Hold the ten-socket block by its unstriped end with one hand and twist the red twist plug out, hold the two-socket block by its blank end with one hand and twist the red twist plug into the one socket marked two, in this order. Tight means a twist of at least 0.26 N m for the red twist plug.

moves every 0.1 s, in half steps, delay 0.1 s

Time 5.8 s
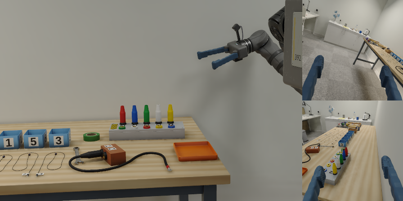C511 R554556725407525473468480593124e656586687 L584567408402510514512477597124e617492436

hold
R494506491501502494500 L487500507498502498500
R483518479501506485500 L469500519493504497500
R472530461501510473500 L443502532487508495500
R461540449499514465500 L423502544482510493500
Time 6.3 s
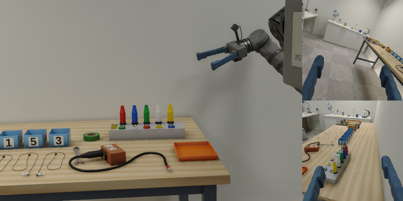C511 R551559722408532476469482593124e657586687 L580567411402512516513480597124e613490438

R457544441500516461500 L411502551480512490500
R454546438500516459500 L403502555478512490500
R454548436499516457500 L401502555478512490500
R454548436499516457500e478464560 L403504555478512490500e404478559
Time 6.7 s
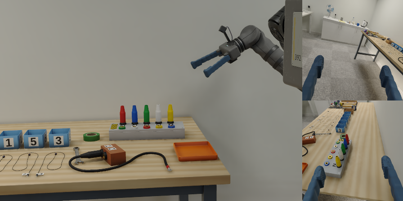C511 R544566712416552484475489596124e657582691 L564567420404519520519492598124e597486445

R456548438499518457500e464458573 L403504555478512490500
R456546438499518457500e450452584 L403502557478512490500
R456548438501518457500e434442593 L403502557478512490500
R456550438501516457500 L402502557478514490500
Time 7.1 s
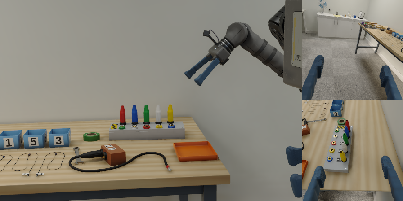C511 R536574702431572491483495598124e650574704 L548567429407527523525503597124e582483457

R459554439499516457500 L403502555478514490500
R463556440499516457500 L403502555480512490500
R466560444499516457500 L409502552480512490500
R471562449500516459500 L414502548480510492500
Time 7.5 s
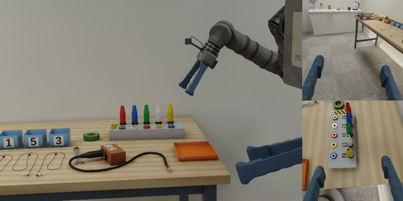C511 R529584691450587497491499600124e633563719 L532568438410536526533513593124e566484473

R477560456501514463500 L423502542482510493500
R482558463500512469500 L432502538485508495500e455510577
R486552470499508478500 L443502532487506495500e464508565
R488548474 L454500526489506496500
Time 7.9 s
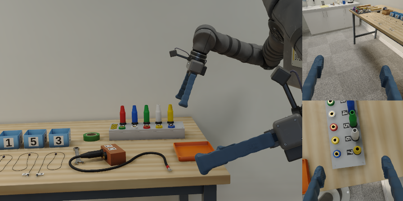C511 R525594685467595500499499600124e616553726 L520568445413542527539521590124e557486487

R492536481e482492504 L469500517
Re496496501 L484500510496502499500
hold
hold
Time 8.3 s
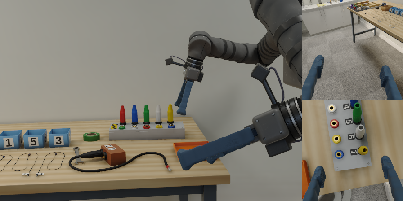C511 R524598682469595500499500600124e613552727 L516568447414544528540523588124e555486491

hold
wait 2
L502502498498500498500
L505504495496502499500
L509508492491506496500e496510501
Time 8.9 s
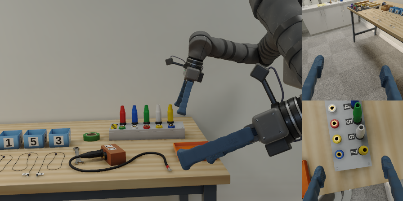C511 R524598682469595500499500600124e614552727 L516568447414544527540524588124e555486492

L512510487485508495500e494514501
L517514484480512494500e493518504
L521516481476514493500e493520504
L524520477471518490500e490524502
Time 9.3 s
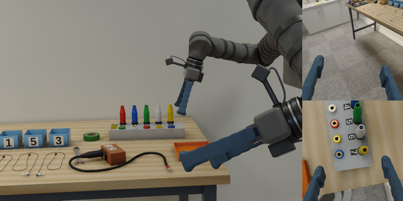C511 R524598682469595500499500600124e614552727 L518570445417549528546530584124e554489492

L527520474467522488500e489528504
L533522471462526485500e487532505
L536524468460530484500e487536507
L542524465458534482500e487540507
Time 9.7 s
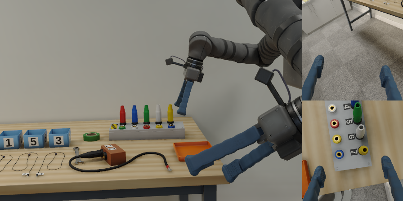C511 R524598682469595500499500600124e614552727 L522573441423558527556540572124e552493492

L545524462455540479500e487544507
L549522459452544477500e486548509
L551520459450550474500e486552511
L554518456449556472500e486556513
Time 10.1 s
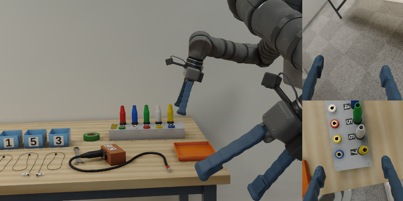C511 R524598682469595500499500600124e614552727 L530577435436573526574548546124e550499493

L556514456450562467500e486560513
L558510455452566463500e489564515
L558504455453572459500e489568517
L556498456454578454500e490572519
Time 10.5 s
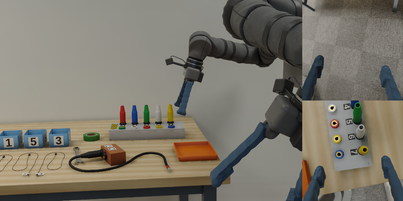C511 R524598682469595500499500600124e614552727 L540580427463591519592538498124e548512496

L555490458459584451500e492576520
L551484459462590445500e494580522
L545476462467594439500e499582523
L536468466472598432500e501586526
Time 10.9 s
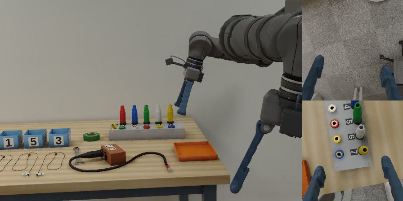C511 R525598682469595500499500600124e614552727 L549578419497600506585506447124e547524499

L527460474479598427500e504588530
L516454480485600419500e508590531
L502450489492600412500e513592532
L487446499496598403500e517596535
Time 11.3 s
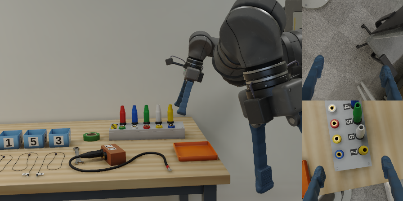C511 R524598682469595500499500600124e614552727 L554571415536592484536470412124e548539504

L478438504499588394500e523598532
L477422507489568386500e531598522
L482396504468540384500e540596504
L484366501434516389500e547594480
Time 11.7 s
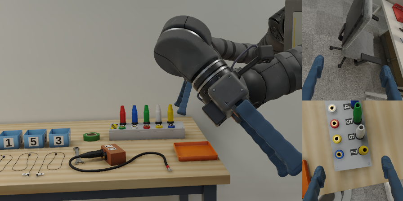C511 R524598682469595500499500600124e614552727 L550560415568557455470465411124e552555508

L474340512399502396500e557590458
L444334536371504402500
L407352572358516407500
L381388604353530412500
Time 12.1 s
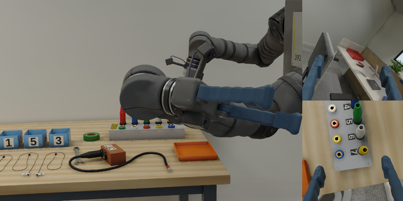C511 R524598682469595500499500600124e614552727 L545534418579480442441448438124e562569501

L386420620354544428500
L423438610361558451500
L468442592370574474500e595530384
L502444579383590485500e600510371
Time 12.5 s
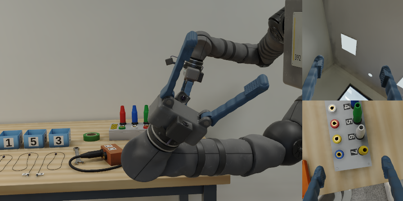C511 R524598682469595500499500600124e614552727 L528520437547417470414450502124e575578487

L518458578392602483500e605494366
L521480579401610476500e610484371
L517508584411614465500e612472379
L503530595428596449500e610462389
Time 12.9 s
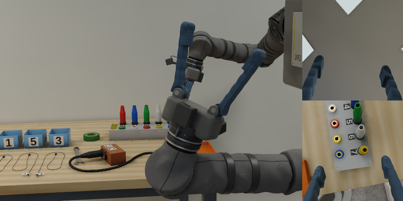C511 R524598682469595500499500600124e614552727 L530514450531405503433481572124e593577466

L467534607452538445500e589466416
L429522609474466454500e552480455
L396504601488412470500e516494489
R498502500 L380494590488384480500e495506507
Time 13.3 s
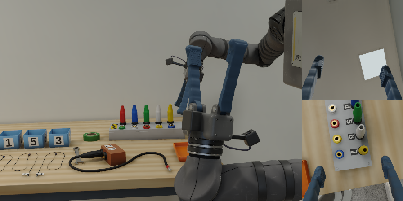C511 R525598682469595500499500600124e614552727 L524519468505403524446518582124e603574457

L373492579484376483500e488508513
L372496573478378482500e489510515
L373504569471382479500e489508515
L375510569463388477500e489508515
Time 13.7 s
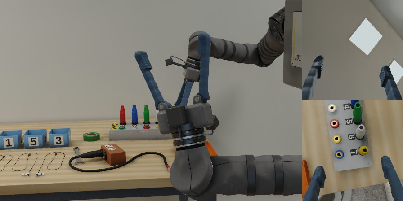C511 R524599682469595500499500600124e613552727 L503519482478406526408529527124e601576460

L377520568456394474500e491508514
L384528571450402474500e489508515
L391538574443412471500e489508515
L399544576435420471500e489508515
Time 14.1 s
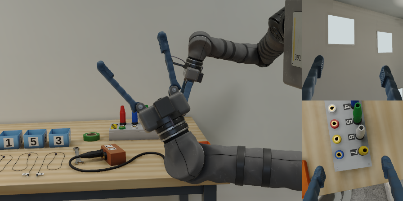C511 R524599682469595500499500600124e613552727 L483524494450418526416540463124e598578463

L408550578429430472500e489508515
L421558580425438473500e489506515
L432564584421448473500e489506515
L443568587417456476500e489506515
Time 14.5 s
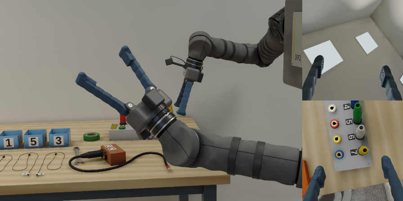C511 R524599682469595500499500600124e613552727 L468533507427439530446526420124e596579466

L455570591412466479500e487506515
L468572594408476482500e487504515
L481572596405482487500e487504515
L493570595403488496500e486502513
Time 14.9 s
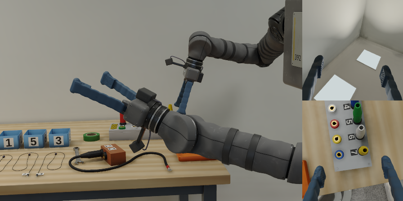C511 R524599682469595500499500600124e613552727 L461546523415465539464486408124e594581469

L501566594401494504500e484498510
L508560586398498513500e483494508
L510554578398500521500e483492506
L510548569399500527500e482490504
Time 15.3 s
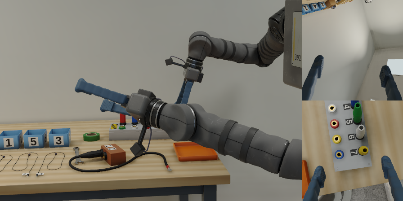C511 R524599682469595500499500600124e613552727 L461555536413485547469442425124e592581471

L509542562401502533500e480488504
L507536554403502534500e480488502
L508534547407504536500e482488502
L507530542414504536500e482488502
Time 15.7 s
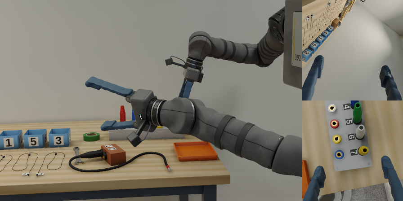C511 R524599682469595500499500600124e614552727 L463564548415500552486404477124e588579472

L506530538417504535500e484490501
L505526532421504535500e484490503
L504522528427506531500e486490503
L505520524432506528500
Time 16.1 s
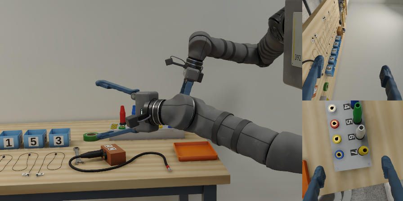C511 R524599682469595500499500600124e614552727 L463568554415506552504402519124e587578473

L504518522436506527500
L504514518442504526500e490492502
L503514516448504525500e493496504
L503512514453504522500e493498506
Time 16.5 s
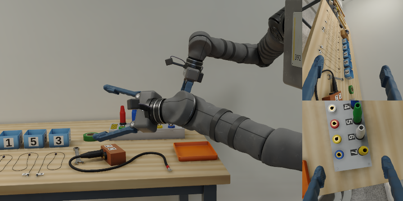C511 R524599682469595500499500600124e614552727 L464571558415512551523421556124e584576473

L502510512457504519500e492496502
L502508510461504518500e492496502
L502506508466504515500e494496501
L501506506472502512500e494496501
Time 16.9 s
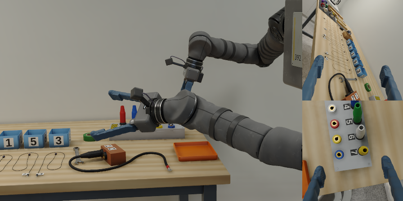C511 R524599682469595500499500600124e614552727 L465573560415515550532440573124e583576474

L501504506478502511500
L501504504483502508500
L500502502489502506500
hold
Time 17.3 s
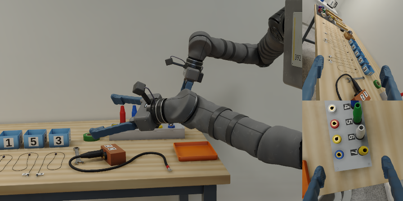C511 R524599682469595500499500600124e614552727 L465574561414516549536451579124e582575474

hold
hold
R498524498499500496500
R495548497500500492500
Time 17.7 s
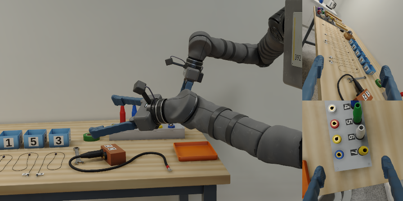C511 R524599682470595500499500600124e613552727 L465574560414516549537454581124e582575473

R493572495500500490500e478496501
R493578495500500490500e473484506
R497574496e482488504 L500500502
R498564498e492500500
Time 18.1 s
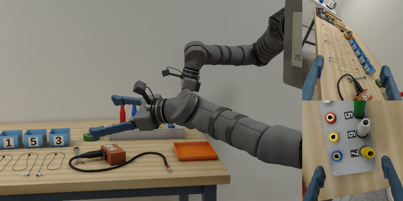C511 R523611682475597500499500600124e609550727 L465574560414516549537454581124e582575473

R500552500e501512496
R500540500500500500500e503516493 L500500500
R500524500
hold
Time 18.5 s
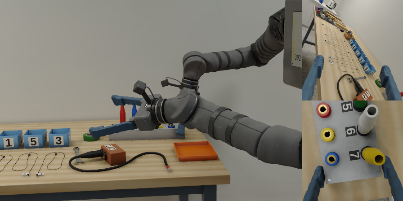C511 R523618682476597500499500600124e609551727 L465574561414516549537454581124e582575473

hold
R500500500500500500460
R500500500500500500460
R500500500500500500460
hold
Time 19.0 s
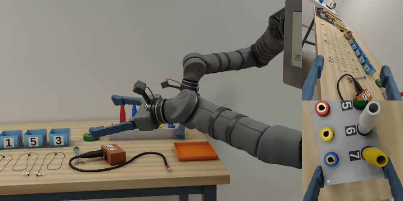C511 R523619682476597500499500600122e609552727 L465574561414516549537454580124e582575473

R500500500500500500460
R500500500500500500490
R500500500500500500490
R500500500500500500490
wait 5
R496500493500506500500
R495500485500512500500e480490502
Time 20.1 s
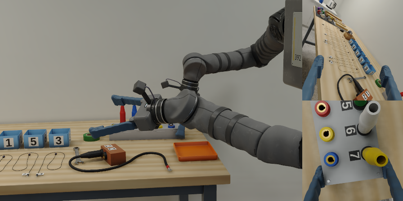C511 R523619681476597500500500600119e609552726 L465574561414516549537454580124e582575473

R493500477500518500500e468484503
R493500475500522500500e460480504
R490500471500524500500e455480501
R490500469500526500500e451484498
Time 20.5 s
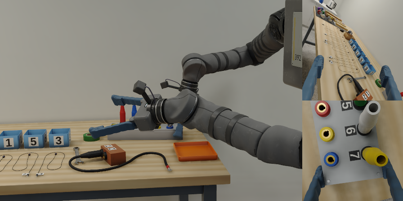C511 R522619678476597502509500600119e605550727 L465574561414516549537454581124e582575473

R487500468500528500500e451500492
R487500468500530500500e452512487
R483500467500530500500e451520481
R483500465500530500500e451522480
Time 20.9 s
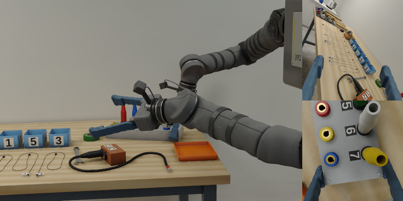C511 R520619672477597507528500596119e595550725 L465574561414516549537454581124e582575473

R480500463500530500500e450526476
R478500464500530500500e444516477
R476500464498530500500e441502480
R477500466498528500500e437488480
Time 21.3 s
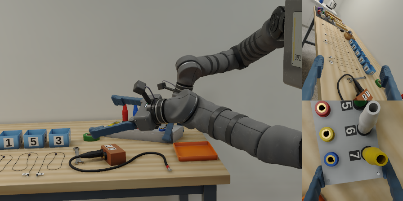C511 R516619666478597511544500590119e586553721 L465574561414516549537454581124e582575473

R477500470500528500500e439486482
R478500472498528500500e443488479
R476502474498526500500e448490478
R478502474498524500500e453492479
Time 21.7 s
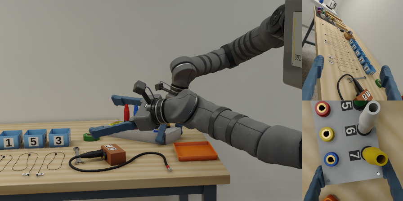C511 R512619661480597515558500581119e576551718 L465574561414516549537454581124e582575473

R479502478498522500500e457494480
R481500479498520500500e465498481
R487500486498514500500e477500486
hold
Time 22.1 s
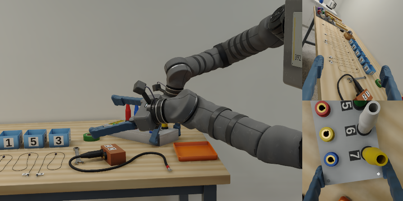C511 R509619658482597516566500575119e570550715 L465574561414516549537454581124e582575473

hold
hold
R500500500500502500510
hold
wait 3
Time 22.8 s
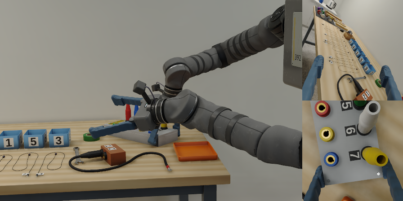C511 R509619658482597517567500574124e569551715 L465574561414516549537454580124e582575473

hold
R500496500 L503502504
R500478500e495482505 L518506527494504499500
R500454500e491466508 L538512553487508499500
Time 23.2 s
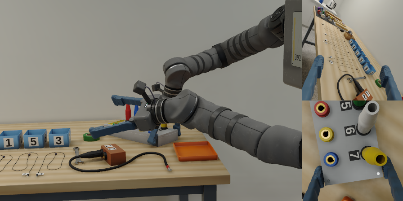C511 R509619658482597517568500574124e569551714 L465574561414516549537454581124e582575473

R500420500e488452511 L558516584481512496500
R500394500498502500500 L570522602477514497500
R500378500496506501500 L577524615474516495500
R498374502494514501500 L580526618474516495500e475512546
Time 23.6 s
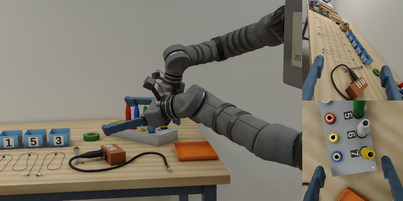C511 R509603657482597516568501573124e567542717 L476578577418524553543464583124e580576477

R487378515488524502500 L580524618474516495500e472510553
R475390530484534503485 L582526618474516495500e469510559
R454416554483540506500 L581526616473518495500e466506564
R439446572481542506465 L582526618473518495500
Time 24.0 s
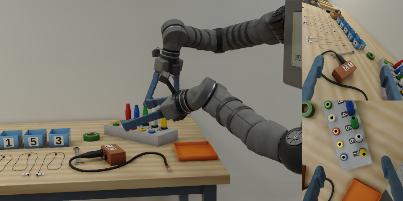C511 R505584662482598512579508560122e568535719 L490582596424534556550475583124e575578487

R426474587481542506500 L581526616473518495500
R423490593481542506469 L582524618473516495500
R420498596481542508500 L579524616474516495500
R420502596481542508479 L579526616474516495500
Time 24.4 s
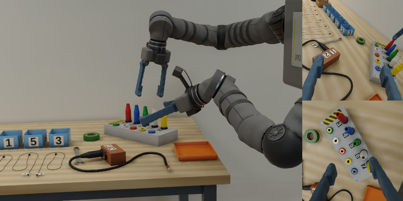C511 R495581674481598506590515541070e571533721 L501585613429543557556485581124e571579497

R421506594484542510500 L577530617474516493500
R426510587483540508486 L573536618474518493500e480500612
R436518577487536507500 L560546614476514495500
R444526565489530506500 L545558609481512498500
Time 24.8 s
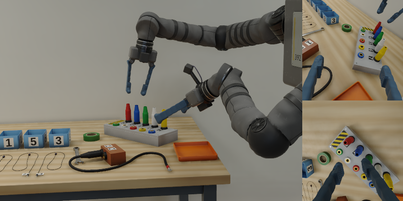C511 R481582691478598500597522514040e571534721 L515592635437554556564496576124e566579519

R456530552493518506500 L523566593
R467530539 L503568573
R480522522 L488562550
L480552533
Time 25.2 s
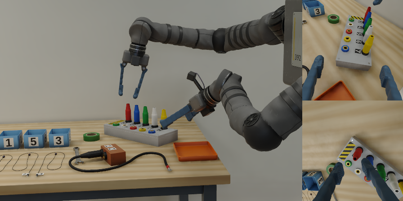C511 R475587699476597498597524505040e570537720 L518603649439557554566500575124e567579532

L485534517
L491516506
hold
hold
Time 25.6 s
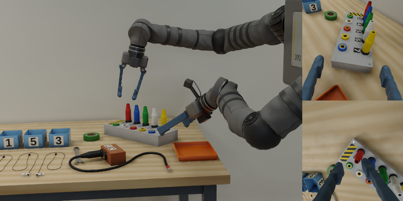C511 R474587699476597498597524506040e570537720 L516607651439557555566500575124e568579534

hold
hold
R500524502 L491516508
R500550502500502500497 L485530515
R500574502 L476542523
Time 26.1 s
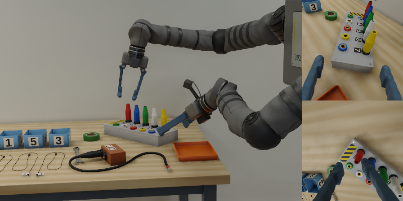C511 R474590699476597499597524505040e570538720 L515609652439557555567500575124e568579534

R500580500 L473544526
R500576500 L471538526
R500568500 L472532524
R500554500 L476522521
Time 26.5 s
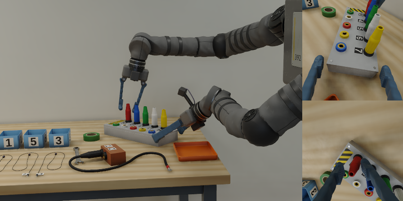C511 R474603699476597499597524505037e571542719 L510616656439557555566500575124e568578539

R500540500 L481516516
R500524500 L488510511
hold
hold
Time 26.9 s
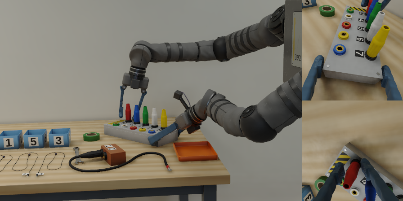C511 R474608700476597499597524505037e571544718 L507618659439557555567500575124e567577542

hold
R500500500500500500463 L500500500500502498460
L500500500500502498460
L500500498500500500460
hold
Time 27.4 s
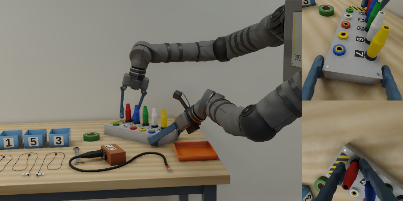C511 R474609699476597499597524505022e572545718 L507618659440558555567499574123e567577542

L500500500500500500460
L500500500500500500490
L500500500500500500490
L500500500500500500490
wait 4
R498498500500496502500
R498498500500492502500
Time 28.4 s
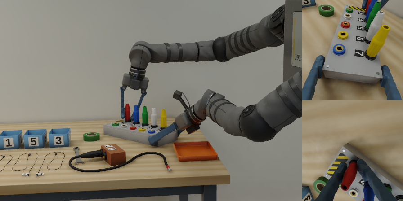C511 R474609699477597499597523505022e571545718 L507618659439557555567499574121e567577542

R498498500500488502500
R498498500501486504500
R498498498501486504500
R498498498501486504500
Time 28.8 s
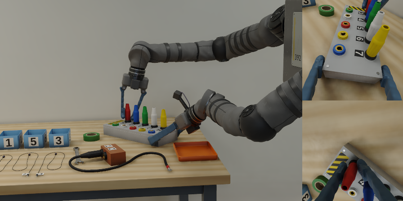C511 R474609700477597497597523509021e571544718 L507618659439557555567499574121e567577542

R500498498501486504500
R500498500501486504500
R500498500501486504500
R500498500501486504500
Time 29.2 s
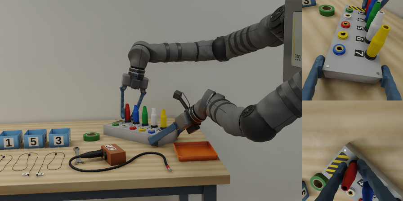C511 R474609699477597496596523516021e571544718 L507618659439557555567499575121e567577542

R500498498501486504500 L500500500
R500498498501486504500
R500498498501486504500
R500498498501486504500
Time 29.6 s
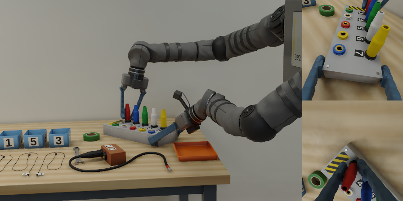C511 R474609700478597494595523522021e571544718 L508618659439557555567499575121e567577542

R500498498500486502500
R502498498500486502500
R502498498501486504500
R502500498501486504500
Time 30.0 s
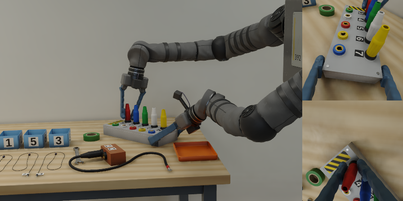C511 R474609700478597493593523530021e571544718 L508618659439557555567499575121e567577542

R502500498499486504500
R502500498498486502500
R502500498498486502500
R502500498500486502500
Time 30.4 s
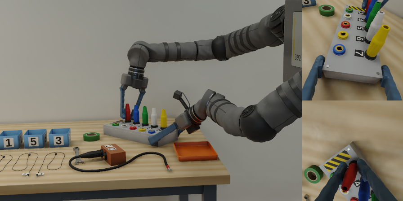C511 R474609700479597491590523536022e570543718 L508618659439557555567499574121e567577542

R502500498501486504500
R502500498501486504500
R502500498501486504500
R502500498498486502500
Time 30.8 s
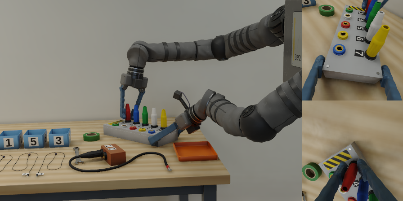C511 R474609700479597490588523542021e570543718 L508618659439557555567499574121e567577542

R502500498498486502500
R502500498498486502500
hold
hold
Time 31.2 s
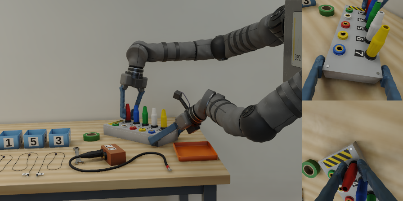C511 R474609700480597488585523547021e570543718 L508618659439557555567499574121e567577542

hold
hold
R502500498501492504500
R502500498501488504500
R502500498501482504500
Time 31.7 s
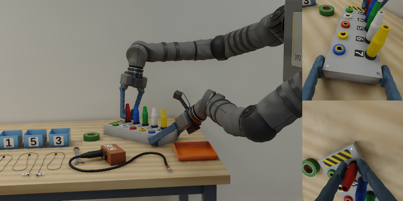C511 R474609700480597488584523549021e570543718 L508618659439557555567499574121e567577542

R502500498498482502500
R502500498498480502500
R502500498498478502500
R502500498498476502500
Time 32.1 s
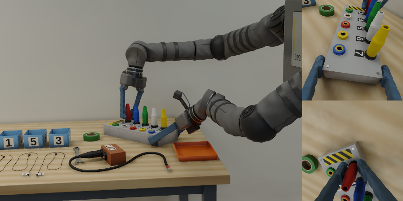C511 R474609699482597486578523558021e569543717 L508618659439557555567499574121e567577542

R502500498498474502500
R504500497498472502500
R502500500498472502500
R502500500499478504500
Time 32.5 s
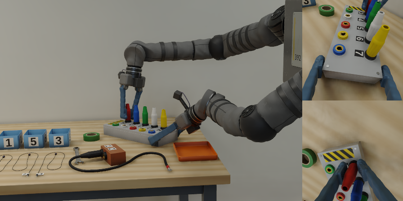C511 R474609699484597483569523568022e567542717 L508618659439557555567500574121e567577542

hold
hold
hold
R502500500498498502512
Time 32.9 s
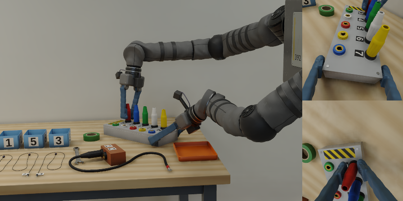C511 R474609699485597482564523573021e567542717 L508618659439557555567500574121e567577542

hold
hold
hold
hold
hold
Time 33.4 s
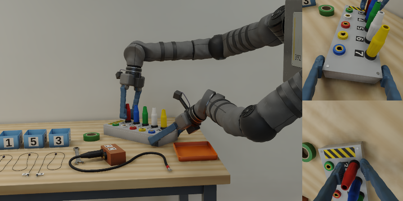C511 R474609699484597482564524573034e568542717 L508618659439557555567499574121e567577542

R500500500502502500500
R498498500507512494500
R498496498510524490500
R498496498508534490500
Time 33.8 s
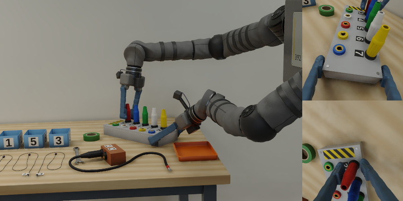C511 R474608699485598485568521570034e567542716 L508618659439557555567499574121e567577542

R500498500505540495500
R500500500502542498500
R500500500500542500500
R498500500500542500500
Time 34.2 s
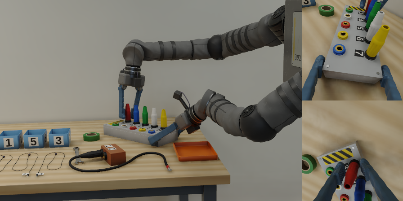C511 R474608699485598491583518553034e567543716 L508618659439557555567499574121e567577542

R500500500500542500500
R500502502500542500500
R500500502500542500500
R500500502500542500500
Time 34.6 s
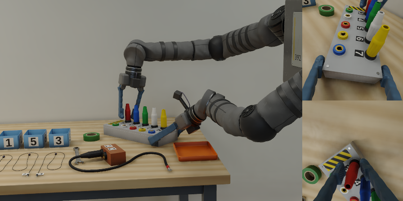C511 R474608699483598495593518531034e567543716 L508618659439557555567499574121e567577542

R500500500500540500500
R500502500500528500500
hold
R500500500
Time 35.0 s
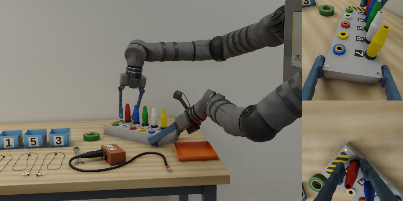C511 R474608699482598498597518513034e568544716 L508618659439557555567499574121e567577542

hold
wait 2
R498500500500500500467
hold
hold
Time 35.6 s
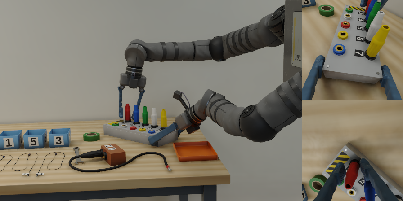C511 R474608699482598498598518513031e567544716 L508618659439557555567499574121e567577542

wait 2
R500498500
R500498500500492500500
R500498498500478500500
R500498498500466500500
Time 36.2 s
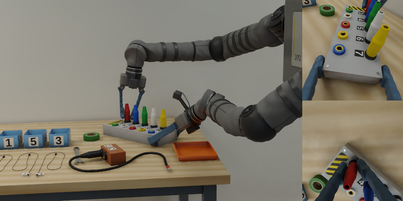C511 R474608699482598498597518514021e568544716 L507618659439557555567499575121e567577542

R500498498500458500500
R500498498500454500500
R500498498500454500500
R502498498500454502500
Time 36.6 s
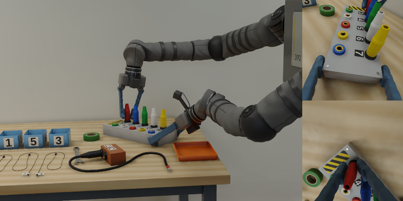C511 R474608699485599494592517536021e566543716 L507618659439557555566499575121e567577542

R502498498500454502500
R502496500500454502500
R502496500500454500500
R500494500500454500500
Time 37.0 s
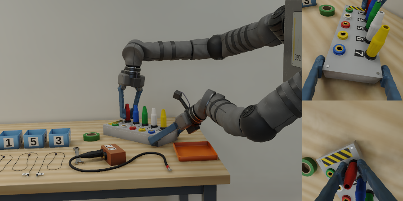C511 R474608699486599490579517559021e566542716 L507618659439557555566499575121e567577542

R500492498498456500500
R500492498498456502500
R502490500498454502500
R500490500500454502500
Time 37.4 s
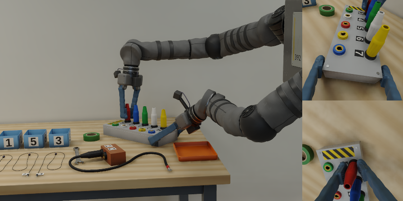C511 R474608699489599487565517575021e564541715 L508618659439557555566499575121e567577542

R500492500500454500500
R500494500500462500500
hold
hold
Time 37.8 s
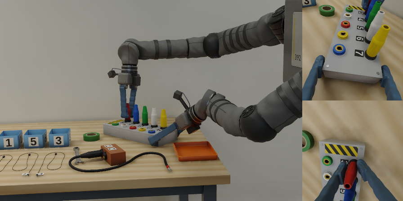C511 R474607699493599485544516588021e562540714 L508618659439557555567499575121e567577542

R500496500498496502500
hold
hold
R502494500498494500500
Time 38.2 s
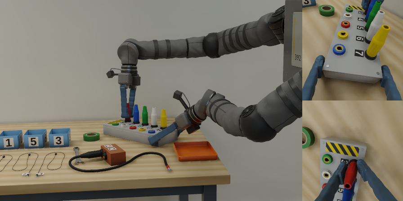C511 R474607699493599485540517590021e562540714 L508618659439557555567499574121e567577542

R502494500498490500500
R502496500498486500500
R500496498500484500500
R500496498500484500500
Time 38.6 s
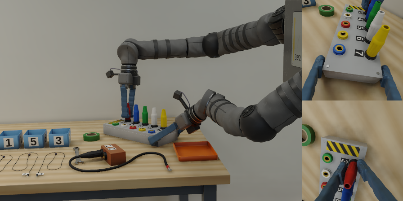C511 R474607699494599484534517592021e561540714 L508618659439557555567499574121e567577542

R500496498500484500500
R502496500498484500500
R502496500498484502500
R502496500498484502500
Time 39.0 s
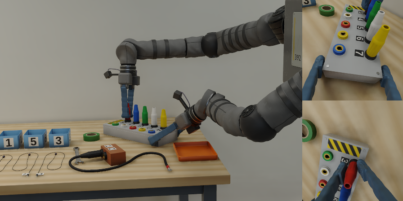C511 R474607699496599484526517595021e560540713 L508618659439558555567499574121e567577542

R502496500500484500500
R500496500500484500500
R500496500500484500500
R500496500498486500500
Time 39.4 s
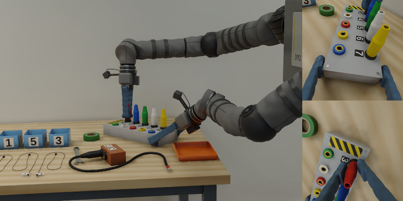C511 R474607699497599484518517597021e560539712 L508618659439558555567499574121e567577542

R502496500498486500500
R502496500498484500500
R502496500500484500500
R502496500500484500500
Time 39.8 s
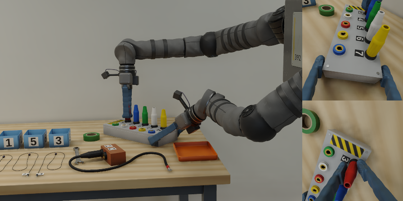C511 R474607699498599483511517598021e559539712 L508618659439558555567499574121e567577542

R500496500500484500500
R500496500498484500500
R500496500498484500500
R502496500498484500500
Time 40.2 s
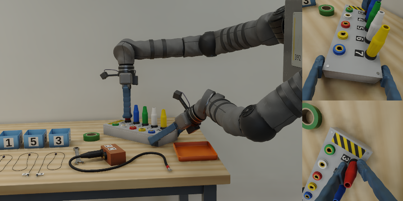C511 R474607699500599483502517599021e558539711 L508618659439558555567499574121e567577542

R502494500500484500500
R502496500500484500500
R500496500500484500500
R500496500498484500500
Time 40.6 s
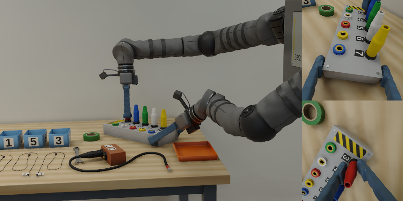C511 R474607699502599484494517598021e557538711 L508618659440558555567499574121e567577542

R500496500498484500500
R502494500498484500500
R502496500500486500500
R502496500500486500500
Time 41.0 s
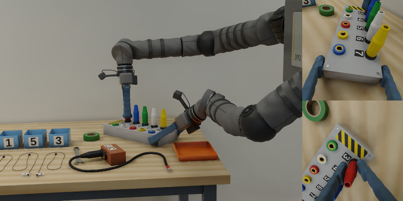C511 R474607699503599483485517597021e556538710 L508618659439557555567499574120e567577542

R502496500500486500500
R500496500498488500500
hold
hold
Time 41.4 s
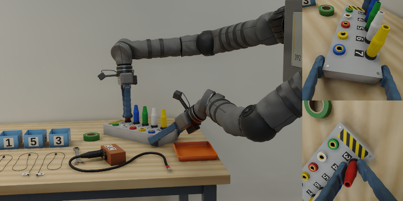C511 R475607699504599484480517596021e555538709 L508618659440558555567499574120e567577542

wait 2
R502496500500494500500
R502496500500490500500
R502496500498486500500
R502496500498484500500
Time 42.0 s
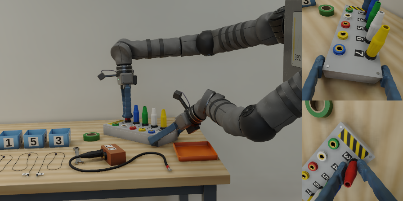C511 R474607699504599484477517596021e555537709 L507618659439558555567499574120e567577542

R500496500498484500500
R500496500500484500500
R500496500500484500500
R502496500500484500500
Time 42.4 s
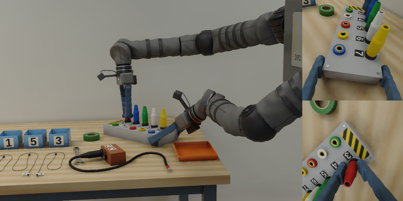C511 R475607699506599484469517593021e554537709 L507618659439558555567499574120e567577542

R502496500498484500500
R502496500498484500500
R502496500498484500500
R500496500500484500500
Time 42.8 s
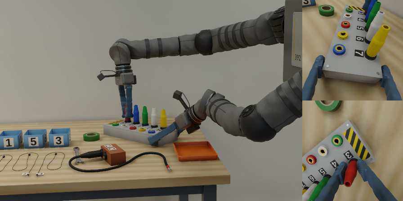C511 R475607699506599485462517591021e554537708 L508618659439558555567499574120e567577542

R500496500500484498500
R500496500500484498500
R502496500498484500500
R502496500498484500500
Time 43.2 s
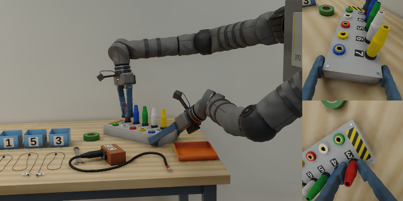C511 R475607699509599486453517587021e552536707 L508618659439558555567499574120e567577542

R502496500498484500500
R500496500500484500500
R500496500500484500500
R500498500500484500500
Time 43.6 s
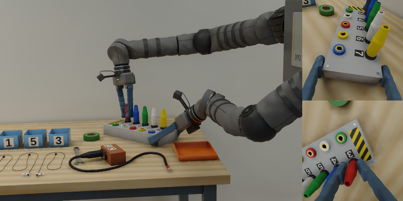C511 R475607699509599486446517583021e552536707 L508618659439558555567499574120e567577542

R502498500498484498500
R502498502498484498500
R502498502498484498500
R502498500500486500500
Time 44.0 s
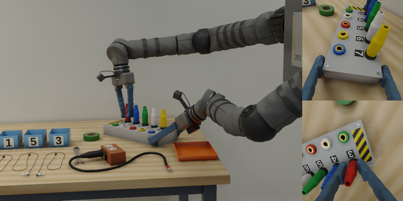C511 R475607699511599487439517578021e551535706 L508618659439558555567499574120e567577542

R500498500500486500500
R500498500500484500500
R500498500500484500500
R502498500500484500500
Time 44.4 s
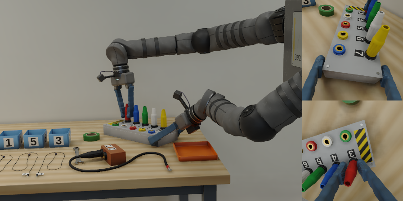C511 R475607699511599488434517573021e550535706 L508618659439557555567499574120e567577542

R502498502500484500500
R502498502498486498500
R500498500498488498500
R500498500
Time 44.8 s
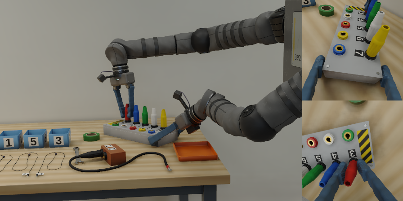C511 R475607699512599489428517568021e550535705 L508618659439557555567499574120e567577542

hold
R500498500500498500500
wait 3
R500498500500500500510
R500498500500500500508
hold
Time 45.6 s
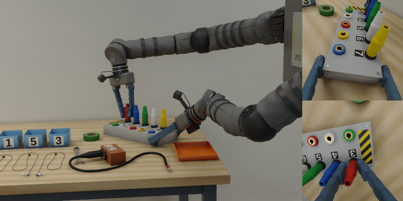C511 R475607699513599489427517566021e550534705 L508618659439558555567499574120e567577542

hold
hold
hold
R500502500500508500500
R500502500500522500500
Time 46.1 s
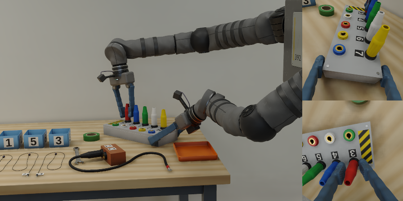C511 R475607699513599489427517566029e550534705 L508618659439557555567499574120e567577542

R498504500500534500500
R498504498500542500500
R498504498500544500500e514516509
R500502498500546500500
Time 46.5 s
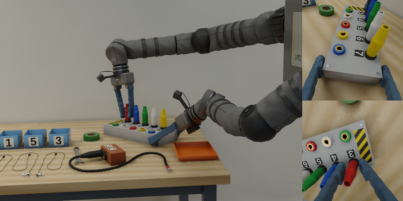C511 R474607699511599487440517578029e551536706 L508618659439557555567499574120e567577542

R500502500500546500503
R500502500500546500500
R500502500500546500500
R500502500500546500500
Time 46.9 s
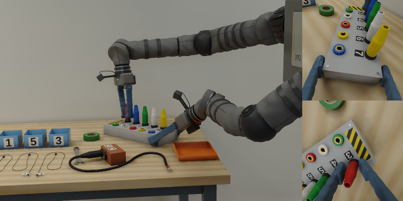C511 R475607699507599485460517590029e553537707 L508618659439557555567499574120e567577542

R500502500500546500500
R500502498498546502500
R498502500500544502500
R498502500500544500500
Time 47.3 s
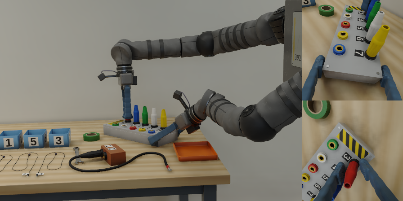C511 R474608699502599483489517598032e557539710 L508618659439557555567499574120e567577542

R498502500500544500500
R500500500500546500500
R500500500500546500500
R500500500500546500500
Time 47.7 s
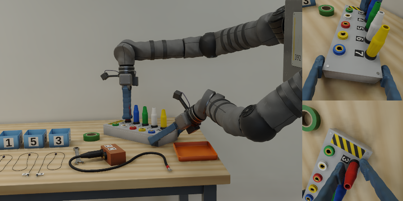C511 R474608699498599483514517598032e560540712 L508618659439557555567499574120e567577542

R498500500500546500500
R498500500500546502500
R500500500500536502500
R500500500498522500500
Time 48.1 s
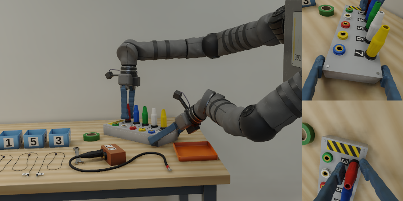C511 R474608699494599485537517591032e561541713 L508618659439557555567499574120e567577542

hold
hold
hold
R500500500500500500468
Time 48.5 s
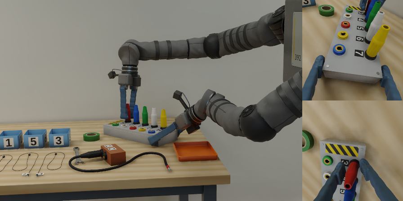C511 R474608699492598484545518587032e563541714 L508618659439557555567499574120e567577542

hold
hold
hold
hold
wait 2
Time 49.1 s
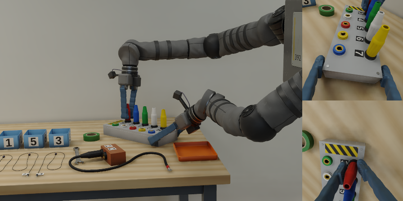C511 R474608699492598484545518587021e563541714 L507618659439557555567499574120e567577542

hold
R500496500
R500492500
R500490498502496500500
R500490498500492500500
R500492498500486500500
R500500500500502500500 L500500500500500500500
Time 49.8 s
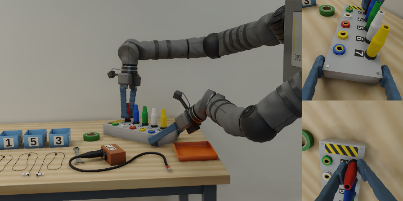C511 R474608699493599485543517589021e562540714 L508618659439557555567499575120e567577542

hold
hold
hold
hold
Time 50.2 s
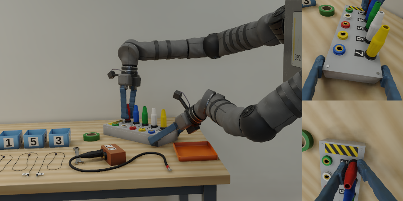C511 R474608699493599486545516588021e562541714 L507618659439557555567499574120e567577542

R500500500500500500500
hold
hold
hold
R500500500500500500513
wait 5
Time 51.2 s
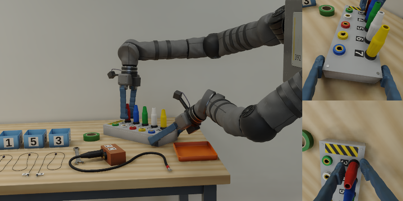C511 R474608699493599486545516588034e562541714 L507618659439557555567499574120e567577542

R500500500500502500500
R500500498496514501500
R500498498493528504500
R500498498493540504500
R498498500493546504503
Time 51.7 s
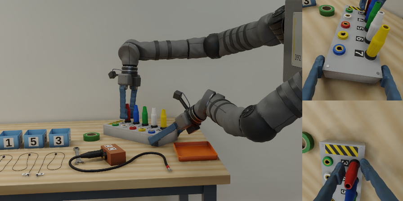C511 R474608698491598485550518585034e563541714 L507618659439557555567499574120e567577542

R498500498495548503500
R498500500495548505500
R500500498497546505500
R500500500497546505500
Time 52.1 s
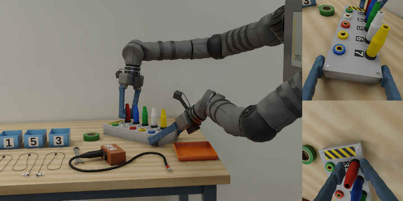C511 R474608698484597485573522565037e568542717 L507618659439557555567499574120e567577542

R500500500497546505500
R498500500495548505500
R500500500497548505500
R498500502497548505500
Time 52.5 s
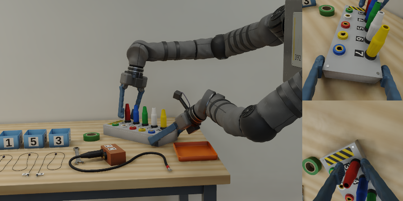C511 R474608698478597488585525546037e570542719 L507618659439557555567499574120e567577542

R498500502499546506500
R498500500497544507500
R500500500499532504500
hold
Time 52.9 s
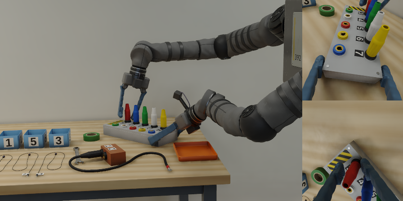C511 R473608699472596494594529518037e574543720 L507618659439557555567499574120e567577542

hold
R500500500500502500500
hold
hold
hold
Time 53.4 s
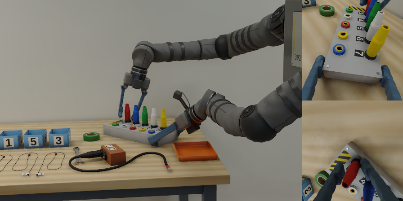C511 R473608699471596495595529513037e574543720 L507618659439557555567499574120e567577542

R500500500500500500463
hold
hold
hold
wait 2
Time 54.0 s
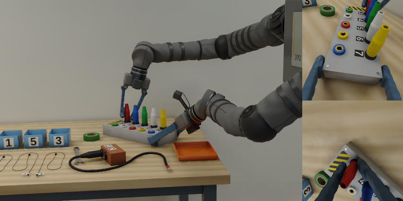C511 R474608699472596495595529513023e573543720 L507618658439557555566499575120e567577542

R498498500499500504500
R498498500498500511500
R496498501497500515500
R496498501498498519500
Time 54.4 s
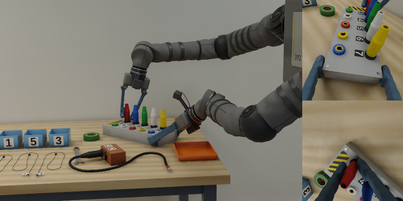C511 R474608699472596495595528513023e573543720 L507618659439557554566500575120e567577542

R496498499498496519500
R496498499499494516500
R496500499499494513500
R498500498500494510500
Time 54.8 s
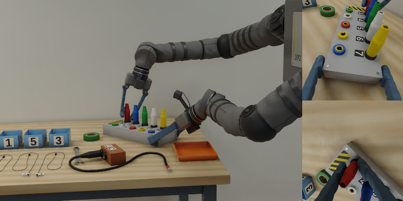C511 R473608699467594494593534514025e577542722 L507618659439557554566500575120e567577542

R498500500500494508500
R498500500500494508500
R498500500500492508500
hold
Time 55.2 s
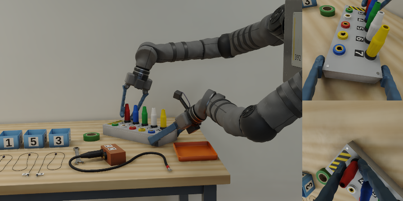C511 R473608698466594492592534517025e577542722 L507618658439557554566500575120e567577542

R498500500502492508500
R498500500502492508500
R498500500502490508500
R498500500502490508500
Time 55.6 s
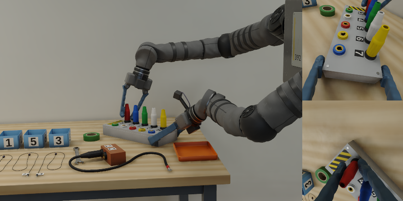C511 R473608698467594490592535520025e577541722 L507618658439557554566500575120e567577542

R496500503502490508500
R496500501502490508500
R496500501502490508500
R496500501502488508500
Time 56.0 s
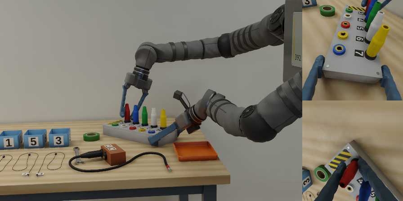C511 R474608698467594489590535525025e577541722 L507618658439557554566500575120e567577542

R498500500502488508500
R498500500502488508500
R498500500502488508500
R498500500500486508500
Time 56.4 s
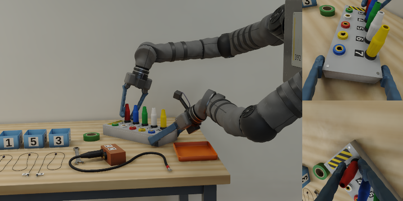C511 R474608698468594487589535530025e577541722 L507618658439557554566500575120e567577542

R498500500500486508500
R498500500500486508500
R498500500500486508500
R498500498499486506500
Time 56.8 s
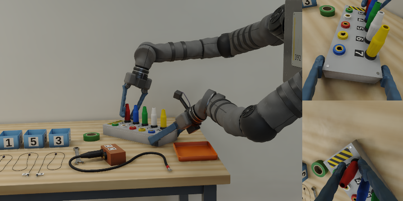C511 R474608698468594485586535536025e577541722 L507618658439557554566500575120e567577542

R498500498499488506500
hold
hold
hold
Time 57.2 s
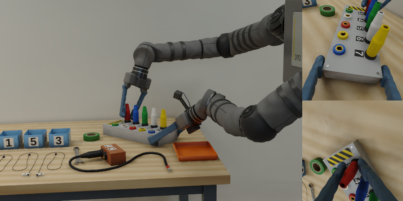C511 R474608698469594483584535541025e576541722 L507618658439557554566500575120e567577542

R498500498500492508500
R498500498500488508500
R498500498500484508500
R498502498500482508500
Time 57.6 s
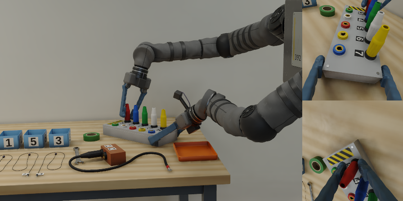C511 R474608698470594481582535545025e576541722 L507618658439557554566500575120e567577542

R498502498500482508500
R498502500499482506500
R498502498499480506500
R498502498499480506500
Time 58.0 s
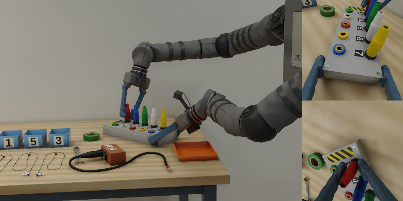C511 R474607698472594479578535552025e575541721 L507618658439557554566500575120e567577542

R498502498499480506500
R498502498498480509500
R498502498498484509500
hold
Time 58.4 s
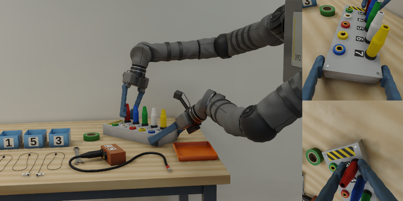C511 R474607698474594476571535561025e574542721 L507618658438557554566500575120e567577542

hold
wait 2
R500500500500500500500
hold
hold
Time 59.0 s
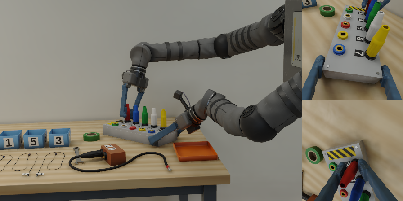C511 R474607698474594476570535562025e573542720 L507618658439557554566500575120e567577542

hold
R500500500500500500500
hold
hold
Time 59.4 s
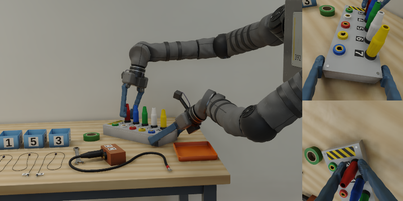C511 R474607698476594477571533562024e573542720 L507618658439557555566500575120e567577542

hold
R500500500496500503512
hold
hold
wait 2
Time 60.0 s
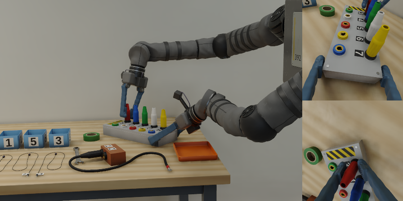C511 R474608698476594477571533562033e572542720 L507618658439557555566499575120e567577542

hold
hold
hold
R498502500500504502500
R498504500505508497496
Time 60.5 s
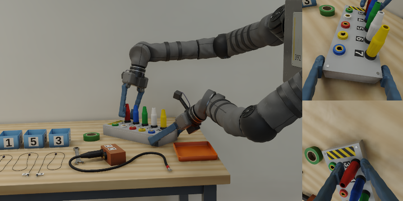C511 R474607698475594477571534562036e573542720 L507618658439557555566499575120e567577542

R500504500510510490500
R500502498513510485500
R500500500510508488500
hold
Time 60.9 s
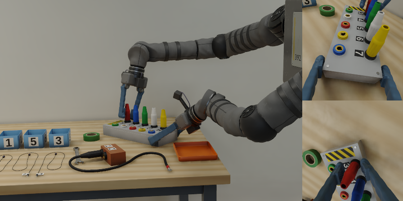C511 R473608698479596483575527560036e570542718 L507618658439557555566499575120e567577542

R500500502
hold
R500502498500500500465
hold
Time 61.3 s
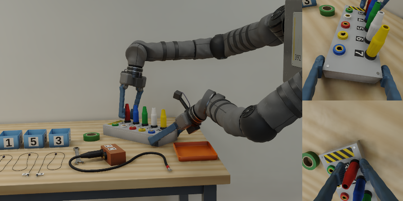C511 R474608699481597484577525559027e569542718 L507618659439557555566499575120e567577542

R500500498
hold
hold
R500500498498484502500
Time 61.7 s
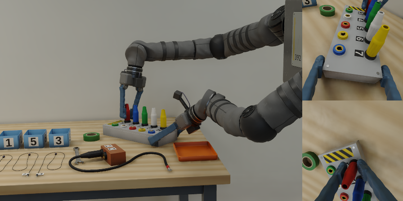C511 R474608699481597485577524559022e569542718 L507618658439557555566499575120e567577542

R500500498498468502500
R500500498497454505500
R502500498495448505500
R502500498495446507500
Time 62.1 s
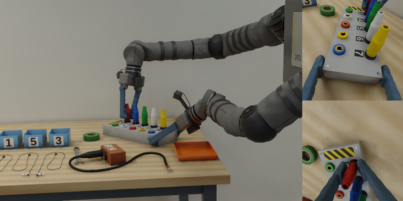C511 R474608698484597482566524571022e567542717 L507618658439557555566499575120e567577542

R500500498495446507500
R500500498495448507500
R500500498493448506500
R502500498493448506500
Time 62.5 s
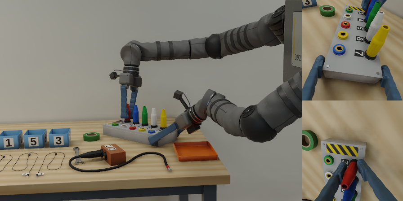C511 R474608698490596476540526588022e564541715 L507618658439557554566500575120e567577542

R502500498493450506500
R500500498493464506500
hold
R500500498
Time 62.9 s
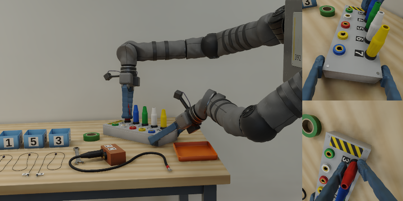C511 R474608698495596473520527594022e561541713 L508618659438557554566501575120e567577542

R500500498495498503500
hold
hold
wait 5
R500500498495486503500
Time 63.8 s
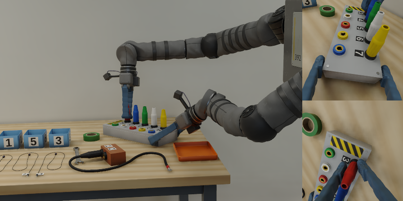C511 R474608698495596473519527594022e560540713 L508618658439557554566500575120e567577542

R500500498496472503500
R502500498498460502500
R502500500500458502500
R502500500500456502500
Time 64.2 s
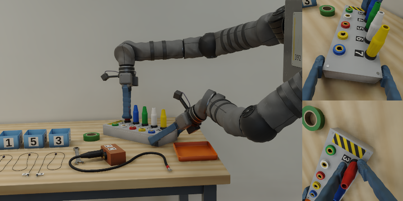C511 R474608698499596474504526596022e558540711 L507618658439557555566500575120e567577542

R502500500500460500500
R502500500500470500500
hold
hold
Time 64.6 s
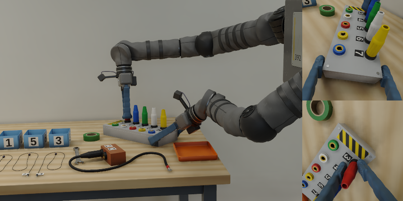C511 R474608698504597476483525595022e554538708 L508618658439557555566499575120e567577542

hold
hold
R500500500498500500510
hold
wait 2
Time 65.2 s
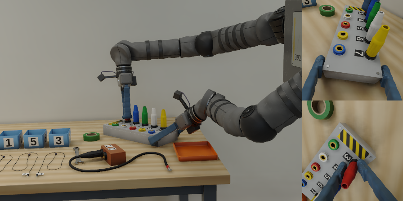C511 R474608698505597476482525595023e554538708 L508618658439557555566499575120e567577542

hold
hold
R500500500500508500500
R500500498502522500500
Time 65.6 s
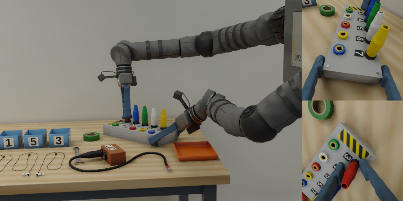C511 R474608698504597475482525595032e554538708 L508618658439557555566499575120e567577542

R500500498504534501500
R500500498506542501500
R498500498508546500500
R498498500508548498500
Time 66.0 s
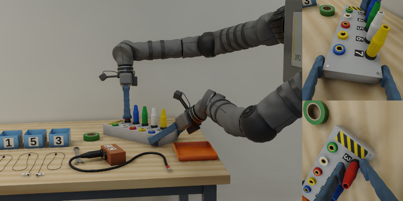C511 R474608698500597477501523597032e558539711 L508618658439557555567499575120e567577542

R498498500506548499500
R500498502506548499500
R500500502504546499500
R500500500504546499500
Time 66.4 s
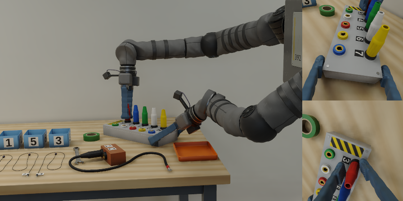C511 R474608698495598481525519595032e560540713 L508618658439557555567499575120e567577542

R498500500502546500500
R498500500500548498500
R498500500500548500500
R500500500500546500500
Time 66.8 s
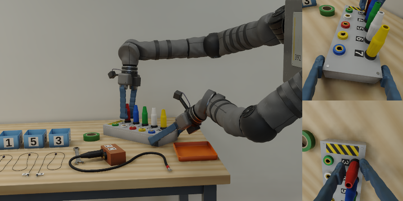C511 R474608698491598485552518583032e563540715 L508618658439557555567499575120e567577542

R500500500500546500500
R500500502500546500500
R500502500500546500500
R500500500500546500500e509512502
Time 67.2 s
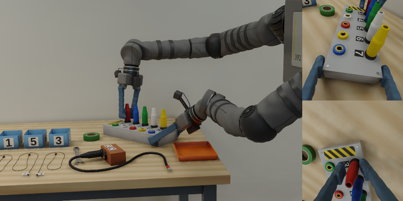C511 R474608698487598488573518566032e565541716 L508618658439557555567499575120e567577542

R498500500500548500500
R500500502500548500500
R500500500500548500500
R500500500500546500500
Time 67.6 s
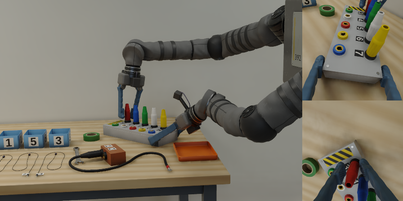C511 R474608698484598492588518544032e567543716 L508618658439557555567499575120e567577542

R498500500500546500500
R500502500500546498500
R500500502500538500500
R500500500500524500500
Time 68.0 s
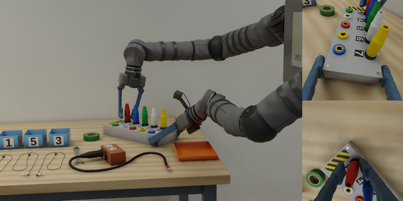C511 R474608698483598496597517519032e567544716 L508618658439557555567499575120e567577542

hold
hold
hold
R500500500500500500468
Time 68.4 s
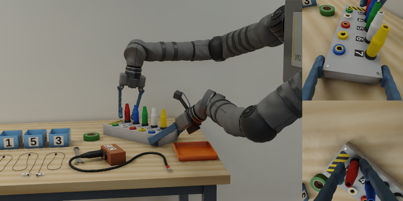C511 R473608698483598498598518512032e567544716 L508618658439557555567499575120e567577542

hold
hold
hold
hold
hold
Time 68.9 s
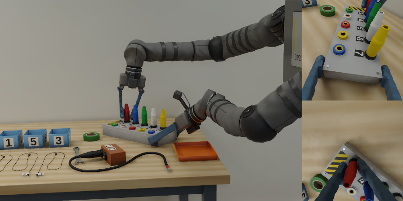C511 R474608698483598498598518512021e567544716 L507618658439557554566499575120e567577542

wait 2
R498498500500484500500
R498498500500468500500
R500498500500454500500
R500498500500450500500
R500498500500450500500
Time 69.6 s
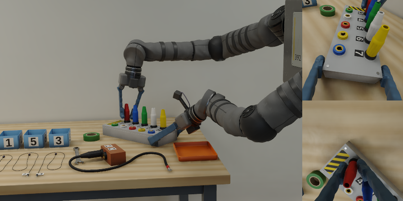C511 R474608698483598494594517528021e567543716 L507618658439557554566499575120e567577542

R500498500500450500500
R500498500500450502500
R500498498500450502500
R500498498500450502500
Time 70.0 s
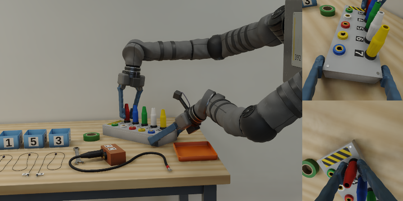C511 R474608698486598490582517554021e566542716 L507618659439557554566499575120e567577542

R500498498500450500500
R500498498500450500500
R500496498500452500500
R500494498500452502500
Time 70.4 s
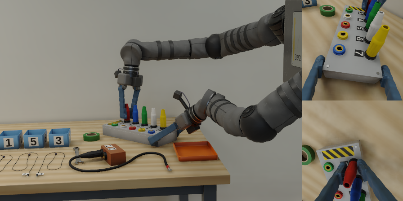C511 R474608698489598487566517573021e564541715 L507618659439557554566499575120e567577542

R500492500498452502500
R500490500498450502500
R500490500498452500500
R500490498498458500500
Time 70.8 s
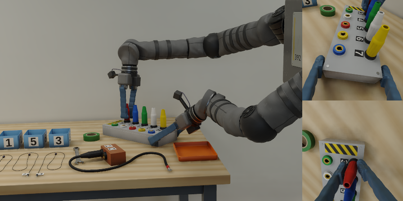C511 R474607698493598484540517590021e561540713 L507618659439557554566499575120e568577542

R500492498498466500500
R500492498498472502500
R500494500498476502500
hold
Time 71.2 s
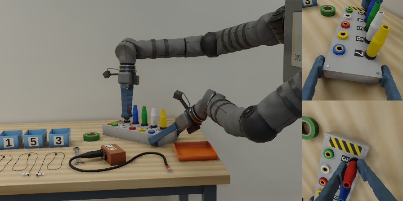C511 R474606698496598483520518596021e560539712 L507618659438557554566499575120e568577542

hold
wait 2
R500496500
R500492500500500500500
R500486500
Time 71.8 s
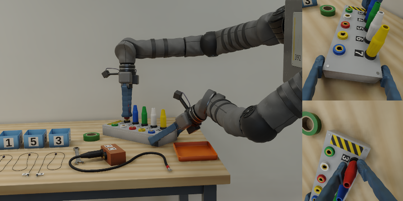C511 R474606698497598482516518597021e559539712 L507618659439557554566499575120e568577542

R500478500
R500472500
R500470500
R500472500
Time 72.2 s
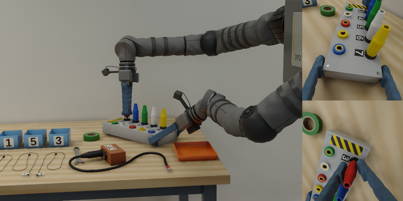C511 R474604698497598483517518597021e559538713 L507618659439557554566499575120e568577542

hold
hold
hold
R498496500500500500500
hold
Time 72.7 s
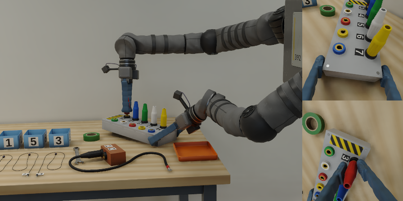C511 R474601698497598482517518597021e560537713 L507618659439557554566499575120e568577542

hold
R500502500
R502508500500500502500
R502514500
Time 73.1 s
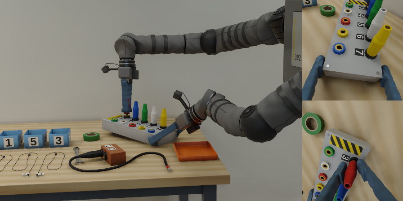C511 R474601698497598483517518597021e559537713 L507618659439557554566499575120e568577542

R502516500
R502520500
R500518500
R500512500498506500500
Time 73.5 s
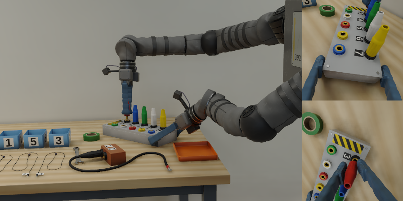C511 R474604698496598483517518597021e560538713 L507618659439557555566499575120e567577542

R500504500498510498500
R500504500500510498500
R500502500503504495500
R502502500506494499500
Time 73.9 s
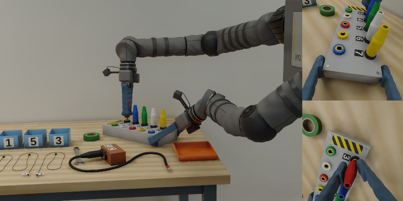C511 R474605698496598482521518596021e560538713 L507618659439557555566499575120e567577542

R502500500505486503500
R502500500501486506500
R502498502497492505500
R500498500494506501500
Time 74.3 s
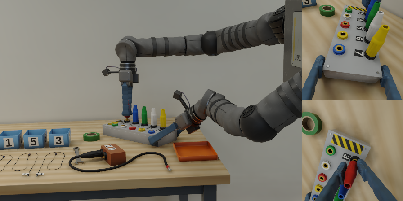C511 R474605698496599484515516598021e561538713 L507618659439557555566499575120e567577542

R500498500493514497500
R498496500499514494500
R500496500503508495500
R500496500506494499500
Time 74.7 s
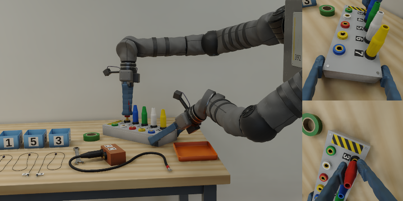C511 R474604698496598482521519596021e560538713 L507618659439557555566499575120e567577542

R502498500505486503500
R500496500501486504500
R500496500497492505500
R500498500496500501500
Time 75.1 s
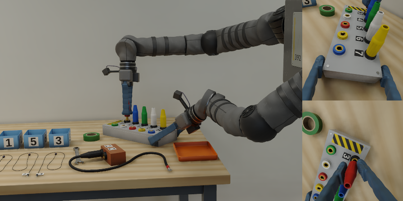C511 R474604698496599484515517597021e560537713 L507618659439557555566499575120e567577542

R500498500498504498500
hold
hold
hold
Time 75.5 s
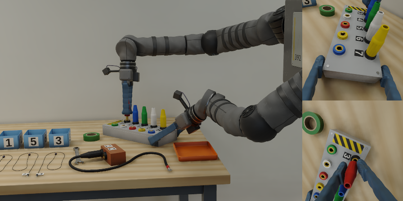C511 R474603698496598482516518597021e560537713 L507618659439557555566499575120e567577542

L500500500500502500510
hold
R500496500 L502498498
R500482500 L511482492
R500464502 L521462481
R500442500 L534436468
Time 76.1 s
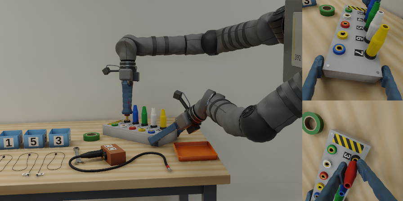C511 R474602698496598482516518597021e560537714 L508616658439557555567499574124e567577540

R500422500 L542418457
R500404500 L536410439500506500500
R499394496 L521414422500512500496
R498392482502504498500 L488438404500516500500
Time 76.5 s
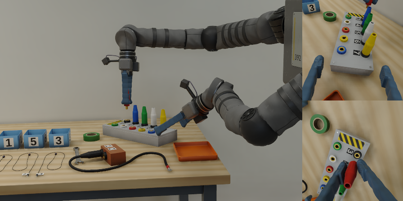C511 R474589698496598482516518597021e560531715 L515603650440557556568499573124e564576529

R498400462503508495500 L460464396500520500489e470458375
R495422436505512493500 L439484392500522500500
R494444413505514493500 L429494392500522500493
R491466398505514493500 L424496391502522502500
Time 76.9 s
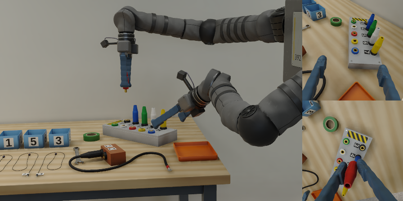C511 R474574693497599484520517597021e557526713 L510598635446557562575500566113e561571514

R492476393505514493500 L424498391502522502493
R492482391503512493500e454506456 L424498391502522500500
R493484395503512495500 L429498396500520500500
R495490426 L448496425500514500500e480404443
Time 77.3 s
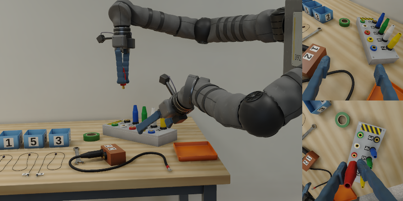C511 R472569673500599487529513595021e549526705 L496597616455556569583500555099e557555491

R498494460 L471496459e476404472
Le471406496
Le471410508
Le474416514
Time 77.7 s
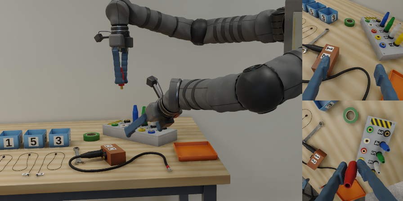C511 R472568666500599488532512594021e547526703 L491597608458556571586500551099e554543488

Le477422517
Le482430520
R500498492500502498500 L494502489500504500493e483428518
R499494465502506498500 L473502459500510500500
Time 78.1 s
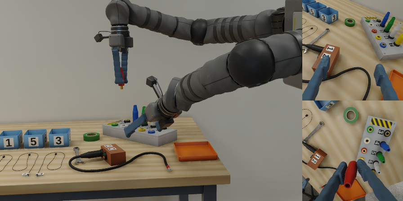C511 R472568666500599488532512594021e546526703 L491597608458556571586500551099e549528491

R496490440504508497500e474486473 L450502427500516500486
R495490427504508497500e470484465 L432502406500518500500
R494490432504508497500 L428508409500518500500
R496492444 L436522436
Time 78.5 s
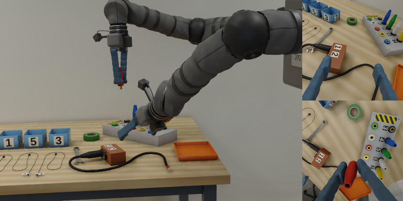C511 R471567659501599489535510593021e543525700 L484598599463556574589500545086e548515494

R497492456502506498500 L448538468e489520535
L467546497e491550524
R498498488500502498500 L480544510500500500500e493554516
L490528512e496536509
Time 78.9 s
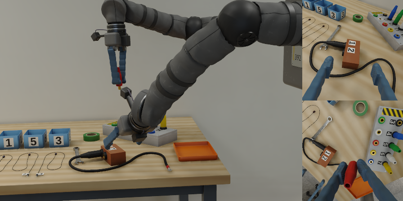C511 R471566650502599490539508592021e540524695 L474603591467556576592499540085e546515501

Le498520502
hold
hold
hold
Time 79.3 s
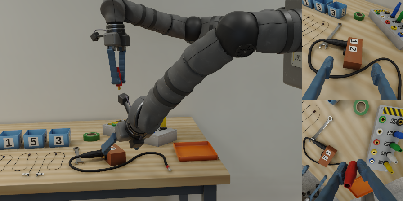C511 R470566650503599490539509592021e539524695 L474606593467556576592500540085e546517502

L493522518
L487542535500500500489
L482554551
L479550555500500500483
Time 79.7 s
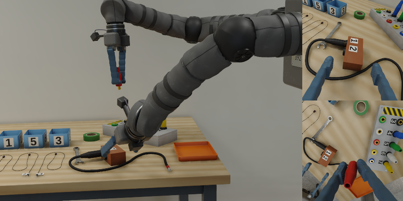C511 R470566650503599490539508592021e539524695 L472610596467556576592499540085e545520504

L481540547e497552554
L483530538e500544541
L490518522e502530520
L494508511
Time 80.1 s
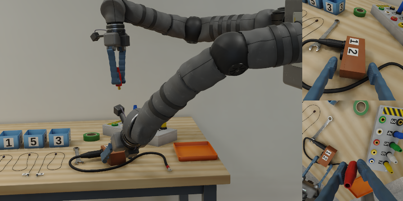C511 R470566650503599490539508592021e539524695 L469617603467556576592499540068e544529514

hold
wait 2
L500500500500500500460
L500500500500500500460
L500500500500500500460
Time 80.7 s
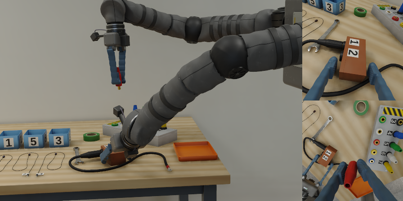C511 R470566650503599490539509592021e539524695 L469617604467556576592500540068e545531515

hold
L500500500500500500460
L500500500500500500460
L500500500500500500490
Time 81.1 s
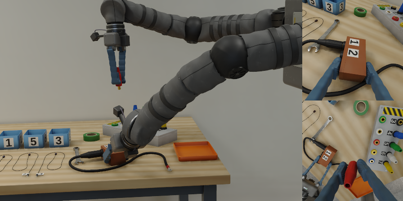C511 R470566650503599490539509592021e539524695 L469617604467556576592500540049e545531515

L500500500500500500490
L500500500500500500490
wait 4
L500492500495500507500
L502484500493498514500
L502480500487498525500
L502476500484498532500
L502476500483498536500
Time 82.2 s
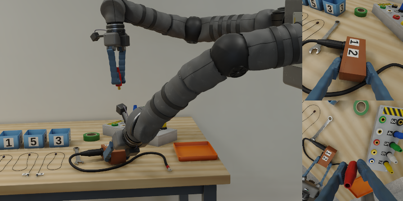C511 R470566650503599490539509592021e539524695 L469615604461557573591510541049e545530511

L502474500481498539500
L504474499481498539500
R502498498 L504476499482498541500
R506494491 L504476501482496541500
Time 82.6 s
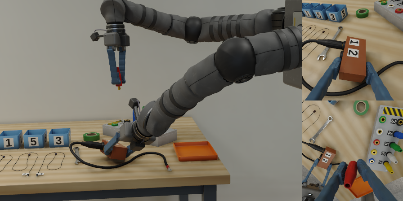C511 R470566650503599490539509592021e539524695 L470612604448555566586533540049e547534503

R512490479502502500500e500486500 L506478501482496541500
R520486467e498484498 L506478501481496539500
R524484460502504498500 L509478502481498539500
R527482452 L509480502481498539500e516550490
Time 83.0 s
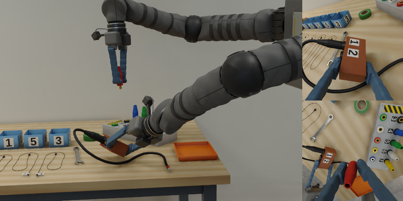C511 R472564648502600490540508591021e539522695 L470609604437550559576553537049e549540500

R528478447500504498500 L511482504481498539500
R529478441502504498500 L513482503482496541500
R526480439502504498500 L513480503482496541500
R524484438502504498500e485484477 L515482503480496541500
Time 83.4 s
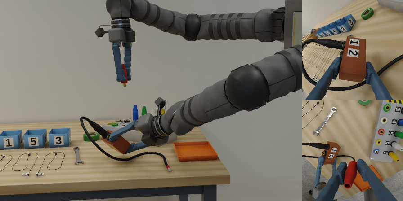C511 R477561638503600491542507590021e537521692 L472606605424539552560575530049e552549499

R520486437500504498500e485484475 L515482503479496539500
R518488439500504498500 L515484505479496539500
R514492440500504498500 L516484507481498539500
R509494445502504498500 L516486507483498536500
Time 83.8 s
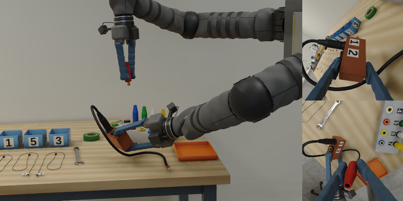C511 R480559627504600491544506590021e534519688 L475603605416527546540589521049e554555501

R508496449502504498500 L515486505483498536500
R505496454 L515490503484496532500
R504498458500504500500 L513492501485498528500
R502498463 L511492502490498522500
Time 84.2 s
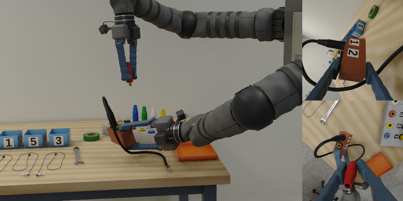C511 R481558620505600492546505589021e532518683 L477601606411516544524596513049e555559503

R503500465500502500500 L509492502491498518500
R502500471
R501500475500502498500
hold
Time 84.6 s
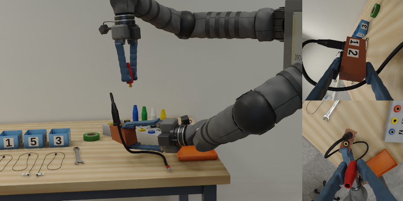C511 R482558613505600492547504588021e530518678 L478600606409508542513599508049e556561505

hold
hold
hold
R507520503
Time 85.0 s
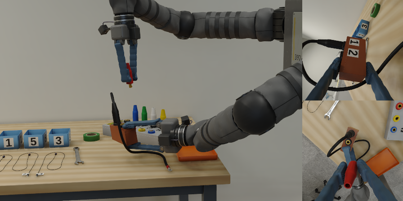C511 R482558612506600492548504588021e530518678 L478600606409508542513599508049e556561505

R512542508
R519568512
R519580512
R514582507500500498500
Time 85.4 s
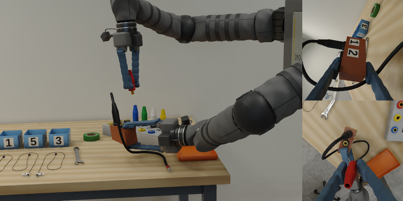C511 R484567613506600492548504588021e531524681 L478600606409508542513599508049e556561505

R500578502
R481560490
R465542481
R458524474
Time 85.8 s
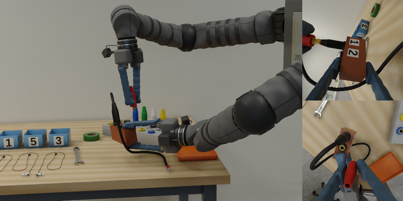C511 R483577613507599492548504588021e532530681 L478600606409508542513599508049e556561505

R458514474
R463508479500500502500
R470506484
R481504490
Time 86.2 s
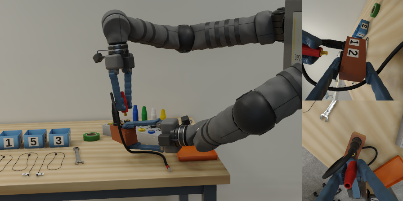C511 R476580609507599492548504588021e528530673 L478600606409508542513599508049e556561505

hold
hold
hold
R495504503
R489510508
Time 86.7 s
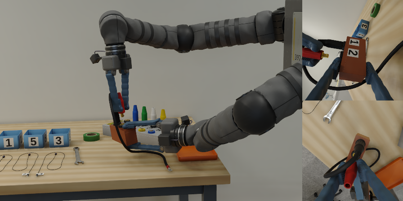C511 R475580608506599492548504588021e528530672 L478600606409508542513599508049e556561505

R489520508
R495528507500500502500
R501528504
R502522502
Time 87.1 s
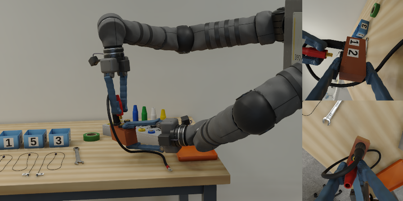C511 R473584609506600492548504588021e529532672 L478600606409509542513599508049e556561505

R502512502
hold
L500498500501500504500
R500500500
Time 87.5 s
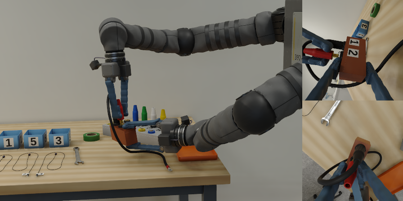C511 R473586610505600492548504588021e529533673 L478600606409509542513599508049e556561505

hold
hold
R500504500
R502506502
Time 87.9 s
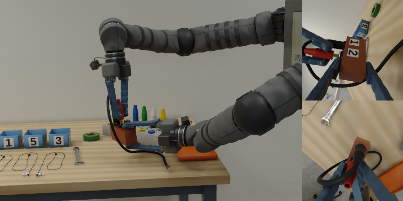C511 R473586610505600492548504588021e529533673 L478600606409508542512599508049e556562505

R502508500
R502506500
R502504500498494500500
R500504502498488500500
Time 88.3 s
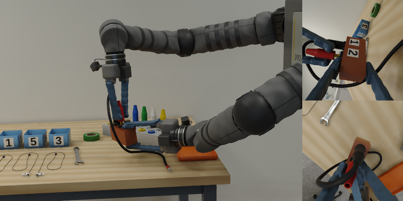C511 R474587610505600492547504588021e529534673 L478600606409508542512599508049e556562505

hold
R498504502
R498504500502504500500
R500506500502512500500
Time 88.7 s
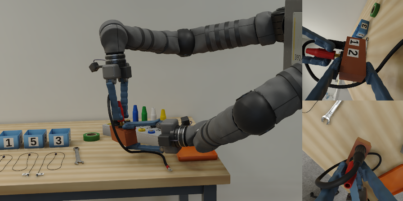C511 R474587610506599491543505590021e529534673 L478601606409508542512599507049e556562505

R502506500502518502500
R502506500502520502500
R502508502
hold
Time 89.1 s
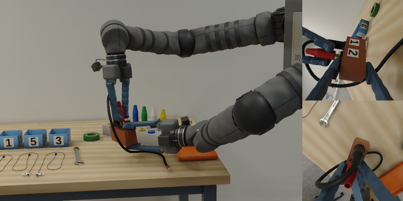C511 R474588610504600492552504585021e529535673 L478601606409508542513599507049e556561505

R500508502500496498500
R500506500498490498500
R500506500500490498500
hold
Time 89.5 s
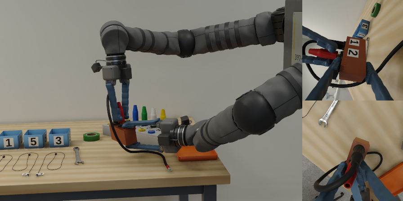C511 R474589610505600492549504587021e529535673 L478600606409508541512599508049e556561505

R500500500500498500500
R500500500
hold
hold
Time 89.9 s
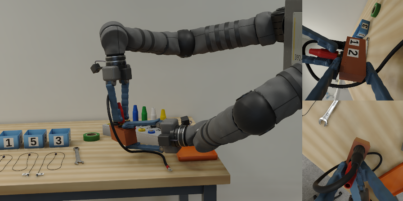C511 R474589610505600492548504588021e529535673 L478600606409508541512599508049e556562505

R500504500
R500506500500502500500
R500510500500500500500
R500510500500496500500
R500510500500498500500
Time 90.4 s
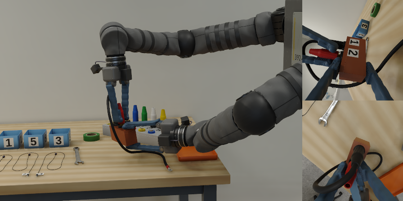C511 R474589610505600492548504587021e529535673 L478600606409508541512599508049e556562505

R500508500500502500500
hold
R500504500500500502500
hold
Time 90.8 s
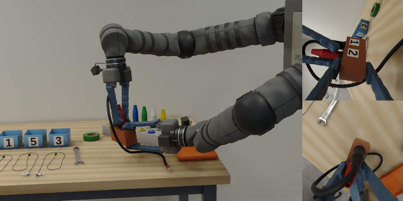C511 R474590610506600492548504588021e529535673 L478601606409508541512599507049e556562505

hold
hold
hold
R500506500498494500500
R502508500498492498500
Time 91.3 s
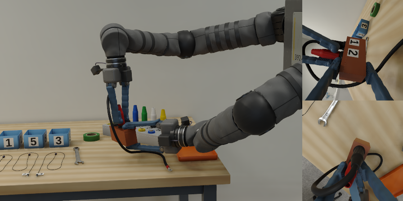C511 R474590610505600493548504588021e529535673 L478601606409508541512599507049e556562505

R502508500500500500500
R500506500500512500500
R500506500500506500500
R500506500500496500500
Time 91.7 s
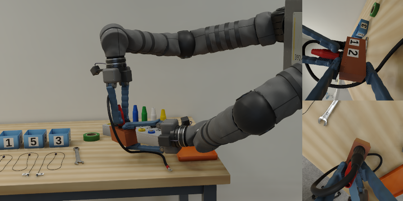C511 R474590610505600492547504588021e530535673 L478601606409508541512599507049e556562505

R500506500500494500500
R500506498500504500500
R500506500500514502500
R500506500502522502500
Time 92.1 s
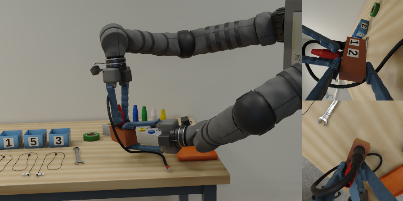C511 R474590610505600492547504588021e529535673 L478601606409508541512599507049e556562505

R502506500503528504500
R500506500505536503500
R500504500505542503500
R500504498505546503500
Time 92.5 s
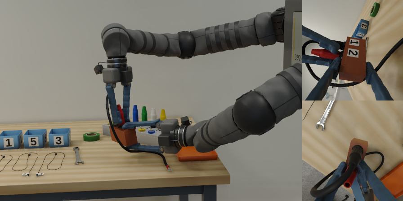C511 R474590610503600494559503581021e530536674 L478601606409508542512599507049e556561505

R500502498503544504500e500502502
R500502498503540504500
hold
R500502500500514502500
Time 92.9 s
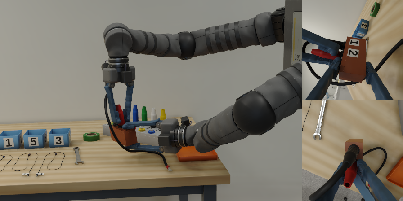C511 R474590610500600496577502564021e530536673 L478600606409508541512599507049e556561505

hold
hold
R500504498498502500500
hold
R500504498498502500510
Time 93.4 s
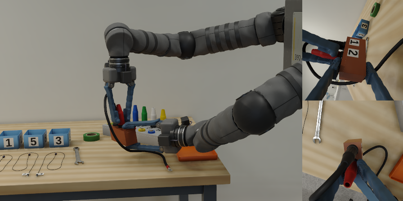C511 R474590610499600497581502559021e530536673 L478600606409508541512599507049e556561505

R500502498498500500509
hold
hold
hold
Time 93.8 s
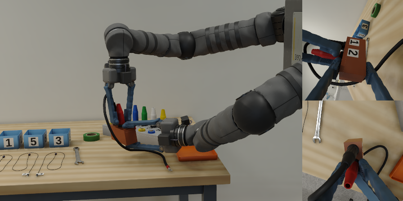C511 R474591610499600497581502559030e530536673 L478600607409508542512599508049e556561505

hold
R500498500500494500500
R498492500498480500500
R498488500496466501500
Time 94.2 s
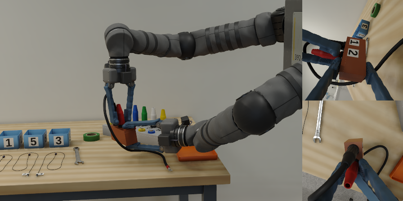C511 R474590610499600496579503562030e530536674 L478600606409508542512599508049e556562505

R498488500496460499500
R498492500496458499500
R500496500495458497500
R500498500495464497500
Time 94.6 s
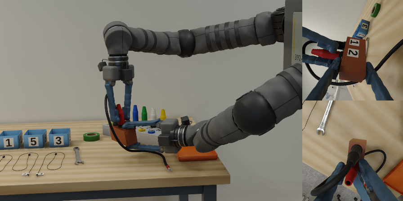C511 R473589610500600494564504577030e530535674 L478600606409508542512599508049e556562505

hold
hold
hold
hold
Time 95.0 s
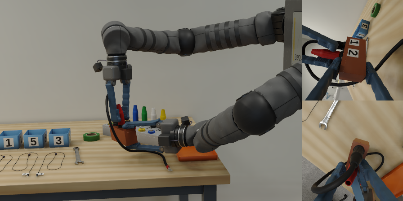C511 R473589610502600492554505584030e530533674 L478600606409508542512599508049e556562505

R500500500500500500470
hold
hold
hold
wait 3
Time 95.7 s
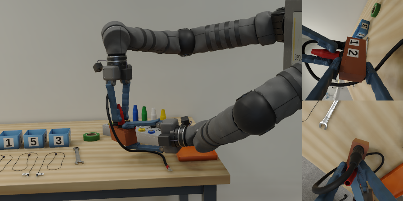C511 R473589610502600492554505584021e530534675 L478600606409508542512599508049e556562505

R502500498502512502500
R502502500502526502500
R502502500503538504500
R500502500502542502500
R500500498505544503500
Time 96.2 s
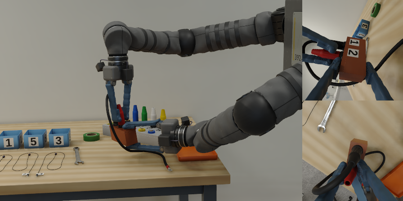C511 R474589610500600494563505578021e530534675 L478600606409508542512599508049e556562505

R500500498505544503500
R500500498505546503500
R500502500505546503500e500498498
R500502500503544504500e497494496
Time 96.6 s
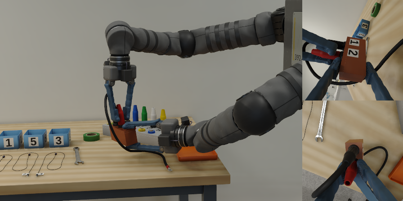C511 R473589610497600497582504557021e530535674 L478600606409508541512599508049e556562505

R500500500503544504500e498488498
R500500500503544504500e497488496
R500500500505546503500e497490495
R500500498505546503500e494488493
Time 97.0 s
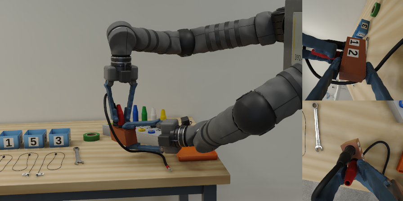C511 R473589610495600501594504534021e529533673 L478600606409508541512599507049e556562505

R500500498503542504500e494486493
R500500498500530502500
hold
hold
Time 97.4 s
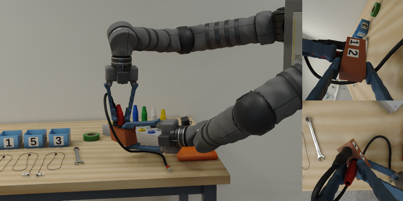C511 R473589610494600505599505514021e528531673 L478600606409508541512599507049e556562505

hold
hold
R500500498500500500510
R500500498500500500509
hold
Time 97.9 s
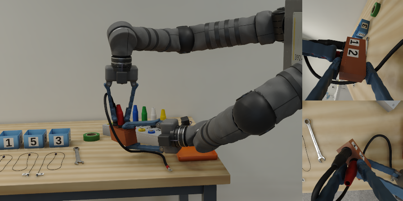C511 R473589610495600505599505512021e528531672 L478600606409508541512599508049e556562505

R500500500498500500500
hold
hold
R500500500498492500500
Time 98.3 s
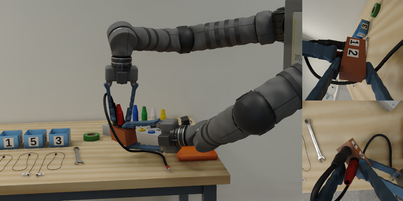C511 R473589610494600505599505512030e528531672 L478600606409508542512599508049e556561505

R500500500498478498500
R500500500496466499500
R498500500496458499500
R498500500494454499500
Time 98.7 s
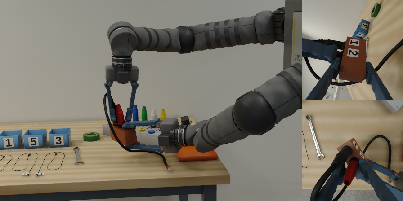C511 R474589610494600503597505524030e529531674 L478600606409508541512599508049e556562505

R500500498493454497500
R500500498493454497500
R500500500493456497500
R500500500493456497500
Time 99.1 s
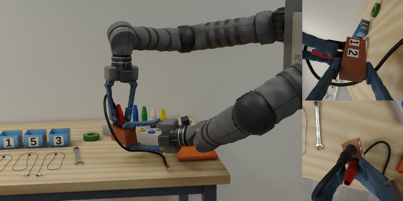C511 R473589610495600497587506549030e530530676 L478600606409508541512599508049e556562505

R500500500493456497500
R500500498494454499500
R502500500494454499500
R502500500494456499500
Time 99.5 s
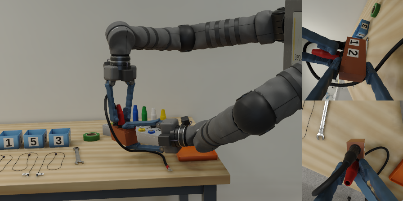C511 R473589610497600493574507567030e530530677 L478600606409508542512599508049e556562505

R502500500493456497500
R500500500495464497500
R500500500498476498500
hold
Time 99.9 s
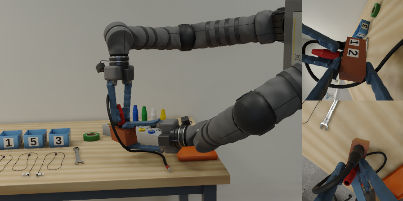C511 R474589610500599489555509583030e530529678 L478600606409508542512599508049e556562505

hold
hold
R500500500500500500470
hold
hold
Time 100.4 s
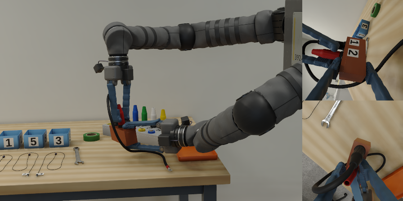C511 R474589610501599489551509585030e530529678 L478600606409508542512599508049e556562505

hold
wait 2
R500500498500504500500
R500498498500516500500
R498498498502530502500
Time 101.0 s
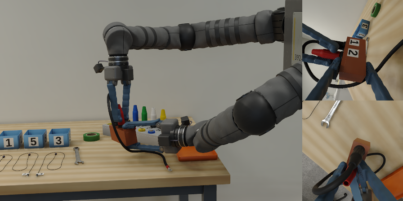C511 R474589610501599489551509585021e530529678 L478600606409508541512599508049e556562505

R498498500503540504500
R498498500503546504500
R498500500503548505500
R498500498503550505500
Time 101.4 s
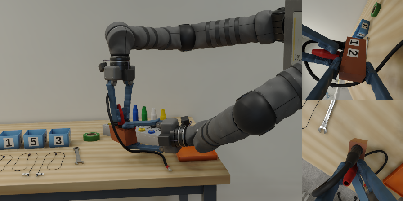C511 R473589610497600491566508574021e531530678 L478600606409507542512599508049e556562505

R500500498503550505500
R498500498503550505500
R498498498503548505500
R498498500503548505500
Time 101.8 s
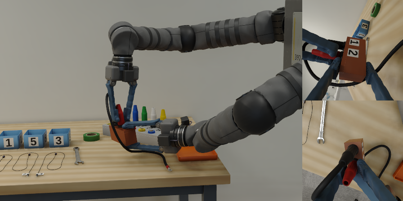C511 R474589610492600496586509551021e530531677 L478600606409508542512599507049e556561505

R498498500504550507500
R498500500504550507500
R498500498504550507500
R496500501502546508500
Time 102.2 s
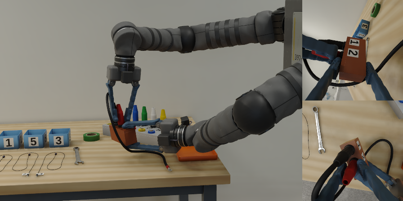C511 R474589610489599502596510527022e530531676 L478600606409507542511599507049e556561505

R496500501501534506500 L504498501502500500500
L505498503
R496498499
R496498499499506504500
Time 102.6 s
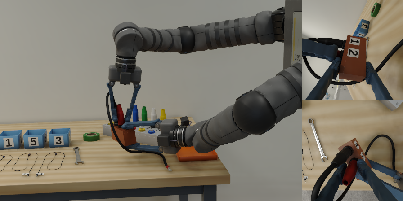C511 R474589610488599505599511511021e529532675 L478600606410508542512599507049e556561505

hold
hold
R496500499498504502500
hold
hold
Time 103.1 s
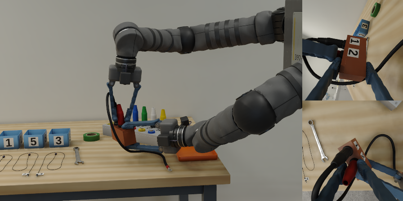C511 R474589610488599505599512510021e529532675 L478600606410508542512599508049e556561505

hold
R496496499
R495492497
hold
hold
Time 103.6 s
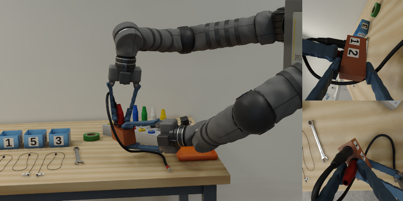C511 R474589610488599505599512510021e529532675 L478600606410508542512599508049e556561505

hold
R496498499498502502510
hold
hold
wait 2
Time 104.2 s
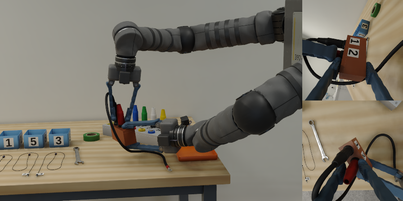C511 R473588610487599505599512510031e529531675 L478600606409508542512599508049e556561505

hold
hold
hold
R500494502499496494500
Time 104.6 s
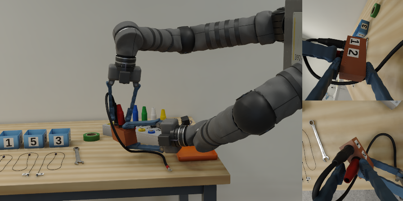C511 R473588610487599505599513509031e529532675 L478600606410508542512599508049e556561505

R500484502499492486500
R500468502499484478500
R498456498499478476505
R495440497499474478500
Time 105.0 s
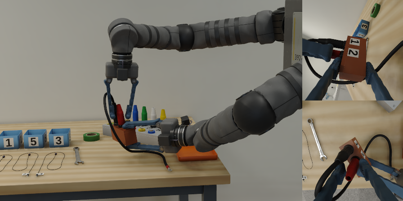C511 R473584610496600504599503516031e528527672 L478600606410508542512599508049e556561505

R493432495499472484509
R493426495500476490500
R496432499499482494500
R517442511 L498500498505500493500
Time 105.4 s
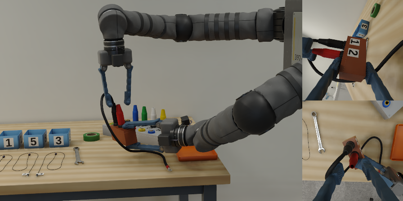C511 R472573609504600503595496530040e526518668 L478600606410508542512599508049e556561505

R542454526500494500500 L493502497511500483500
R567468545503490504500 L487504497517502472500
R577484558507484507512 L485506499519502465500
R579506565509478506500 L484506499521502463500
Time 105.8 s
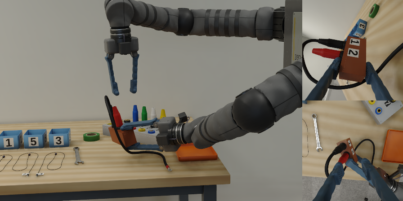C511 R481567615501600504593497536040e530515678 L477601606412518543526596514049e555558503

R576524570510474508530 L484508499522502461500
R572540573509472506500 L484508499522502461500
R568548574510472508521 L483508497522502459500
R568552572510474508500 L485508499522502459500
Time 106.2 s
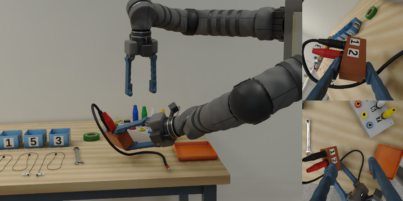C511 R493572627495599510587500550086e538517692 L474603606418533547548584525049e553552501

R566552572510474508521 L485510499522502461500
R566552572510474508500 L488510500521502461500
R564550573512474508520 L487512499521502461500
R562554571512474508500 L490510500520502459500
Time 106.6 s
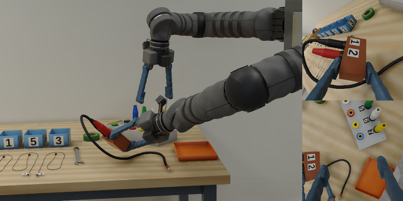C511 R504581639488598514578501562122e548520705 L472606606428545553567567533049e550545501

R557554566510474508500 L490512500522502459500
R547560560509476506500 L490512500522502461500
R535564550507478507500 L490514500522502461500
R518564539505484503500 L492514500522502461500
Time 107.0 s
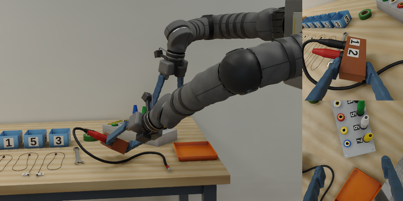C511 R512590649481597518568500573124e558523714 L470608606442554560581544539049e547535503

R506560527 L492514500520502459500
R498552519502496502500 L492512500521502461500
R496542511 L491510498519500463500
R497528507 L491508498518500468500
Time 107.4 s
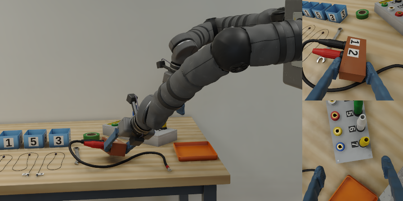C511 R513600653479596518565500576124e561526716 L469611606456559568589519541049e544524513

L494508499515500472500
L496506501512500477500
R500500500 L498504500509500482500e498504531
L498502500506500489500e499506516
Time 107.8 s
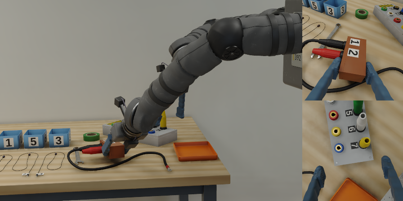C511 R512601654479596519565500576124e561527716 L468612606465560572591502542049e543521521

Le501508506
L500500500
hold
hold
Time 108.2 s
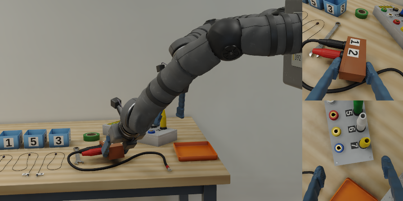C511 R512601654479596519565500576124e561527716 L468613606467560573591499542049e543521522

R493530507 L495502507505500503500
R486558513 L493508514507498507500e502536491
R483582518 L489514517e504548491
R483582516 L490518512506496507500
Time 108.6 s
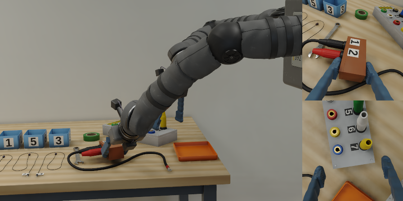C511 R510609655479596519565500576124e561529716 L467614608466558574591500542049e544526522

R486570513 L493516507
R488554511498498500500 L496516503
R493532506 L498508500502500502500
hold
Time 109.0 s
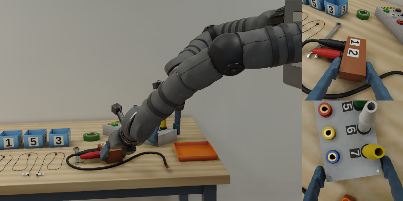C511 R509618657479596518565500576124e561533715 L466617609464556574590501543049e544530521

hold
R500500500
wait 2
R500500500500500500460 L500502500500500500526
R500500500500500500460
R500500500500500500460
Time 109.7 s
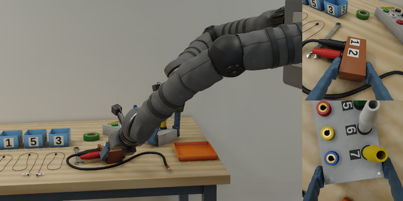C511 R508619657479596518565500576124e562533715 L466617609464556575590501543049e544531521

hold
R500500500500500500490
R500500500500500500490
R500500500500500500490 L500500500
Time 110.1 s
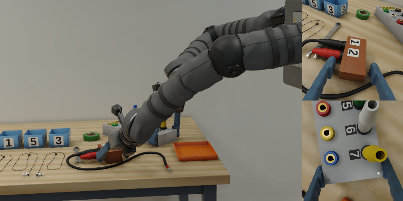C511 R508619657479596518565500576120e562533715 L466617609464556575590501543075e544531521

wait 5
R505500505500494500500 L506490489e501494475
R512500510500488500500 L513480475e500486453
R520500516500482500500 L518464459e502468432
R524500519500478500500 L521452455e503454428
R527500523500478500500 L521438455
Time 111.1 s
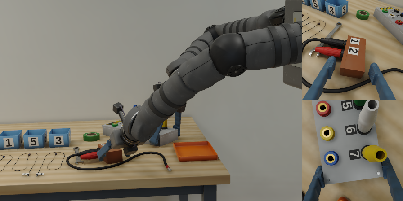C511 R510619658478596517561500579120e564532717 L468615606464556575590501543075e544529515

R528500525500476500500 L522430459
R530500526500474500500 L517422466
R528500529500472500500 L515418472
R527500531500472500500 L510416480
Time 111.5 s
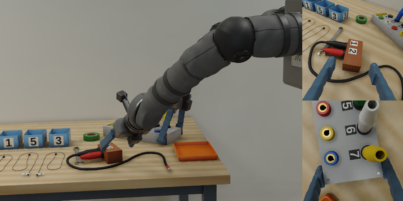C511 R515619663476596513548500588120e573529723 L471602598463556575590501543075e546516502

R526500536500472500500 L507416486
R524500538500470500500 L504420489
R520500539500470500500 L505424493
R518500537500472500500 L505430493
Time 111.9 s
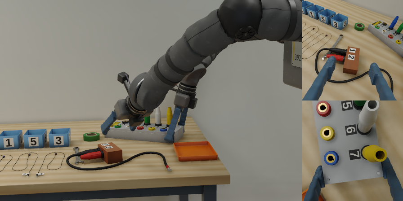C511 R519619669474596509532500595120e582526727 L472588595463556575590501543075e547504500

R514500536500472500500 L503436493
R512500536500474500500 L503444493
R509500535500474500500 L501454496
R507500533500476500500 L502470498
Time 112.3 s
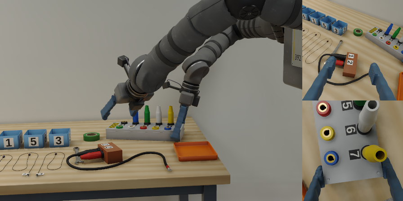C511 R522619674473596505518500598120e588523729 L473579594464556575590501543075e549497499

R505500532500478502500
R502500528500480502500
R501500524500482502500 L500498500
R501500516500488500500
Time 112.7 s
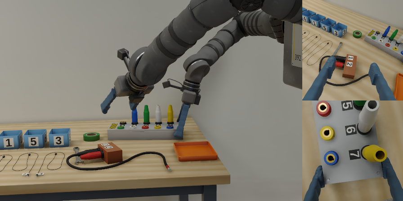C511 R523619680472596501504500600120e595520731 L473575594464556575590501543075e550493499

hold
hold
R500500500500498500500
hold
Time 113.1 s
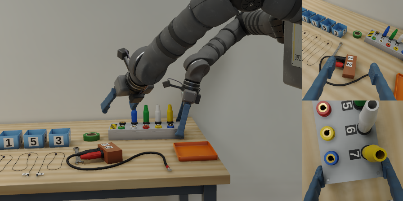C511 R523619681472596500500500600119e597519732 L473575594464556575590501543075e550493499

hold
R500500500500498500510
hold
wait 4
R502490500
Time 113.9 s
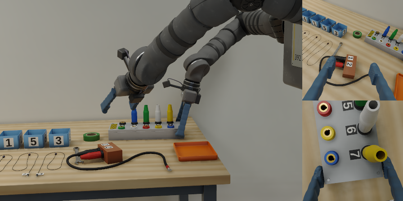C511 R523619681472596500499500600124e597519732 L473575594464556575590501543075e550493499

R508474500
R512446500
R515420501
R510398500e544484507
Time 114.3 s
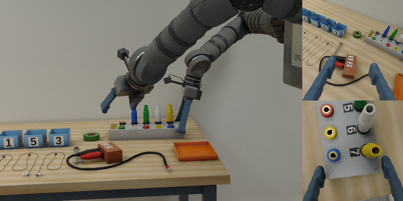C511 R524612681472596500499500600124e601517732 L473575594464556575590501543075e550493499

R504388499
R496388499
R492396500
R490406500
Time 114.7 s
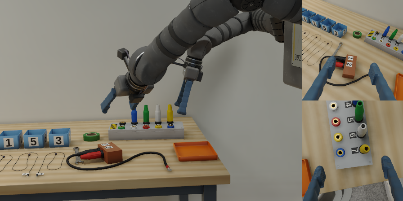C511 R524594681472596500499500600124e607515733 L473575594464556575590501543075e550493499

R490418500
R492440500
R494466499
hold
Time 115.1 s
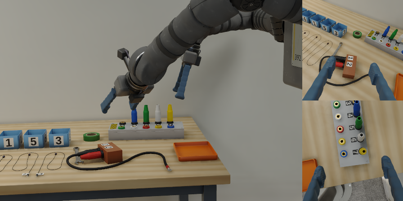C511 R523583681472596500499500600124e607514733 L473575594464556575590501543075e550493499

hold
R500500500
hold
hold
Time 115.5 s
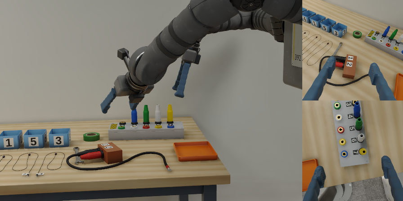C511 R523582681472596500499500600124e607514733 L473575594464556575590501543075e550493499

hold
hold
hold
hold
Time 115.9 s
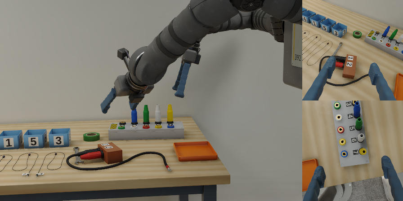C511 R523582681472596500499500600124e607514733 L473575594464556575590501543075e550493499

done
